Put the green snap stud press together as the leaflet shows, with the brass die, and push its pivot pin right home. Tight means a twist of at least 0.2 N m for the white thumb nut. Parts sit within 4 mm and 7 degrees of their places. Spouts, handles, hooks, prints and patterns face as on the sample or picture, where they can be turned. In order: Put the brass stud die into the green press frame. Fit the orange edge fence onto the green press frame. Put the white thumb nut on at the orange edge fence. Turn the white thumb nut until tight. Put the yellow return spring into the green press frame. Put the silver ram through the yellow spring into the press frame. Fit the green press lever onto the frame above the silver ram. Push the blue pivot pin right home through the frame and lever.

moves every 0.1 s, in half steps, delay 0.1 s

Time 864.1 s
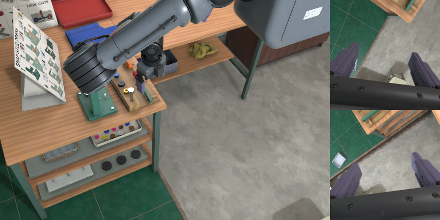C550 R542711558467593484493514599094e636624570 L494725472499599516566489574094e461636396

hold
B500499502
B500498506
B500496513
B500494519
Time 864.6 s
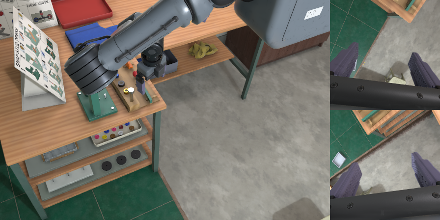C550 R541711558467593484491514599094e635624571 L494725471499599516566489575094e462636395

B500492526
B500490532
B500488537
B500486543
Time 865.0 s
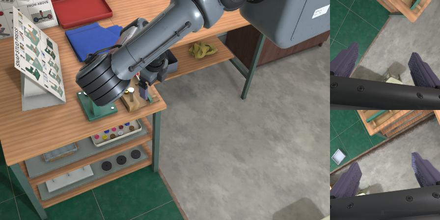C550 R536711555468593481483514598094e629624576 L496725465497599516559489580094e469636387

B500485549
B500483554
B500482558
B500480562
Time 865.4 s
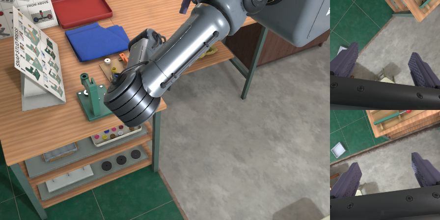C550 R526711548472593476466514593094e612624586 L502725452495599515544488589094e491635370

B500479567
B500478571
B501477574
B501476576
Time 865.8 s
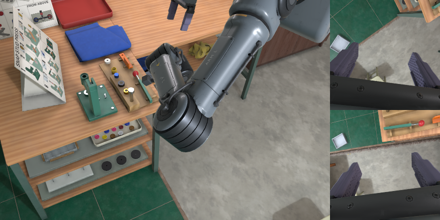C550 R516711539477593471449514585094e597624591 L511725440492599514526488596094e512635359

B501475579
B501474581
B501474583
B501474583
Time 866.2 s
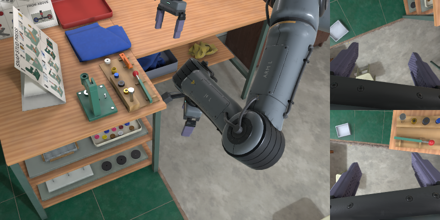C550 R506711523486593466428514568094e566624595 L528725426488599511499488599094e555635348

B501474583
B500474584
B500474583
B501474582
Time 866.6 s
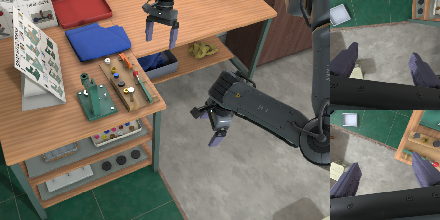C550 R501711507494593464414514550094e547624592 L544725419486599508477488597094e583635348

B501474580
B501475578
B501476576
B501477574
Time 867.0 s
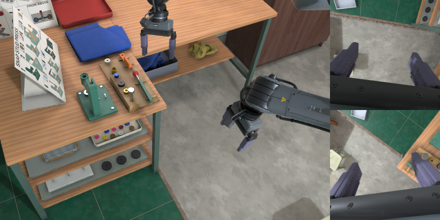C550 R500711488504593463404514525094e518624581 L565725415484599504452488587094e627635359

B500479570
B500480566
B500481561
B500482557
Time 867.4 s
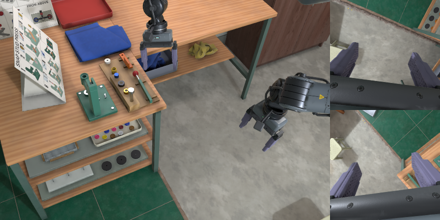C550 R502711474512593465401514505094e502624568 L582725415484599501435488575094e653635373

B500483553
B500485547
B500487541
B500488536
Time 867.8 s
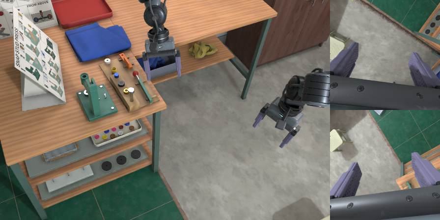C550 R506711464517593467402514490094e491624557 L593725418484599499424488564094e670635387

B500490530
B500493524
B500495518
B500496512
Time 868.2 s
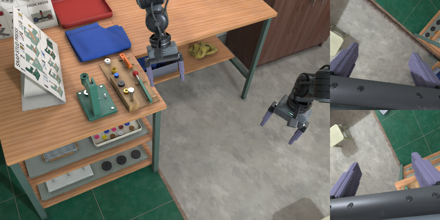C550 R508711459519593468403514482094e486624551 L599725420484599497420489558094e678636395

hold
hold
hold
hold
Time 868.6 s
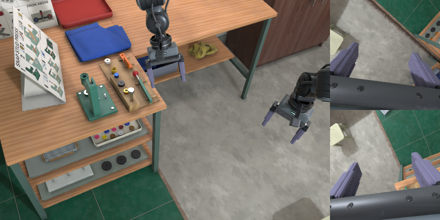C550 R509711459519593469403514482094e486624550 L599725420484599497419489558094e679636396

hold
R500504500 L500504500
R500512500e500512500 L500512500e500512500
R500522500e500524500 L500522500e500524500
R500532500e500534500 L500532500e500532497
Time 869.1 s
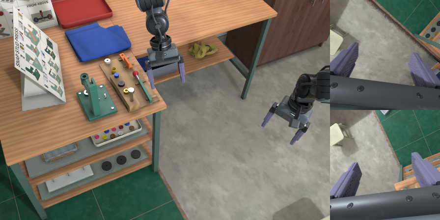C550 R509713459519593469403514482094e486625550 L599727420484599497419489558094e679637396

R500540500e500538500 L500540500e500538500
R500548500e501544498 L500548500e502544504
R500546500e501542498 L500546500e502542504
R500540500e500540500 L502542501e502538501
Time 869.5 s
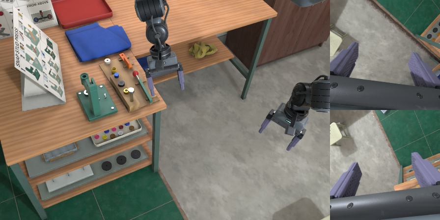C550 R509724459519593469403514481094e486636550 L599738420484599497419488558094e679647397

R500538500e500538500 L500540500e500538500
R500538500e500536500 L500536500e500536500
R500536500e500536500 L500534500e500534500
R500534500e500536500 L500534500e501534498
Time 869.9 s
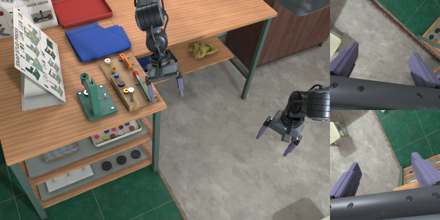C550 R509732459519593469403514481094e486644550 L599746420484599497419489558094e679656397

R500534500e500536500 L500536500e501536498
R500534500e500536500 L500536500e500536500
R500536500e500536500 L500536500e500536500
R500536500e500536500 L500536500e500536500
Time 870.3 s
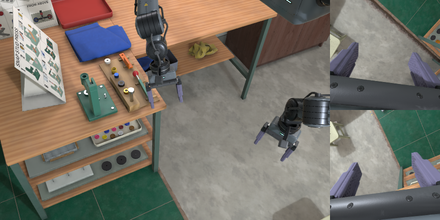C550 R509739459519593469403514481094e486650550 L599753420484599497419489558094e679662397

R500536500e500536500 L500536500e500536500
R500536500e500536500 L500534500e500536500
R500536500e500536500 L500534500e501536498
R500536500e500536500 L500538500e500538500
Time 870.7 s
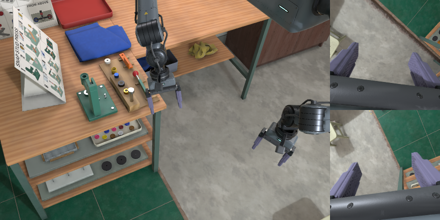C550 R509747459519593469403514482094e486658550 L599761420484599497419489558094e679670397

R500536500e500536500 L500536500e500536500
R500536500e500536500 L500536500e500536500
R500536500e500536500 L500536500e501536498
R500536500e500536500 L500536500e501538498
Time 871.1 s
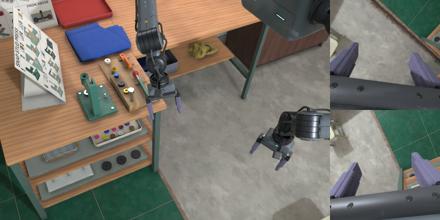C550 R509756459519593469403514482094e486668550 L599770420484599497419489558094e679680397

R500538500e500538500 L500538500e500538500
R500536500e500538500 L500536500e500536500
R500534500e500536500 L500534500e501534498
R500530500e499532502 L500530500e500532497
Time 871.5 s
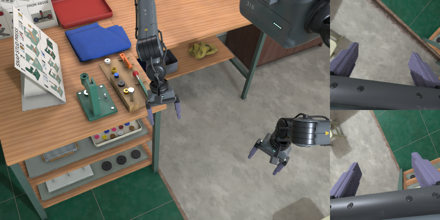C550 R509764459519593469403514481094e486676550 L599778420484599497419489558094e679688397

R500522500e497526500 L500522500e499528494
R500510500e497514500 L500510500e500516497
hold
hold
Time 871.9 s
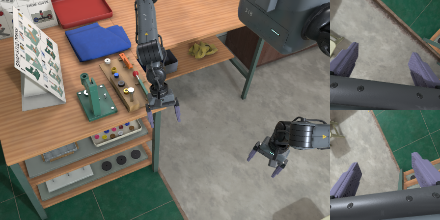C550 R509767459519593468403514482094e486680550 L599781420484599497419489558094e679692396

hold
hold
R499502502500500500466
R497500510500504503500
R492498524499510504500
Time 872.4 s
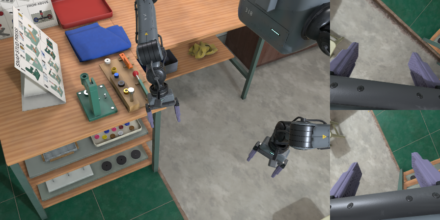C550 R508767459519593468403514482094e486679551 L599781420484599497419489558094e679692396

R481496551497522510500
R471494576495534519500
R467494591493542522500
R465494594490544523500
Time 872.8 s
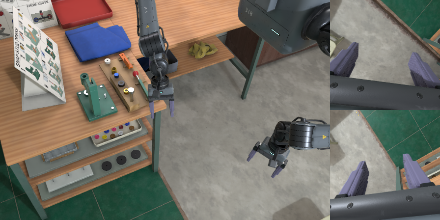C550 R504766472502593464400503501060e485679569 L599781420484599497419488558094e679692396

R463496593486546522500
R463496590483548522500
R463498587480548523500
R462498582477548523500
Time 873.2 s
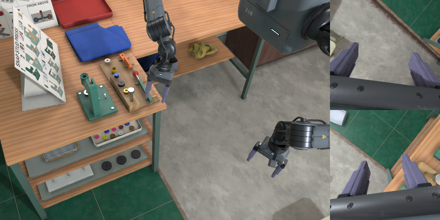C550 R497765490477588458406490532060e489680588 L599781420484599497419488558094e679692396

R469498567478540521500e550510589
R475500549482530517500e541512565
R478500538482526514500e531514539
R476500537481526515500
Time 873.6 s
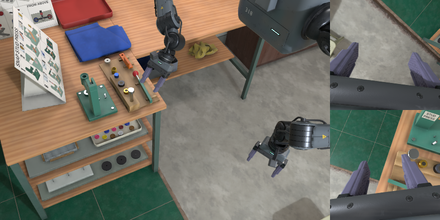C550 R489764506450575457424485563060e500682609 L600781420484599497419489558094e679692396

R476500537481526515500
R476502534478524516500e523546503
R477502533477524517500e527556501
R479502534477524517500e529560492
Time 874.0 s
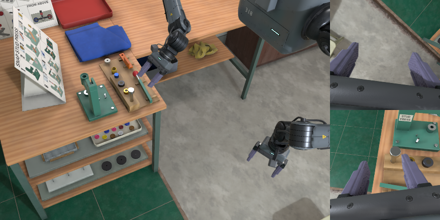C550 R484764514434562458439489578060e505690611 L599781420484599497419489558094e679692396

R474504533471528521500
R475504529471526521500e528560484
R487502517479516514500e523540493 L501500498
R492500507489508507500e515522497
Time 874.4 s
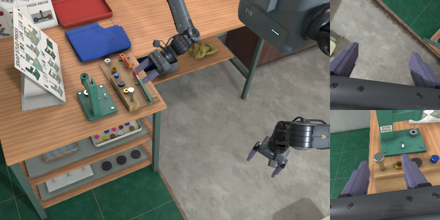C550 R480765521420545461455498589060e511700609 L599781420484599497419489558094e679692396

hold
hold
hold
hold
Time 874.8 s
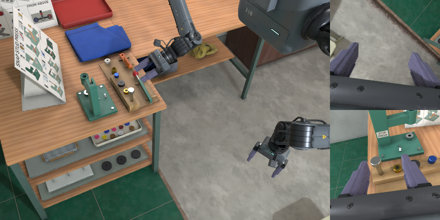C550 R479765522418542461457500590060e511702609 L600781420484599497419489558094e679691396

R497506500500500500482
R490516503e506504505
R478536508e511506509
R467554517
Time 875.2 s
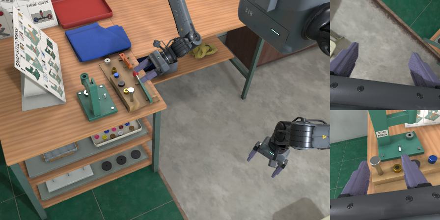C550 R478767522418542461457500591056e512702609 L600781420484599497419489558094e679692396

R467560520
R469558517
R468554498
R465548480
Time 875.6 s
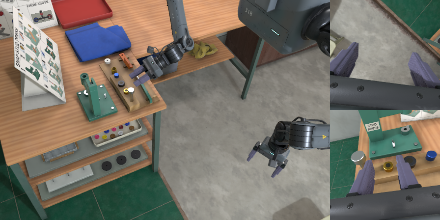C550 R471779526418542461457500590042e513704609 L599781420484599497419489558094e679692396

R467542477
R475536486
R486524495
R494512498
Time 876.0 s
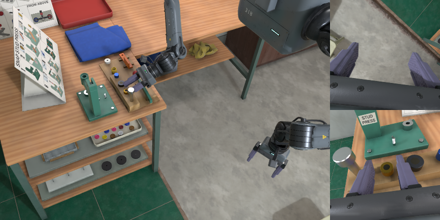C550 R464789522418542461457500591042e513708603 L600781420484599497419489558094e679692396

hold
hold
R502500501500500500460
R500500500500500500460
R500500500500500500460
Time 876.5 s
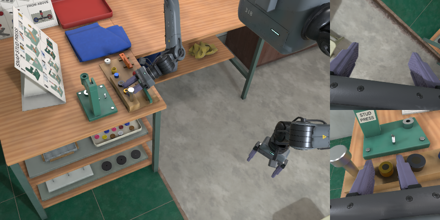C550 R464790522418542461457500590042e513709602 L600781420484599497419489558094e679692396

hold
hold
R500500500500500500468
hold
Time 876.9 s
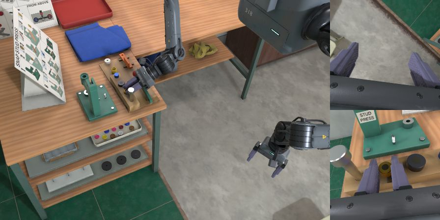C550 R463790522418542461457500590025e513709602 L600781420484599497419489558094e679692396

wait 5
R500488500
R499476502
R489466501
R475464503
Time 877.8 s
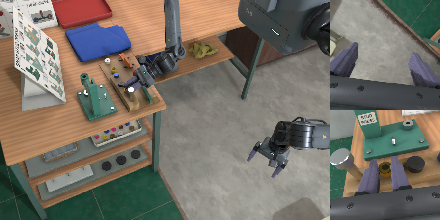C550 R463787522418543461457500590025e512706604 L600781420484599497419489558094e679692396

R441470510500498500500
R409480516
R394490522500498500500
R394498519500498500500
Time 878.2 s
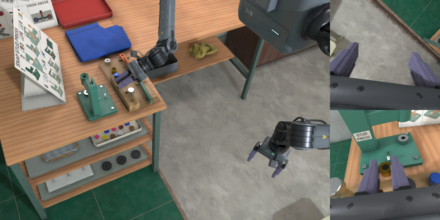C550 R448781524418542461457500590025e508699607 L600781420484599497419489558094e679692396

R396508510500496500500e477488480
R399516500
R415524485
R437528477
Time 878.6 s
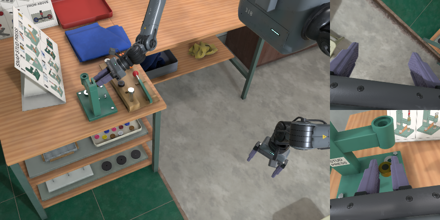C550 R426784526419542459455500589025e504700600 L599781420484599497419489558094e679692396

R466522481
R485510491
hold
hold
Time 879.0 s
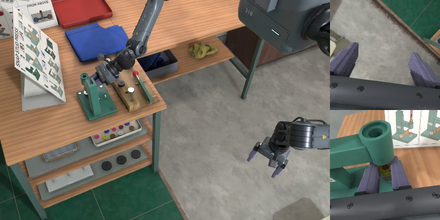C550 R419788522419542459455500589025e503703595 L600781420484599497419489558094e679692396

hold
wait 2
R500502500
R500508500
R500512500
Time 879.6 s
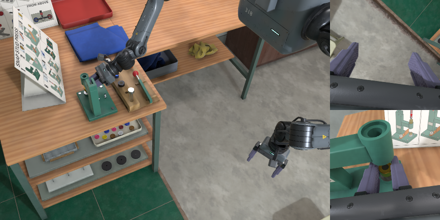C550 R419788522419542459455500589025e503704594 L600781420484599497419489558094e679692396

R500514500
R500514500
R502512501
R502508501
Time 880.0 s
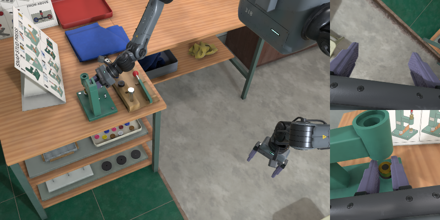C550 R419791522419542459455500589025e504706592 L600781420484599497419489558094e679692396

hold
hold
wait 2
R500500500501500498513
hold
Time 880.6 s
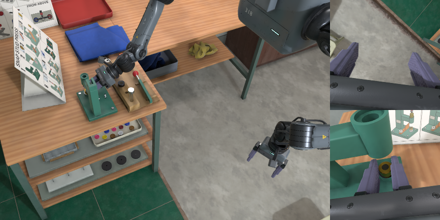C550 R419792522419542459455500589025e504706592 L599781420484599497419489558094e679692396

hold
hold
hold
R500500500
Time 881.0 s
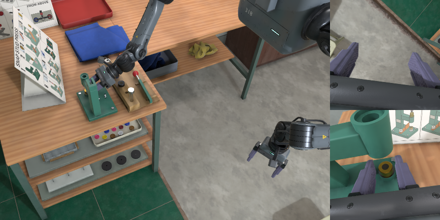C550 R419792522419543459455500589038e504706592 L600781420484599497419489558094e679692396

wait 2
R508496503
R518490509500498500503
R540478523
R559468535502492497500
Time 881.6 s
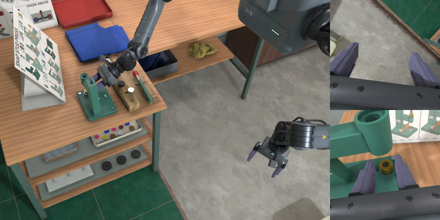C550 R423789525420543459454500589038e505703598 L599781420484599497419489558094e679692396

R560470547507474491500
R552474553511454486500
R546480555513444483500
R543490556517440481500
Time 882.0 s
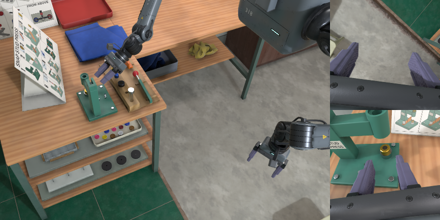C550 R434784534435551444435499576041e506691610 L600781420484599497419488558094e679691396

R542498557522438482500
R539502563522438484500
R540504566523438487500
R540506569526438490500
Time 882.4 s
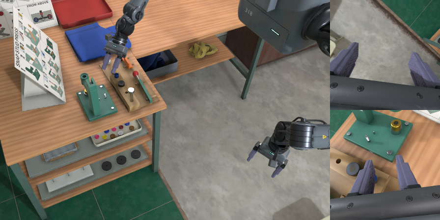C550 R443783547470567432408499539041e507678619 L600781420484599497419489558094e679691396

R537506569526438492500
R533506571526438495500
R532504573528438499500
R531504574526438502500
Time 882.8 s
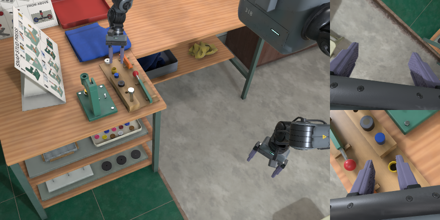C550 R451785563503581441400499494041e505674618 L600781420484599497419489558094e679691396

R530502576525440504500
R527502576524448506500e482478484
R519504563515466504500e490476490
R511506544506484502500e494484495
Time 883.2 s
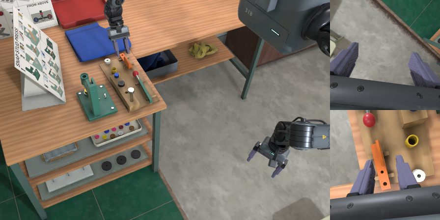C550 R458786580520590462412500453041e500669614 L599781420484599497419489558094e679692396

R507508521e495494496
R502508504
R500506500
R500502500
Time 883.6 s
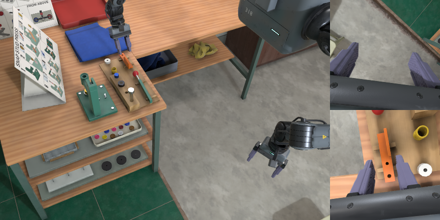C550 R459787583521590463413500451041e500668614 L600781420484599497419489558094e679691396

hold
hold
R500510497
R501524496
R502540494500498500500
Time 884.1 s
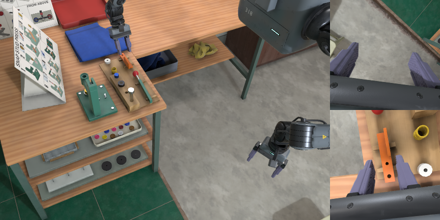C550 R459789583521591463413500451041e499670612 L600781420484599497419489558094e679691396

R503550492
R502540494
R500520497
hold
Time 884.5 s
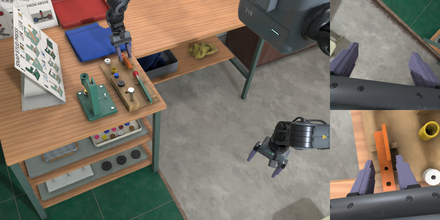C550 R459798581521590463413500451041e497675608 L600781420484599497419489558094e679691396

R500500500
R500500500500500500460
hold
hold
hold
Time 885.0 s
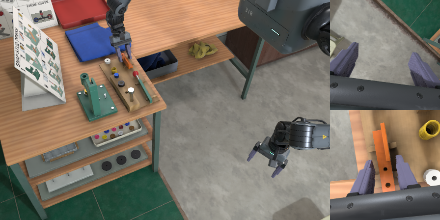C550 R459798581521590463413500451041e497675608 L600781420484599497419489558094e679691396

hold
hold
hold
hold
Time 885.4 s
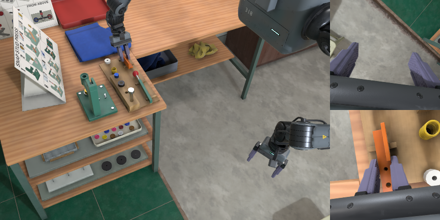C550 R459798581521590463413500451023e497675608 L600781420484599497419489558094e679691396

hold
hold
R500490500
R501474498
R500446490
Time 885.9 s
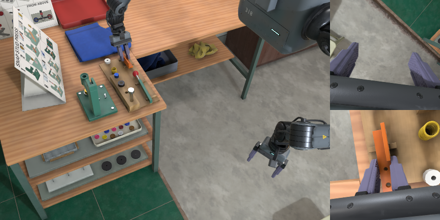C550 R459796581521591463413500451023e497675608 L600781420484599497419489558094e679691396

R501422476500502500500
R504420452500514500500
R507432432501528498500
R510454425500546497500
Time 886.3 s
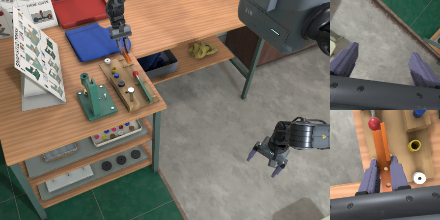C550 R460779572517591462408500461023e503665618 L600781420484599497419489558094e679691396

R508470425498560499500
R508486428499566502500
R509496426499568502500
R509504426500568500500
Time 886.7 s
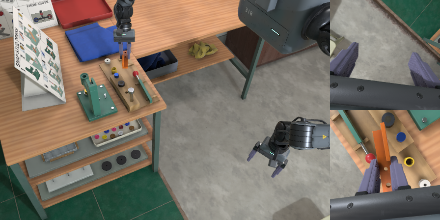C550 R462775557499591458400500501023e507664623 L600781420484599497419489558094e679691396

R506510426500568500500
R502516428499568502500
R500522432497568500500e461514455
R493526434498568499500e454524439
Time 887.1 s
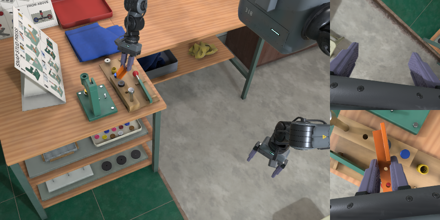C550 R463778541479591464414500551023e505666620 L600781420484599497419489558094e679692396

R483526434500568500500e451530426
R476532433500562500500
R461532432500550500500
R441528436500530500500
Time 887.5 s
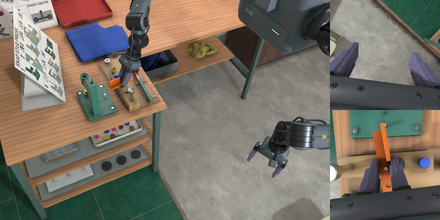C550 R458786525464591479450501587023e492674598 L600781420484599497419489558094e679692396

R422522444
R411512459500502500500
R410502473
R425500485
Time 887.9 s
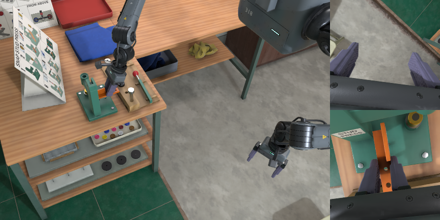C550 R442789515463591481455501589023e488678586 L600781420484599497419489558094e679692396

R452504493
R477506497
R491506498
R497504500
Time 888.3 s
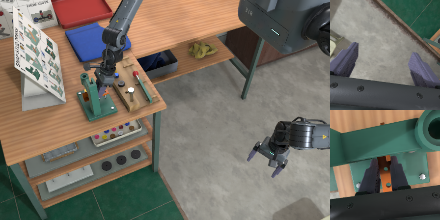C550 R432790514463591481455501589023e487680579 L600781420484599497419489558094e679691396

hold
R500500500
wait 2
R500502500
R500504500
R498508499
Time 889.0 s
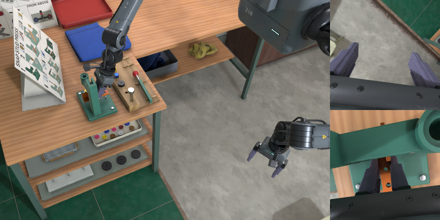C550 R432791514463591481455500589023e487681579 L600781420484599497419489558094e679691396

R498510499
R500512500
R500516500
R500518500
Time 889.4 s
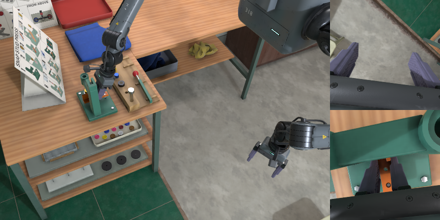C550 R432793514463591481455500589023e487682578 L600781420484599497419489558094e679691396

R500516500
R500514500e499504489
R500514500
R500508500
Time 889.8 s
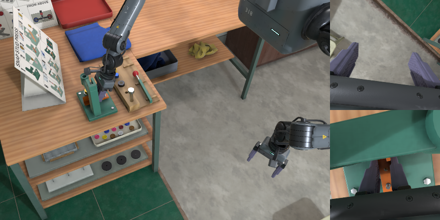C550 R432797514463591481455500589023e487684575 L600781420484599497419489558094e679692396

hold
hold
R499500502501500498513
hold
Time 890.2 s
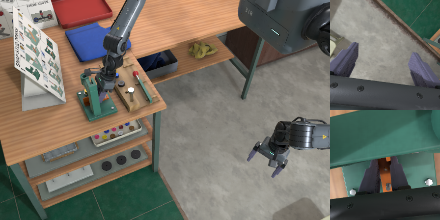C550 R432798514463591480455501589023e487684575 L600781420484599497419489558094e679692396

R500502500
hold
hold
hold
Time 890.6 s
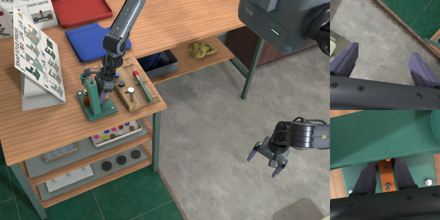C550 R432798514463591481455500589036e487684575 L600781420484599497419489558094e679691396

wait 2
R504490501
R511480506500500500510
R516464515
R525456527500504500500
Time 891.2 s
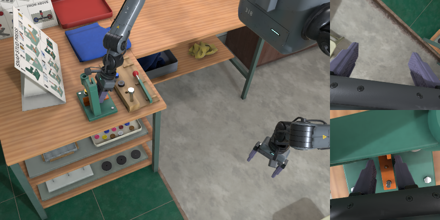C550 R434795514463591481455500589036e487681579 L600781420484599497419489558094e679691396

R520460556499512502500
R515474585500520503500
R510488601499526504500
R506498606498532506500
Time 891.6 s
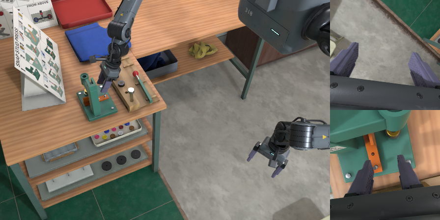C550 R437788526460590484463500593046e489677591 L600781420484599497419489558094e679691396

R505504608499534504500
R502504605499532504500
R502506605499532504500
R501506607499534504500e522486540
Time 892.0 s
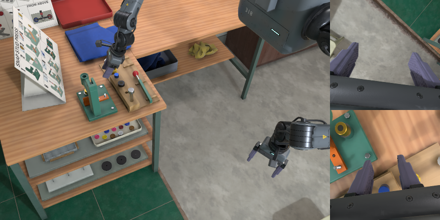C550 R438788549454589494486500599046e495675605 L600781420484599497419489558094e679691396

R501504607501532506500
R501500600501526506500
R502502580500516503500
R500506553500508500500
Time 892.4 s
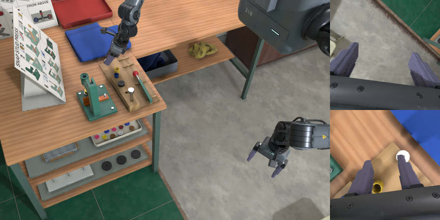C550 R438788572451587505509500600046e501672614 L599781420484599497419489558094e679692396

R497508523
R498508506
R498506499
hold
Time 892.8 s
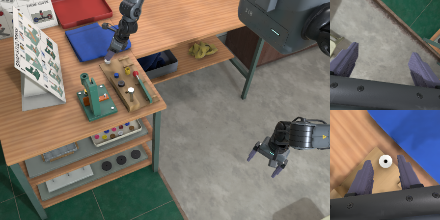C550 R438790580451587506513500599046e503672616 L600781420484599497419489558094e679692396

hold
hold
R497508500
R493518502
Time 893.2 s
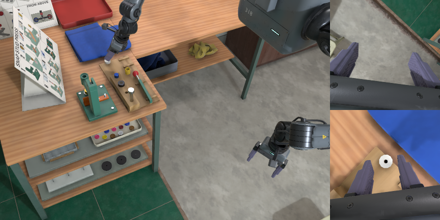C550 R438790579451587506513500599046e502672616 L600781420484599497419489558094e679692396

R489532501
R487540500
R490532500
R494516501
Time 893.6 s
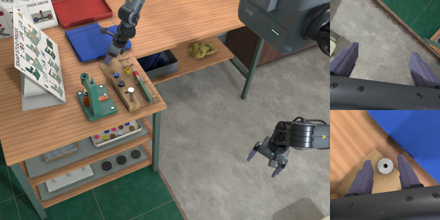C550 R435798580451587506513500599046e500677611 L600781420484599497419489558094e679692396

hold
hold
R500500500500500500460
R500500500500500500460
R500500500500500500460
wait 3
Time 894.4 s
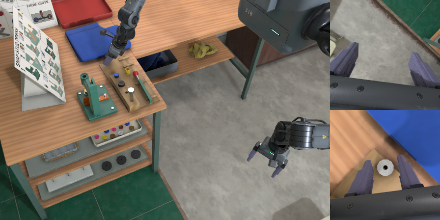C550 R435799580451587506513500599045e500677611 L600781420484599497419489558094e679692396

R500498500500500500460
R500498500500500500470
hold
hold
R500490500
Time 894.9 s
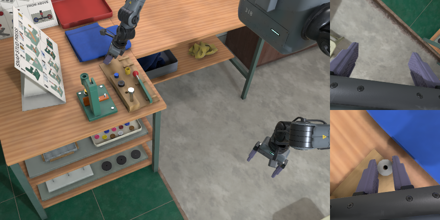C550 R435798580451587506513500599029e500677611 L600781420484599497419489558094e679692396

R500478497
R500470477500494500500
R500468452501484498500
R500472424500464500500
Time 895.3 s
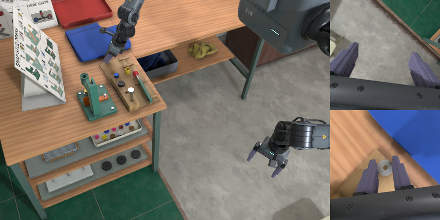C550 R435794578451587505511500599029e500675612 L600781420484599497419489558094e679692396

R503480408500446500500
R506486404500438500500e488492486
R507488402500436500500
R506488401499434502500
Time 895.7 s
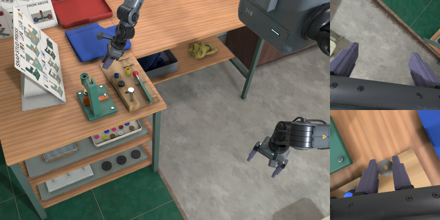C550 R436790559452587488475499597029e499673611 L600781420484599497419489558094e679691396

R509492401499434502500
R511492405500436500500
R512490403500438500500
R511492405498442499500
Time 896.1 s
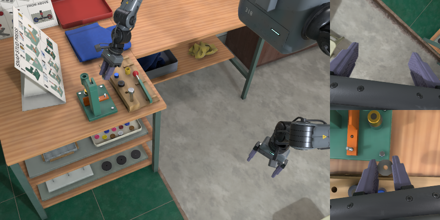C550 R438787535465587464428499569029e494674602 L600781420484599497419489558094e679691396

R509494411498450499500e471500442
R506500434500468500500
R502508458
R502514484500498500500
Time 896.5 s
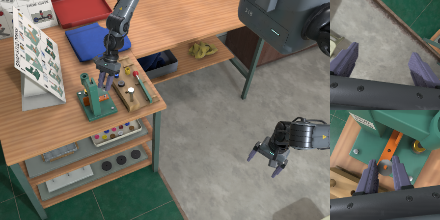C550 R440787518478587455410500544029e489674592 L599781420484599497419489558094e679692396

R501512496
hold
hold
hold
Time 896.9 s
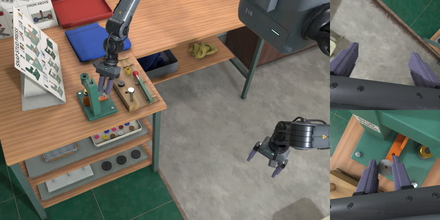C550 R440789517478587455410500543029e489676591 L600781420484599497419489558094e679692396

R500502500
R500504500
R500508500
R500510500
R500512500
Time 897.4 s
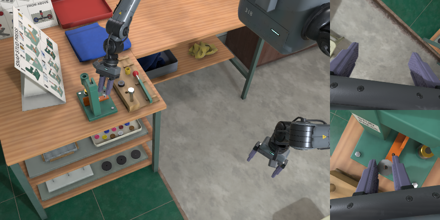C550 R440790517478587455410500543029e489676590 L600781420484599497419489558094e679692396

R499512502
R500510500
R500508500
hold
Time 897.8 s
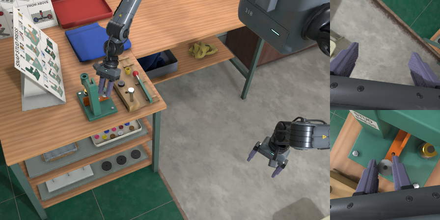C550 R440792517478586455410500543029e489678589 L600781420484599497419489558094e679692396

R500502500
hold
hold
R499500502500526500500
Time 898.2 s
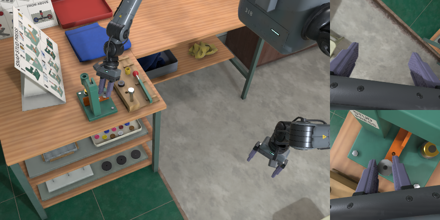C550 R440793517478587455410500543029e489678589 L600781420484599497419489558094e679692396

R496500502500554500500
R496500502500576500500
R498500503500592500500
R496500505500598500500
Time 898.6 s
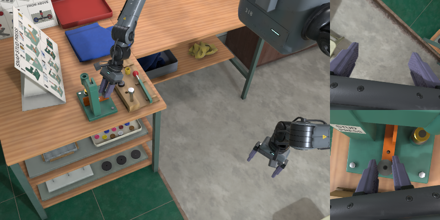C550 R440793517461587469438500578029e490680590 L600781420484599497419489558094e679692396

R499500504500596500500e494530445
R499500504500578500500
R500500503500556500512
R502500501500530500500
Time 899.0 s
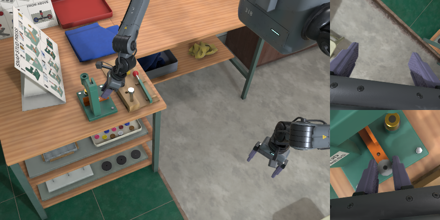C550 R439793518450587499497500600029e489686580 L600781420484599497419489558094e679692396

R500500500
hold
hold
hold
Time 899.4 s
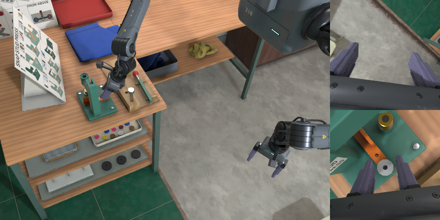C550 R439793518450587503506500600041e489688577 L600781420484599497419489558094e679692396

R500498500
R500492500
R500484500
R498484503494500498500
R495490509487500497500
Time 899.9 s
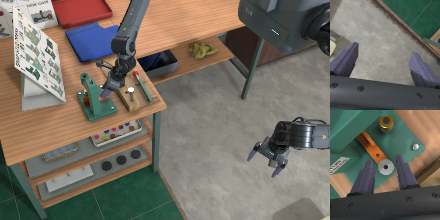C550 R439791518450587502505500600041e489687578 L600781420484599497419489558094e679692396

R493500515478500496500
R493508515474500495500
R494510511481500495500
R498510503
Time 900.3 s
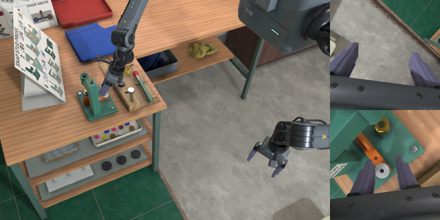C550 R438791521454588488506517598041e491685588 L600781420484599497419489558094e679691396

hold
R501506498
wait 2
R492504504
R484506508
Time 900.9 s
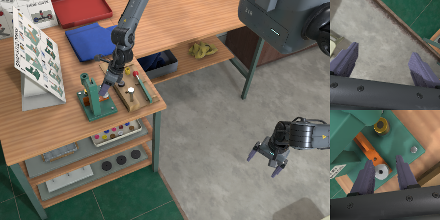C550 R437792521454588487506518598041e491685589 L599781420484599497419489558094e679692396

R485506519502500501500
R495506526
R509506527
R523506520
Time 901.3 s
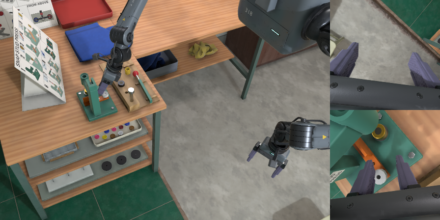C550 R435791523454588486505518598041e492685590 L599781420484599497419489558094e679692396

R528506506
R526506492
R519506479
R509508472
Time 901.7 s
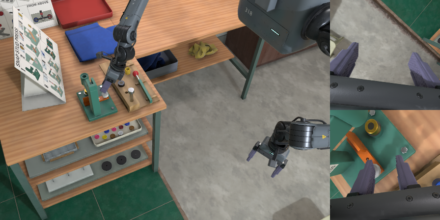C550 R439791525453587487506518598040e492685592 L599781420484599497419489558094e679691396

R495508474
R485508481
R478508496
R478508508e495496491
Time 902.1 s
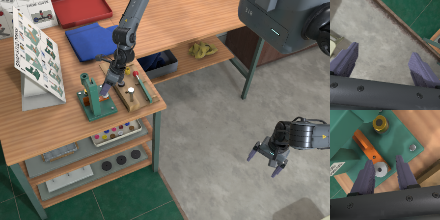C550 R438791521453588487506518598040e491686589 L599781420484599497419489558094e679692396

R486506522
R495506529
R511506529
R521506522
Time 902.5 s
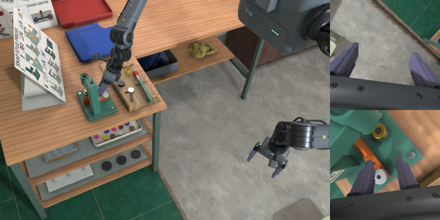C550 R435792523454588486505519598041e491685590 L599781420484599497419489558094e679692396

R528508506
R526508492
R520508480
R511508473
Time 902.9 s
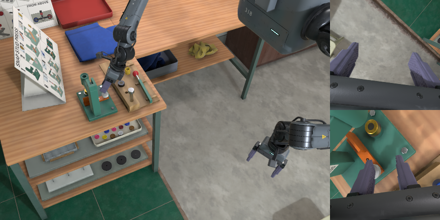C550 R439792525453587487506518598040e492685592 L599781420484599497419488558094e679692396

R498508473
R486508479
R478508493
R478508508
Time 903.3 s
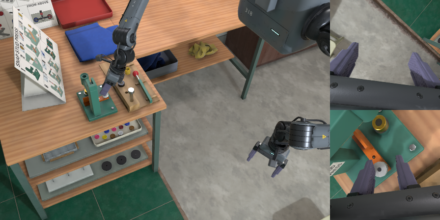C550 R438792521454588487506518598040e491685588 L599781420484599497419489558094e679692396

R487508520
R497508530
R510508530
R523508523
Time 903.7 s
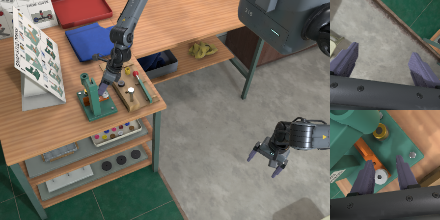C550 R435792524454587486506519598041e492685591 L599781420484599497419489558094e679692396

R529508508
R529508495
R522508482
R511508473
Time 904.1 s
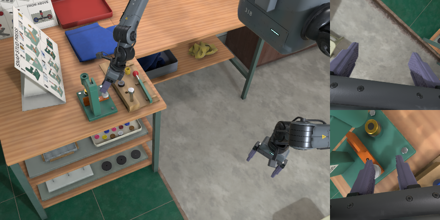C550 R439792525453587487506518598040e492685592 L599781420484599497419488558094e679692396

R497508475
R485508481
R478508496
R477508507
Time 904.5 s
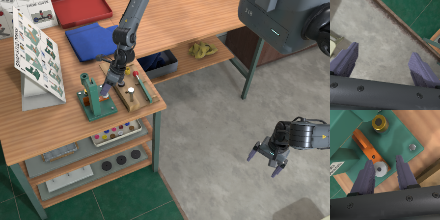C550 R438792521453588487506518598040e491686589 L599781420484599497419489558094e679692396

R484508521
R495508529
R510508530
R523508523
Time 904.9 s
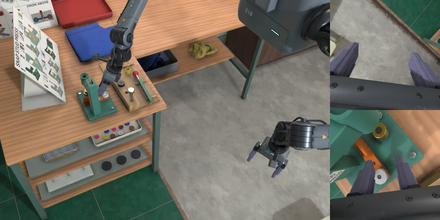C550 R435792523454587486505519598041e492685590 L599781420484599497419489558094e679692396

R529508508
R528508494
R520508480e493500482
R511508473
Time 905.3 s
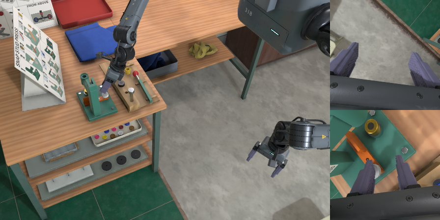C550 R439792525453587487506518598041e492685593 L599781420484599497419488558094e679692396

R497510475
R487508480
R489508489
hold
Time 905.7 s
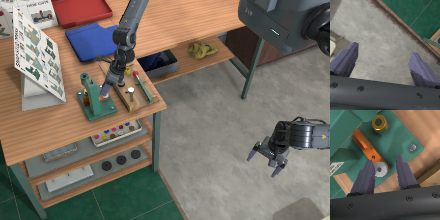C550 R438792521454588487506518598040e491685588 L599781420484599497419489558094e679692396

R500508497
hold
R501506506
R494504511
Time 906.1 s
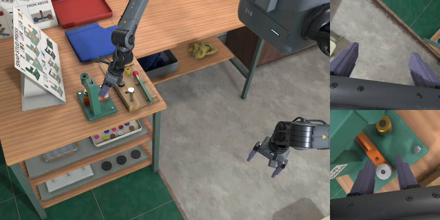C550 R437792520454588486506518598041e491686587 L599781420484599497419489558094e679692396

R485502519
R485502529
R495500536
R512502537
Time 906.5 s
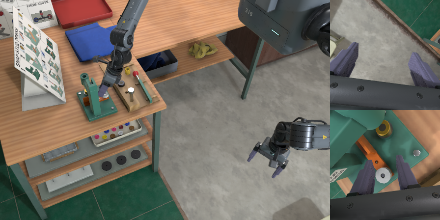C550 R435792522453587486506519598041e491685589 L599781420484599497419489558094e679692396

R528506526
R529506505
R527506491
R519506479
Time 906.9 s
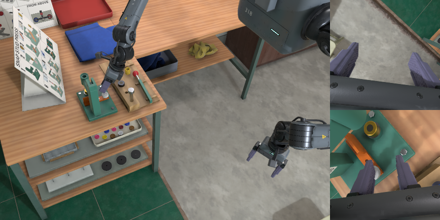C550 R438792526453587487506518598041e492685592 L599781420484599497419489558094e679692396

R509506472
R494506472
R482506481
R478506496
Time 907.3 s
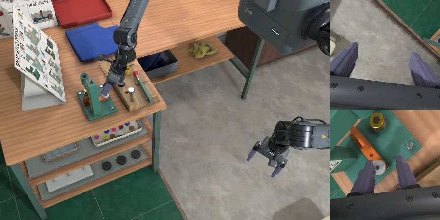C550 R439792521454588487506518598040e491686589 L599781420484599497419489558094e679692396

R477506510
R484506521
R495506529
R511506529
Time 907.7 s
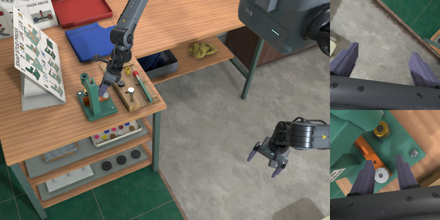C550 R436792522454588486505518598041e491686589 L600781420484599497419489558094e679692396

R521506522
R527506508
R528506494
R519506482
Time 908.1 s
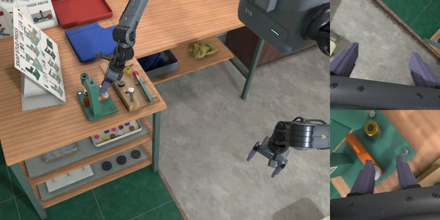C550 R438792526453587487506518598041e492685592 L599781420484599497419489558094e679692396

R508506473
R494506475
R483506479
R478506493
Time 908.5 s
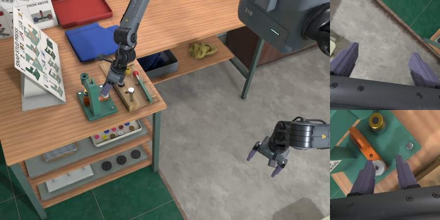C550 R439792522454588487506518598040e491686589 L600781420484599497419489558094e679692396

R477506507
R484506521
R495506529
R508506529
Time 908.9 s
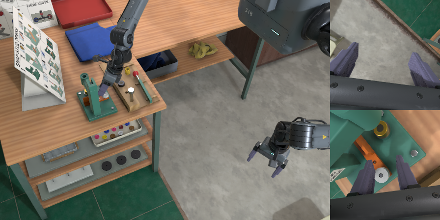C550 R436792522454588486505518598041e491686589 L600781420484599497419489558094e679692396

R521506522e501492511
R528506506
R528506494
R519506482
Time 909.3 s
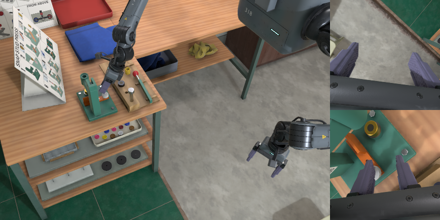C550 R439792525453587487506518598041e492685592 L599781420484599497419488558094e679692396

R508506473
R495506474
R483506479
R476506494
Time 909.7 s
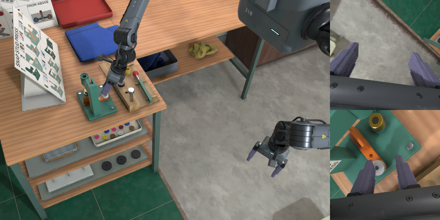C550 R439792521453588487506518598040e491686588 L599781420484599497419489558094e679692396

R477506510
R486506522
R495506529
R509506527
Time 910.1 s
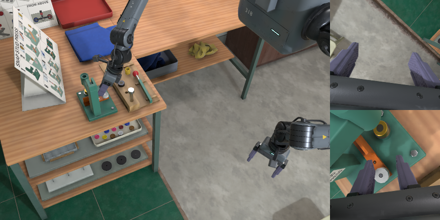C550 R435792522454588486505518598041e491685589 L599781420484599497419489558094e679692396

R521506522
R527506508
R528506494
R519506482
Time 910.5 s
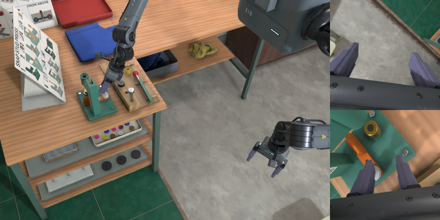C550 R438792526453587487506518598041e492685592 L599781420484599497419488558094e679692396

R511506473
R495506474
R486506479
R487506487
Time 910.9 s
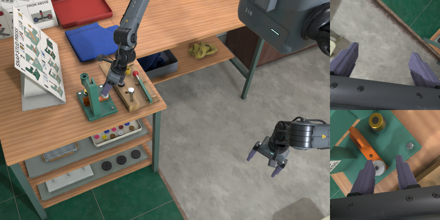C550 R439792522453588487506518598040e492686589 L599781420484599497419489558094e679692396

hold
hold
hold
R499496504
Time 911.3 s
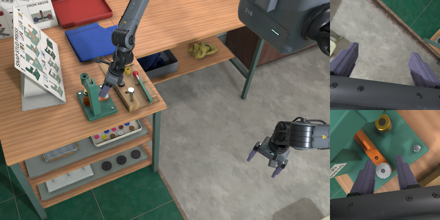C550 R438793520454588487506518598041e491686588 L600781420484599497419489558094e679692396

R502488504503496500500
R502484501510484503500
R502482494516470505500
R505492486519460507500
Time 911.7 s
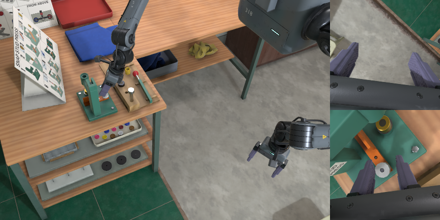C550 R438791520454588487500514599041e491685588 L600781420484599497419489558094e679692396

R507502485520458510500
R506516489512472507500
R502522494506486502500e497504485
R500520500e497504488
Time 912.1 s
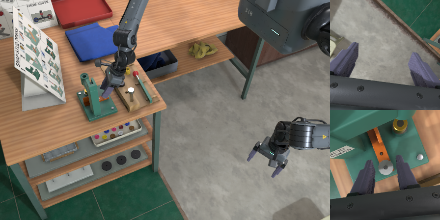C550 R439791518452587486473501596041e490684586 L600781420484599497419489558094e679692396

R500510500500500500496
R500504500
R500502500499500502496
hold
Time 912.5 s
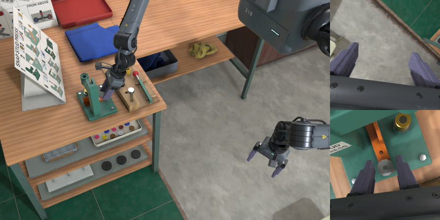C550 R439794518453587486471500596041e489685584 L600781420484599497419489558094e679692396

hold
R500500500501500498496
hold
R498500499500500500496
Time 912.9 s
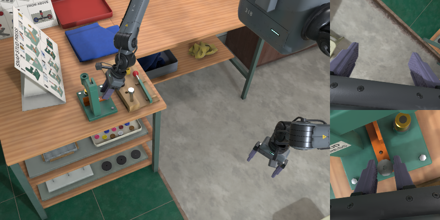C550 R439794518452587486471500596033e490685584 L600781420484599497419489558094e679692396

R500500500
R500500500500500500496
hold
R500500500500500500496
R500500500500500500505
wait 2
R500500500500520500500
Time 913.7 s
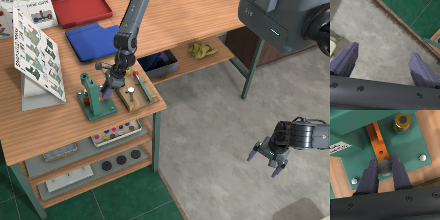C550 R439794518452587486471500596028e490685584 L600781420484599497419489558094e679692396

R499500502500542500500
R500500503500552500500
R500500503500556500500
R500500503500548500500
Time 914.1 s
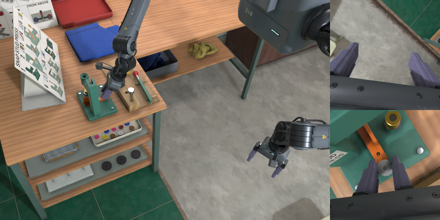C550 R439794518450587498496500600028e490688580 L600781420484599497419489558094e679692396

R502500501502536501500
R500500500500520500500
R500500500
hold
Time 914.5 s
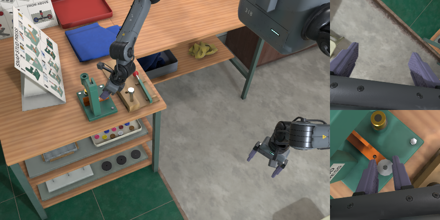C550 R439794518452587511521499598029e490692573 L600781420484599497419489558094e679692396

R500500500499504502500
hold
hold
R500500500500504500513
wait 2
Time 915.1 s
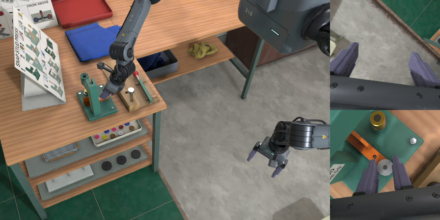C550 R439794518451587512522499598029e490692573 L600781420484599497419489558094e679692396

hold
hold
hold
hold
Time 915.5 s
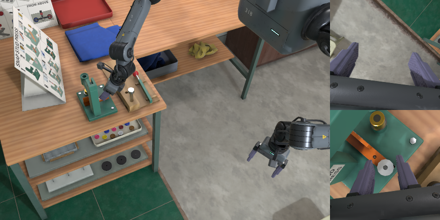C550 R439794518451587512523500597041e490692572 L600781420484599497419489558094e679692396

hold
R503492500
R506482499
R512468504500498500500
R516460515500494500500
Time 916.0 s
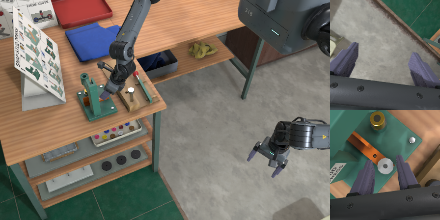C550 R440792518451587512523500597041e490691574 L600781420484599497419489558094e679692396

R517464543498484499500
R519472570500472497500
R521482587500462497500
R520488589500458497500
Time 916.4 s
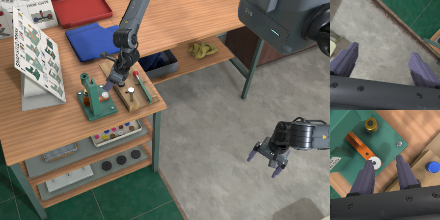C550 R444785527451587506511500599041e491685588 L599781420484599497419489558094e679692396

R518496587500456497500
R515502588500456497500
R514510589500458497500
R512514585500464497500
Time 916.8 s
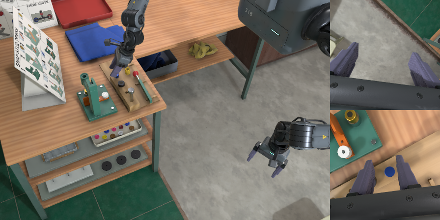C550 R448783546454588490479500598041e500675611 L600781420484599497419488558094e679692396

R508520562501476498500
R502524537500488500500
R496520515
R496512505
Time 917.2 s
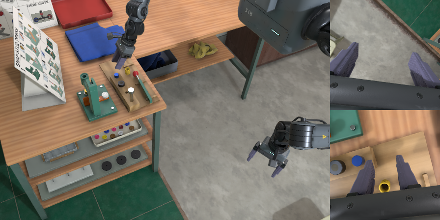C550 R449788561457589482460500592041e506672620 L600781420484599497419489558094e679692396

hold
hold
hold
R500494500
R503490500
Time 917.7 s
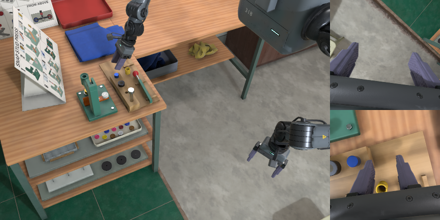C550 R449789561457589482460500592041e506672620 L600781420484599497419489558094e679692396

R520488500501510498500
R542490502502520497500
R560498504501530496500
R568506504501534496500
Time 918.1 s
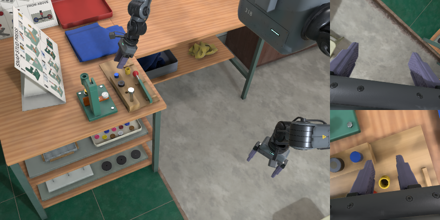C550 R455787561457589487470500595041e507671622 L600781420484599497419489558094e679692396

R553510503501524496500
R530510500500512497500e493500492
R510508500e493500492
R498506499
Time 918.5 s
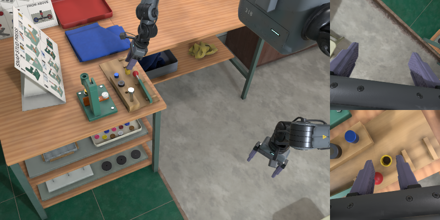C550 R465789562458590493485500599041e507671621 L600781420484599497419489558094e679692396

hold
L500500500
R500500500
hold
R500502500
R497508500
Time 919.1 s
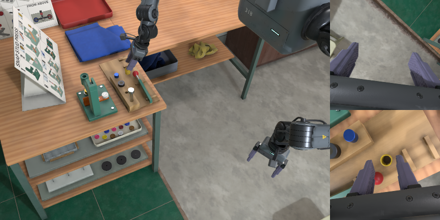C550 R465789562458590493485500599041e506672621 L600781420484599497419489558094e679692396

R494518501
R490534500
R486544499
R488532499
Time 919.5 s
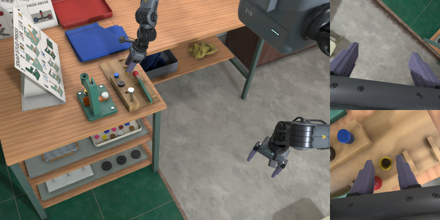C550 R462796562458590493485500599041e504675617 L600781420484599497419489558094e679692396

R494516501
hold
R500500500501500498500
R501500498501500498460
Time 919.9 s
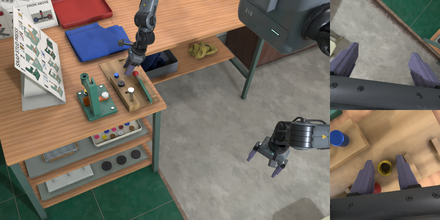C550 R462798562458591494485500599041e504677616 L599781420484599497419489558094e679692396

hold
hold
hold
hold
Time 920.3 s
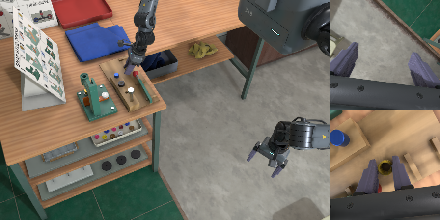C550 R462798562458591494485500599025e504677616 L599781420484599497419489558094e679692396

hold
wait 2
R500488500
R498474499
R486454489
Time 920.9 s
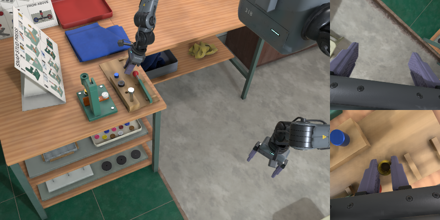C550 R462796561458591494485500599024e504675617 L600781420484599497419489558094e679692396

R468436476
R452430460500498500500
R444432449
R438438442502498501500
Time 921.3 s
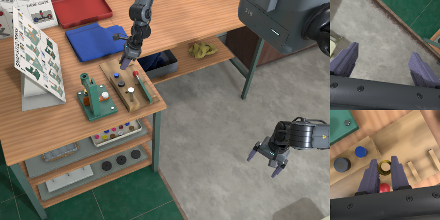C550 R454783555458591493484500599024e502672616 L599781420484599497419489558094e679692396

R435444437502496501500
R432450435500496500500e464498449
R429452435e461494442
R429456435500498500500
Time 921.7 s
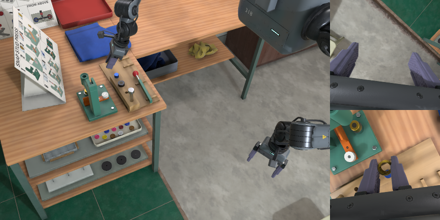C550 R440771541458591492482500598024e495671605 L600781420484599497419489558094e679692396

R429462435
R428468437502498501500
R433474443502498501500
R452488458499498502500
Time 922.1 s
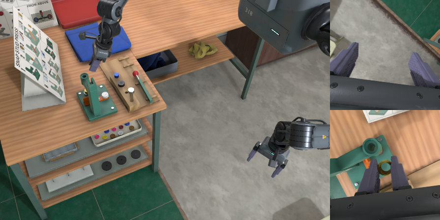C550 R426764529458591492481499598024e489671594 L600781420484599497419489558094e679692396

R474506478
R491514493
R497512498
hold
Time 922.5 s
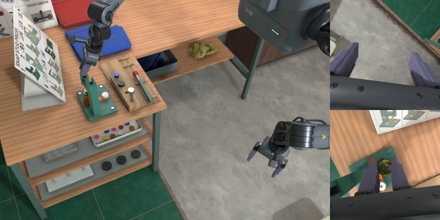C550 R419763522458590492480500598024e487673586 L600781420484599497419489558094e679692396

hold
hold
R500502500
R500504500500500497500
R500508500
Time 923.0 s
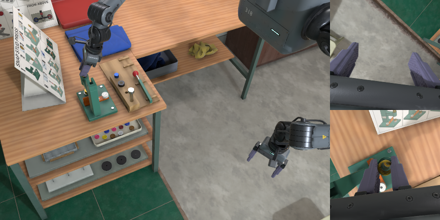C550 R419765522459591492480500598024e487673585 L600781420484599497419489558094e679692396

R500510500
R500510500
R500508500
hold
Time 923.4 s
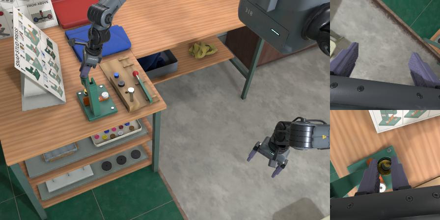C550 R419767522459591491480500598024e487674585 L600781420484599497419489558094e679692396

hold
hold
R502502501500498500513
hold
hold
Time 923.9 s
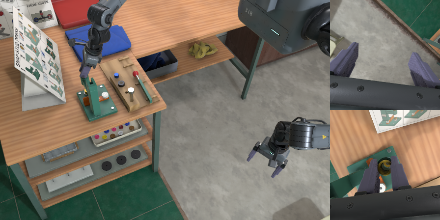C550 R418767523459591491479500598024e487674585 L599781420484599497419489558094e679692396

hold
hold
hold
hold
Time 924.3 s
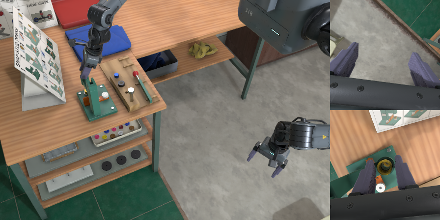C550 R419767523459591491479500598037e487674585 L599781420484599497419489558094e679692396

hold
R503490500
R509478502500500500507
R519464502
R533460500
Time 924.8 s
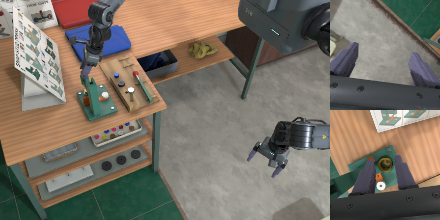C550 R421762523459591491479500598038e487672588 L599781420484599497419489558094e679692396

R561476489501494498500
R587498482501486498500
R601516477501482496500e508500522
R604524477501482496500e506502515
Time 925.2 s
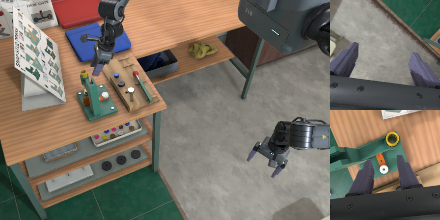C550 R435760520460591489472500596044e488671592 L600781420484599497419489558094e679692396

R602526473501480496500e505508506
R602528473501480496500e503510502
R602528473501480496500
R598524475502482497500
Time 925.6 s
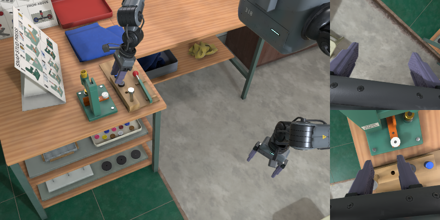C550 R461766514465592483457500590044e490673594 L600781420484599497419489558094e679692396

R577520479501488498500
R551518484
R522514492
R504510495
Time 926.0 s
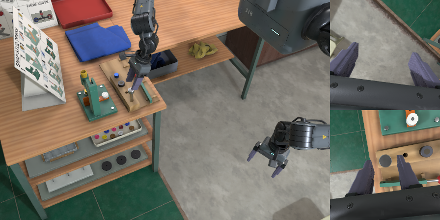C550 R473770510467593482452500588044e489676592 L600781420484599497419489558094e679692396

R497506498
hold
hold
hold
R497506500
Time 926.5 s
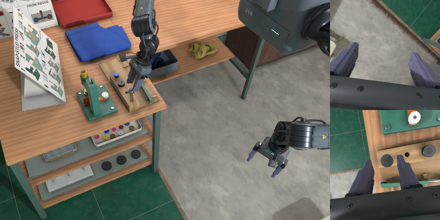C550 R473771510467593482452500588044e489676591 L599781420484599497419489558094e679692396

R493514499500498500500
R490526497
R487534497
R491526498500500497500
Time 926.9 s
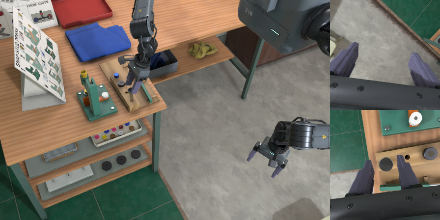C550 R470776510467593482451500587044e490679590 L599781420484599497419489558094e679692396

R496512499
R497504500500500500500
hold
hold
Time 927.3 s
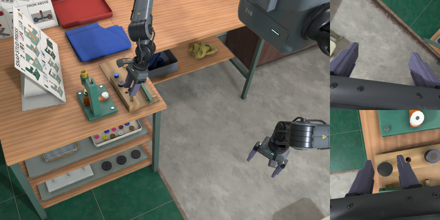C550 R470778510468593482451500587044e490679590 L599781420484599497419489558094e679692396

R500500500500500500460
R500500500500500500460
R500500500500500500460
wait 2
R500500500500500500467
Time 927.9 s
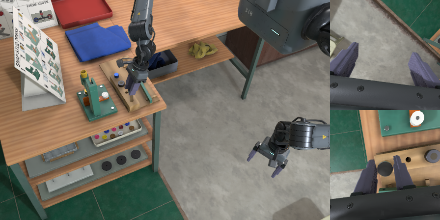C550 R470778509468593482451500587028e490679590 L599781420484599497419489558094e679692396

hold
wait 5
R500488500
R500472500
R498448499
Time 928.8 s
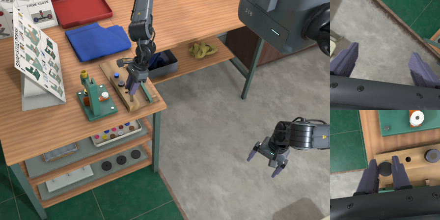C550 R470777510468593482451500587027e490679590 L600781420484599497419489558094e679692396

R492428501
R467424507500502500500
R439428513500506500500
R420432519500508500500
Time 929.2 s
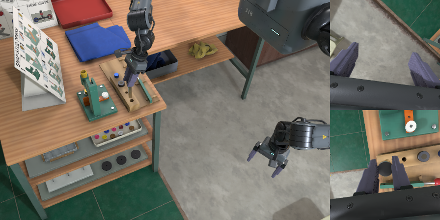C550 R467764510468593482452500588027e489673593 L600781420484599497419489558094e679692396

R411436520500510500500
R407442522500510500500e496468499
R406444523502510501500
R406446523500510503500
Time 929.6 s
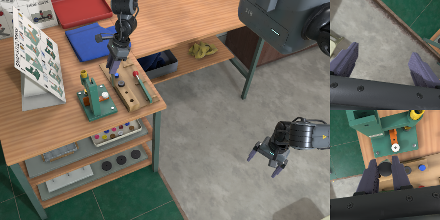C550 R448750514467593484458501591027e489666594 L600781420484599497419489558094e679692396

R406448523499510502500
R408452525500510500500
R413456524502508501500
R438476518
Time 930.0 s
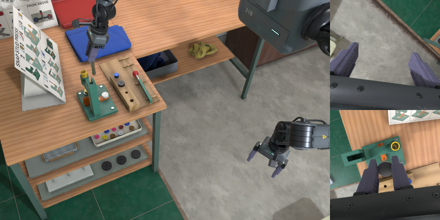C550 R428739520466593487465500594027e487662591 L600781420484599497419489558094e679692396

R464498510
R486510505
R497510500
hold
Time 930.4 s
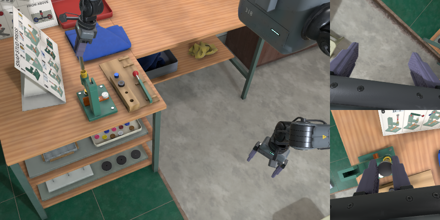C550 R418737522465593488466500594027e486661589 L600781420484599497419489558094e679692396

R500502500
hold
hold
R500500500
R501504498501502498500
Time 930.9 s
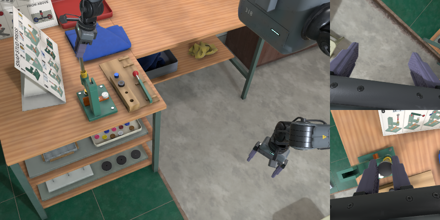C550 R418738522465593488466500594027e486662588 L600781420484599497419489558094e679692396

R501512498
R500518500
R499526502
R500530500
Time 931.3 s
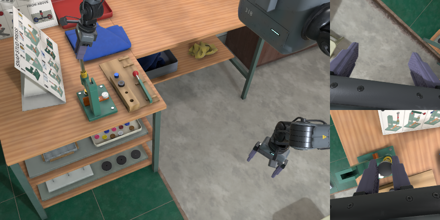C550 R418740522466593489467499594027e486663587 L600781420484599497419489558094e679692396

R500532500
R500532500
R500534500
R500536500
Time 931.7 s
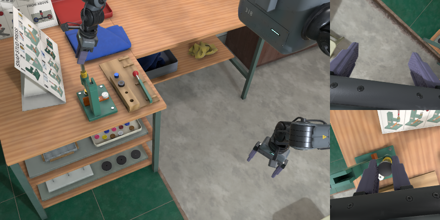C550 R418748522466593489467499594027e486666586 L600781420484599497419489558094e679692396

R500538500
R500540500
R500536500
R500530500
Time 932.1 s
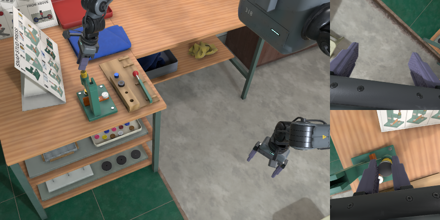C550 R418756522466593489467499594027e486669585 L600781420484599497419489558094e679692396

R500520500
R500512500
hold
R500500500
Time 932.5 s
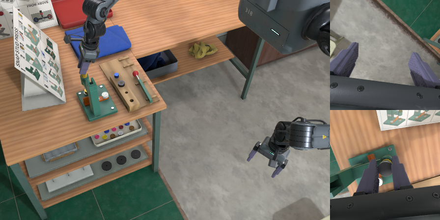C550 R418761522466593489467499594027e486671584 L600781420484599497419489558094e679692396

hold
hold
R500500500500500500513
hold
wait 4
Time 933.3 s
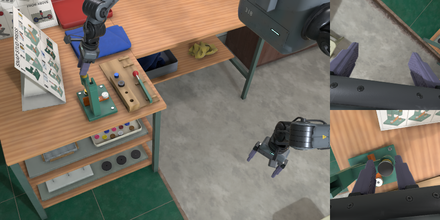C550 R418761522466593489467499594040e486671584 L599781420484599497419489558094e679692396

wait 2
R503492502
R508482503500500500488e500484510
R516474505500498500500
R528476506500494500500
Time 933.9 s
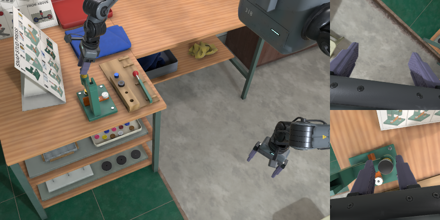C550 R420759522465593488467499594040e486669587 L600781420484599497419489558094e679692396

R552494508500480500500
R572516508500464500500
R581530507500450500500
R577532502497440500500
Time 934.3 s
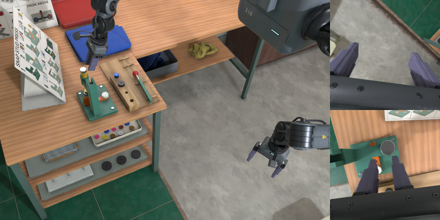C550 R432759524468593482449499586028e490668598 L599781420484599497419489558094e679692396

R574532502496438502500
R576534503497436500500
R577534502497436500500
R577534502497436500500
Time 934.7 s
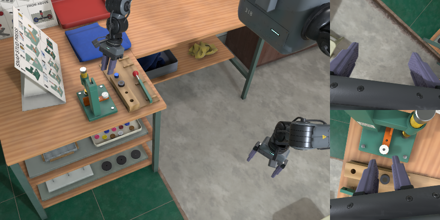C550 R449766525480592468415500553028e496669607 L600781420484599497419489558094e679692396

R576536503497436500500
R576536503497438500500
R579536503497438500500
R578536504497436498500e498502496
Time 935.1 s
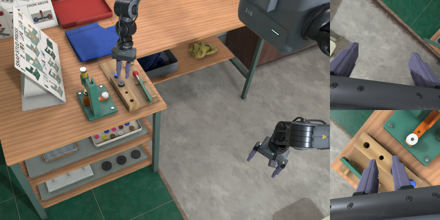C550 R464773525494592461401500513028e497670610 L599781420484599497419489558094e679692396

R578538504497438498500e493504487
R573540503497444500500
R564546502498462499500
R546542500500480500500
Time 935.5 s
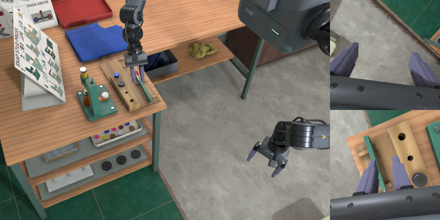C550 R483783526515591461407500464028e496673607 L599781420484599497419489558094e679692396

R524530498500492500500
R507514498
hold
hold
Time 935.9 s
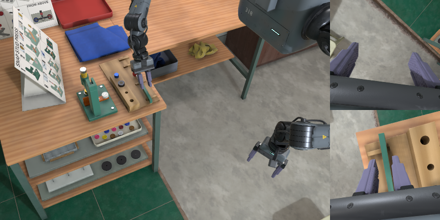C550 R487788526517591461409500459028e496675605 L600781420484599497419489558094e679692396

R500500500
hold
R500502500
R501508498
R501518496
R503534492500498500500
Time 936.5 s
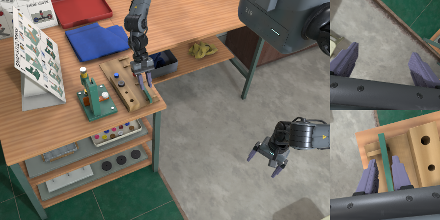C550 R487790526517591462409500459028e495676604 L600781420484599497419489558094e679692396

R505544491
R503534492
R501516496
hold
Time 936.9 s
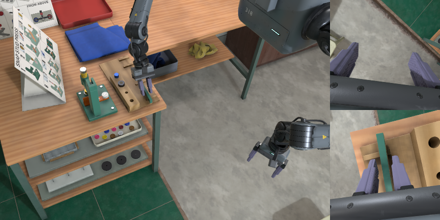C550 R488797524518591462409500458028e495680600 L600781420484599497419489558094e679692396

R499502502
R500500500500500500472
R500500500
hold
hold
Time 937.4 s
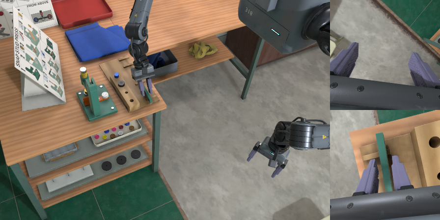C550 R488797524518591462409500458028e495681600 L599781420484599497419489558094e679692396

hold
hold
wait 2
R500490500
R497474500
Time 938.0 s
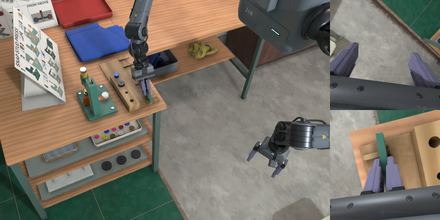C550 R488797524518590461409500458012e495680601 L600781420484599497419489558094e679692396

R482446497
R465422490
R445410486
R433412481503498500500
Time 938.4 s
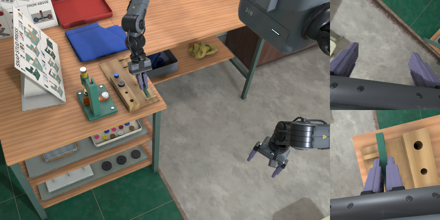C550 R482783522518590461409500459012e494674604 L600781420484599497419489558094e679691396

R425418480
R420424479502496501500
R418430479e477470464
R414432477e476470456
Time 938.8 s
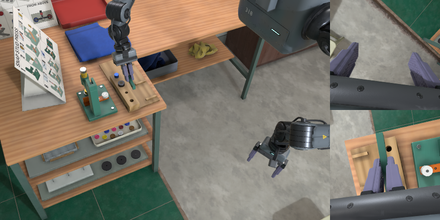C550 R467768518519590462410501457012e492669600 L600781420484599497419489558094e679691396

R413436475502498501500e475474448
R410440476e472478438
R408444475502498501500e475478428
R408446475e474476416
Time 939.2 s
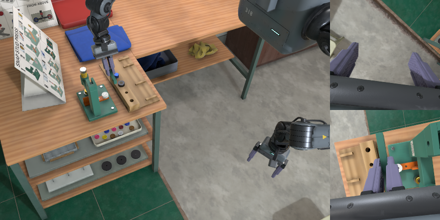C550 R448755513520590462410501456012e486664589 L600781420484599497419489558094e679692396

R410454476e481478404
R419464478e484486397
R441484485e493496414
R468502493e499504446
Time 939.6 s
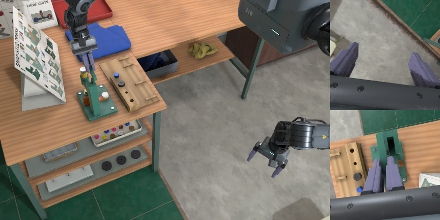C550 R430747507520590462411501455012e482660568 L600781420484599497419489558094e679692396

R486510499503500502500e501506473
R493508502e502502491
R498504503
hold
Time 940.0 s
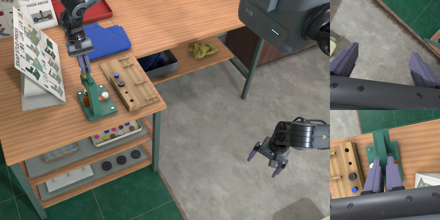C550 R428749507520590462411501455012e482662560 L600781420484599497419489558094e679692396

hold
R497496500
hold
R497496500503498502500
R496498502
R497500500503500502500
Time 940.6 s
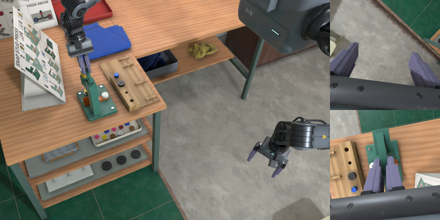C550 R428749507519591463411500454012e482662560 L600781420484599497419489558094e679692396

R499504502
R499506502
R496506502
hold
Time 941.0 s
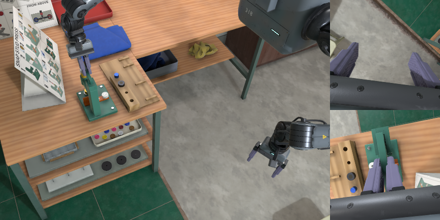C550 R428751507519591463411500454012e482662560 L600781420484599497419489558094e679692396

R497496500
hold
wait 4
R496494502
hold
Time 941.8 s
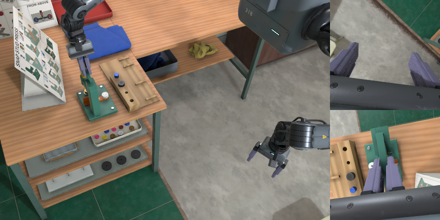C550 R428751507519591463411500455012e482663560 L600781420484599497419489558094e679692396

hold
hold
R497504500
R497514500
R498518499
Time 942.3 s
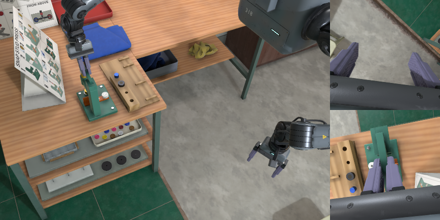C550 R428753507519591463411500454012e482664559 L600781420484599497419489558094e679692396

R498516499
R497512500
R497512500500500500513e500498500
Re500494503
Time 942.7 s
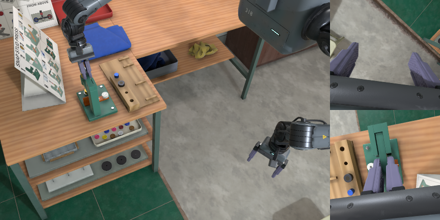C550 R428757507519591463411500455012e482666558 L600781420484599497419489558094e679692396

hold
R499500502
hold
hold
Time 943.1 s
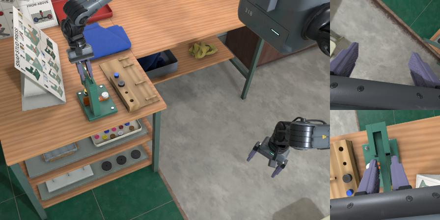C550 R427757507519591463411500454025e482665558 L599781420484599497419489558094e679692396

hold
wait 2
R503502500
hold
hold
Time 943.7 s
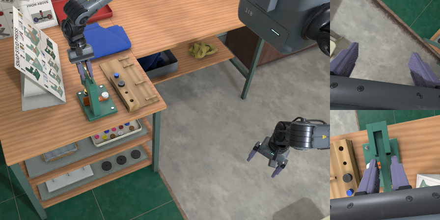C550 R428757507519591463411500454025e482665558 L599781420484599497419489558094e679692396

hold
R499490504
R498480509500500500513
R497462518502504501500
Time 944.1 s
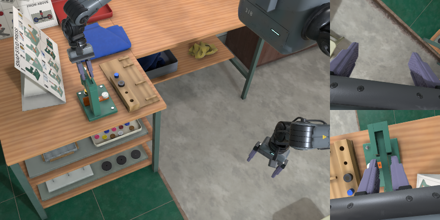C550 R428756507519591463411500454025e482665559 L600781420484599497419489558094e679692396

R498452526502508501500
R509468537504522501500
R525494547509540502500
R533514549513554503500
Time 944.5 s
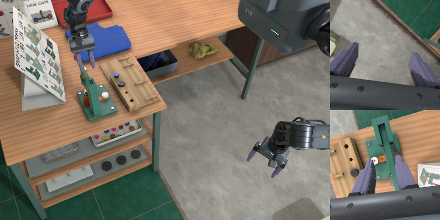C550 R430749515511593464404500471038e483659577 L599781420484599497419488558094e679692396

R533524546516562502500
R533532543514564501500
R533536546516564499500
R533540546515566497500
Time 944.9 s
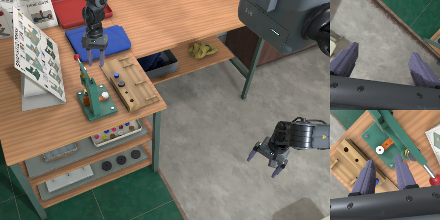C550 R437756526495597474402500518038e488662594 L600781420484599497419489558094e679692396

R533542543515566494500
R534544541515566491500
R535544540515566491500
R535546540513566490500
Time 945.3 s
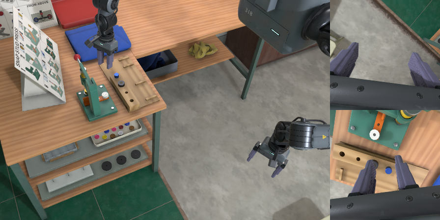C550 R443764534491599487419500559038e489665597 L599781420484599497419489558094e679692396

R535546540510564487500
R535550540508564486500
R533554536507562488500
R528554526505544491500
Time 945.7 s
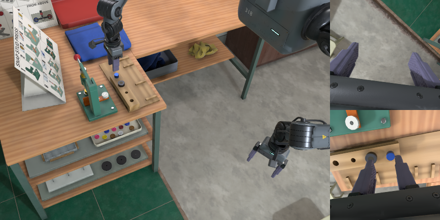C550 R452776544498600499462500592038e490671597 L599781420484599497419489558094e679692396

R517550518502524494500e501518493
R507534508501510498500e497508490
R500516503
R498504499500500500500
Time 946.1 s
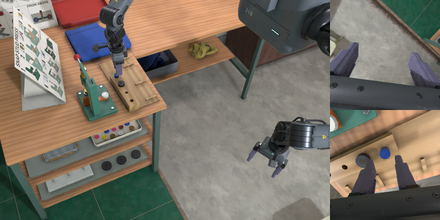C550 R454784546500600500472500596038e490674596 L599781420484599497419489558094e679692396

hold
hold
R500500500
hold
R497508500
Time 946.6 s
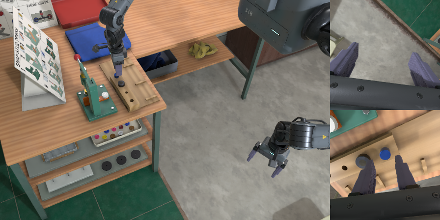C550 R454784546500600500472500596038e490674595 L599781420484599497419489558094e679692396

R494516501
R490528500
R488536499
R491528498
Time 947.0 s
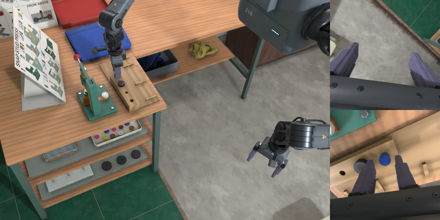C550 R452789546500600500472500596038e490676593 L599781420484599497419489558094e679692396

R496512499
hold
hold
R500500500500500500462
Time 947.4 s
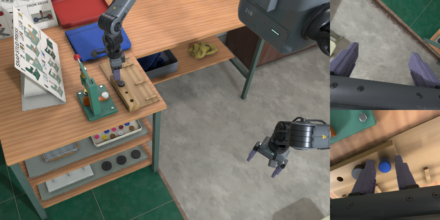C550 R451791546500600500472500596038e490678591 L599781420484599497419489558094e679692396

hold
hold
hold
hold
hold
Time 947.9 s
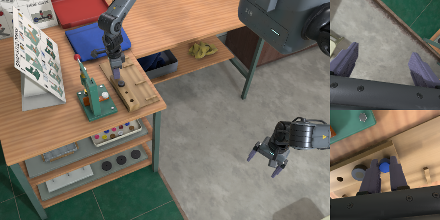C550 R451791546500600500472500596021e490678591 L599781420484599497419489558094e679692396

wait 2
R500490500
R500478500
R500452500
R500432497499500504500
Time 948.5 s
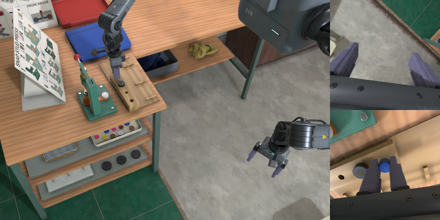C550 R451789546500600500472500596021e490677592 L600781420484599497419489558094e679692396

R497434485493496522500
R497448468487494540500
R500460454483492555500
R499468446479492563500
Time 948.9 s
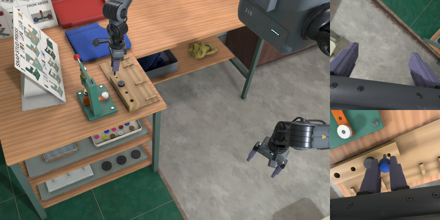C550 R451776542484599495470500595021e493671602 L599781420484599497419489558094e679692396

R499474449478492558500
R500478454480494553500
R499480459482494547500
R500482464483494542500
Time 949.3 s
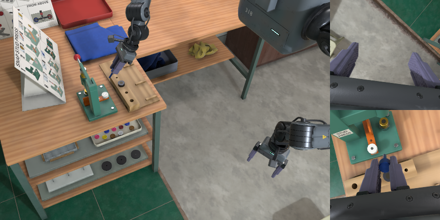C550 R451769530442578478464500593021e500673612 L600781420484599497419489558094e679692396

R500484467484496541500
R499486469485496539500
R500486467485494539500e496558466
R500484464484494541500e501572460
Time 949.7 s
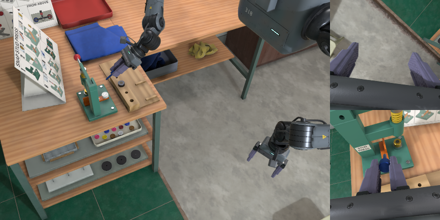C550 R451765523423555467461501592021e500681609 L600781420484599497419489558094e679692396

R501482466483494542500e507584455
R499478459480494548500e511590443
R496472449477494556500e519600429
R492472445478494551500e527592435
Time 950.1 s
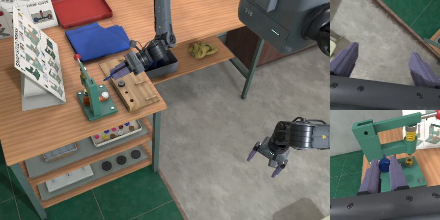C550 R451761516413528459457501591021e501694602 L600781420484599497419489558094e679692396

R483482454486496532500e523562457
R478490470493498515500e514532478
R481494485e509516492
R491500493e506508499
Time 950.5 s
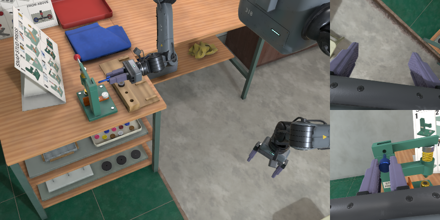C550 R448757506411501455455500589021e506708592 L600781420484599497419489558094e679692396

hold
hold
hold
R499500502501502498500
R497500500e506502505
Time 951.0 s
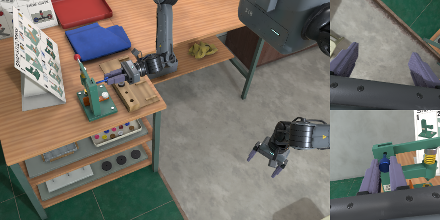C550 R447757505411500455455500589021e506709592 L599781420484599497419489558094e679692396

R494498498501502498500e508506506
R494500498e506506505
R492500497
R492500497
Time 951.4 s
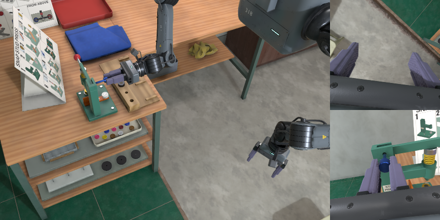C550 R445757505410502456456500590021e508710593 L600781420484599497419489558094e679692396

R492498497
R490496497
R485494496499500502500
R481492493
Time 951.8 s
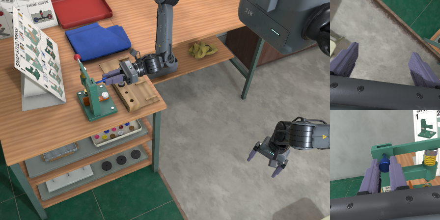C550 R445756505410502456456500590021e507710592 L600781420484599497419489558094e679692396

hold
hold
hold
hold
R473488492
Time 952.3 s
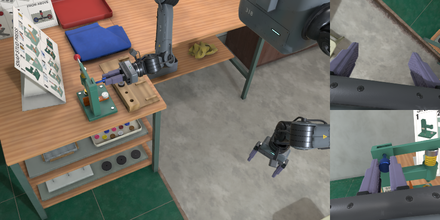C550 R444756505410502456456500590021e507710592 L600781420484599497419489558094e679692396

R467486490498502503500
R469486491
hold
hold
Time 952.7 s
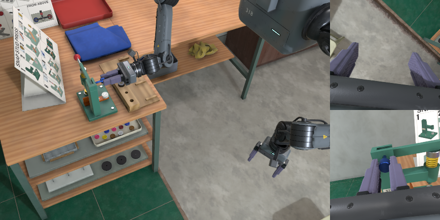C550 R443756504410502456456500590021e507710592 L600781420484599497419489558094e679692396

hold
R470490490
R461492485499502502500
R456492481
R457490484
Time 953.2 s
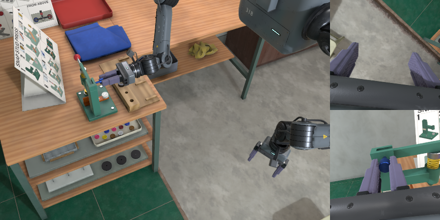C550 R440756502410502456456500590021e506710590 L600781420484599497419489558094e679692396

R461490485
R463488486
hold
hold
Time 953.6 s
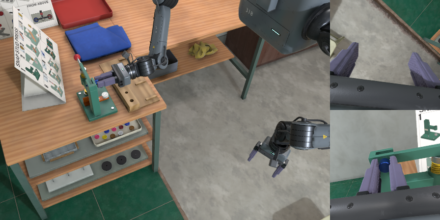C550 R437756501410502456456500590021e506710589 L600781421484599497419489558094e679692396

R482492497
R493496499500500503500
R499500502502500501500
R503502502
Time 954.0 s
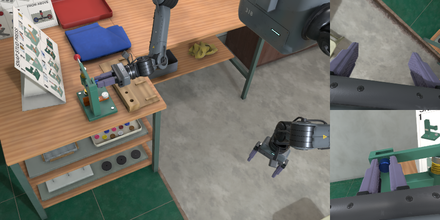C550 R437756501410502456456500590021e506710589 L600781420484599497419489558094e679692396

hold
hold
hold
R503502502500500500514
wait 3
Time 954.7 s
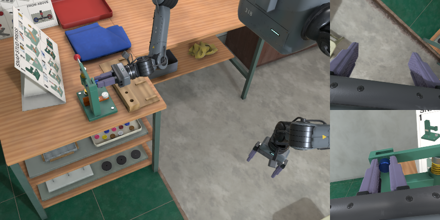C550 R437756501410501456456500590021e506710589 L599781420484599497419489558094e679692396

hold
hold
hold
hold
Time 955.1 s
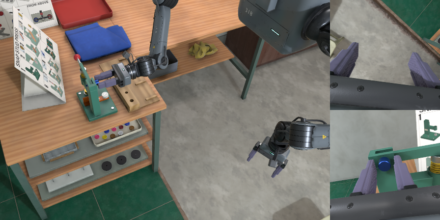C550 R437757501410501456456499590035e506710589 L599781420484599497419489558094e679692396

hold
R508500503
R517500508500500497540
R538498519502500494540
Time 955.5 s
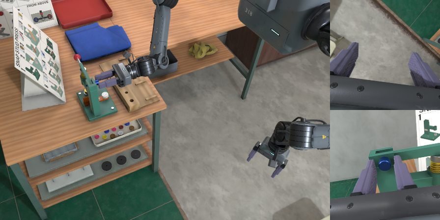C550 R439757502410502456456500590035e507710590 L599781420484599497419489558094e679692396

R556494528506500489540
R560482537511500476540e494448564
R553468539517498465540
R537460534516498469527
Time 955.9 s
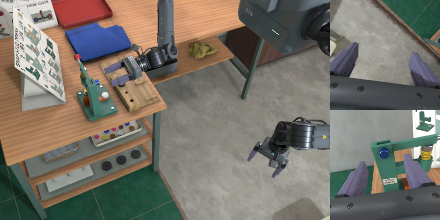C550 R451753509412521457456500590082e506700603 L600781420484599497419489558094e679692396

R527466524510498480500
R519478512
R508490503501500498500
R502498501
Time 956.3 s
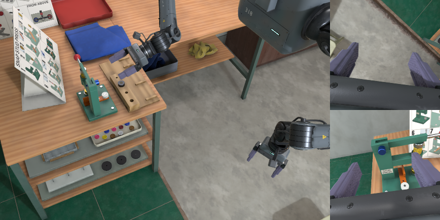C550 R456748513415531457455500589094e506693610 L600781420484599497419489558094e679692396

hold
hold
hold
hold
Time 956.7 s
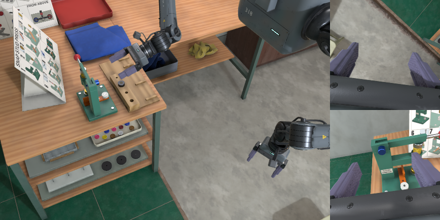C550 R456748513415531457455500589094e506693610 L599781420484599497419489558094e679692396

hold
hold
hold
hold
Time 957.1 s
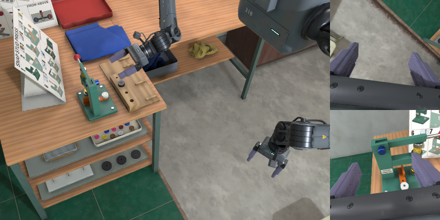C550 R455748513415531457455500589094e506693610 L599781420484599497419489558094e679692396

done
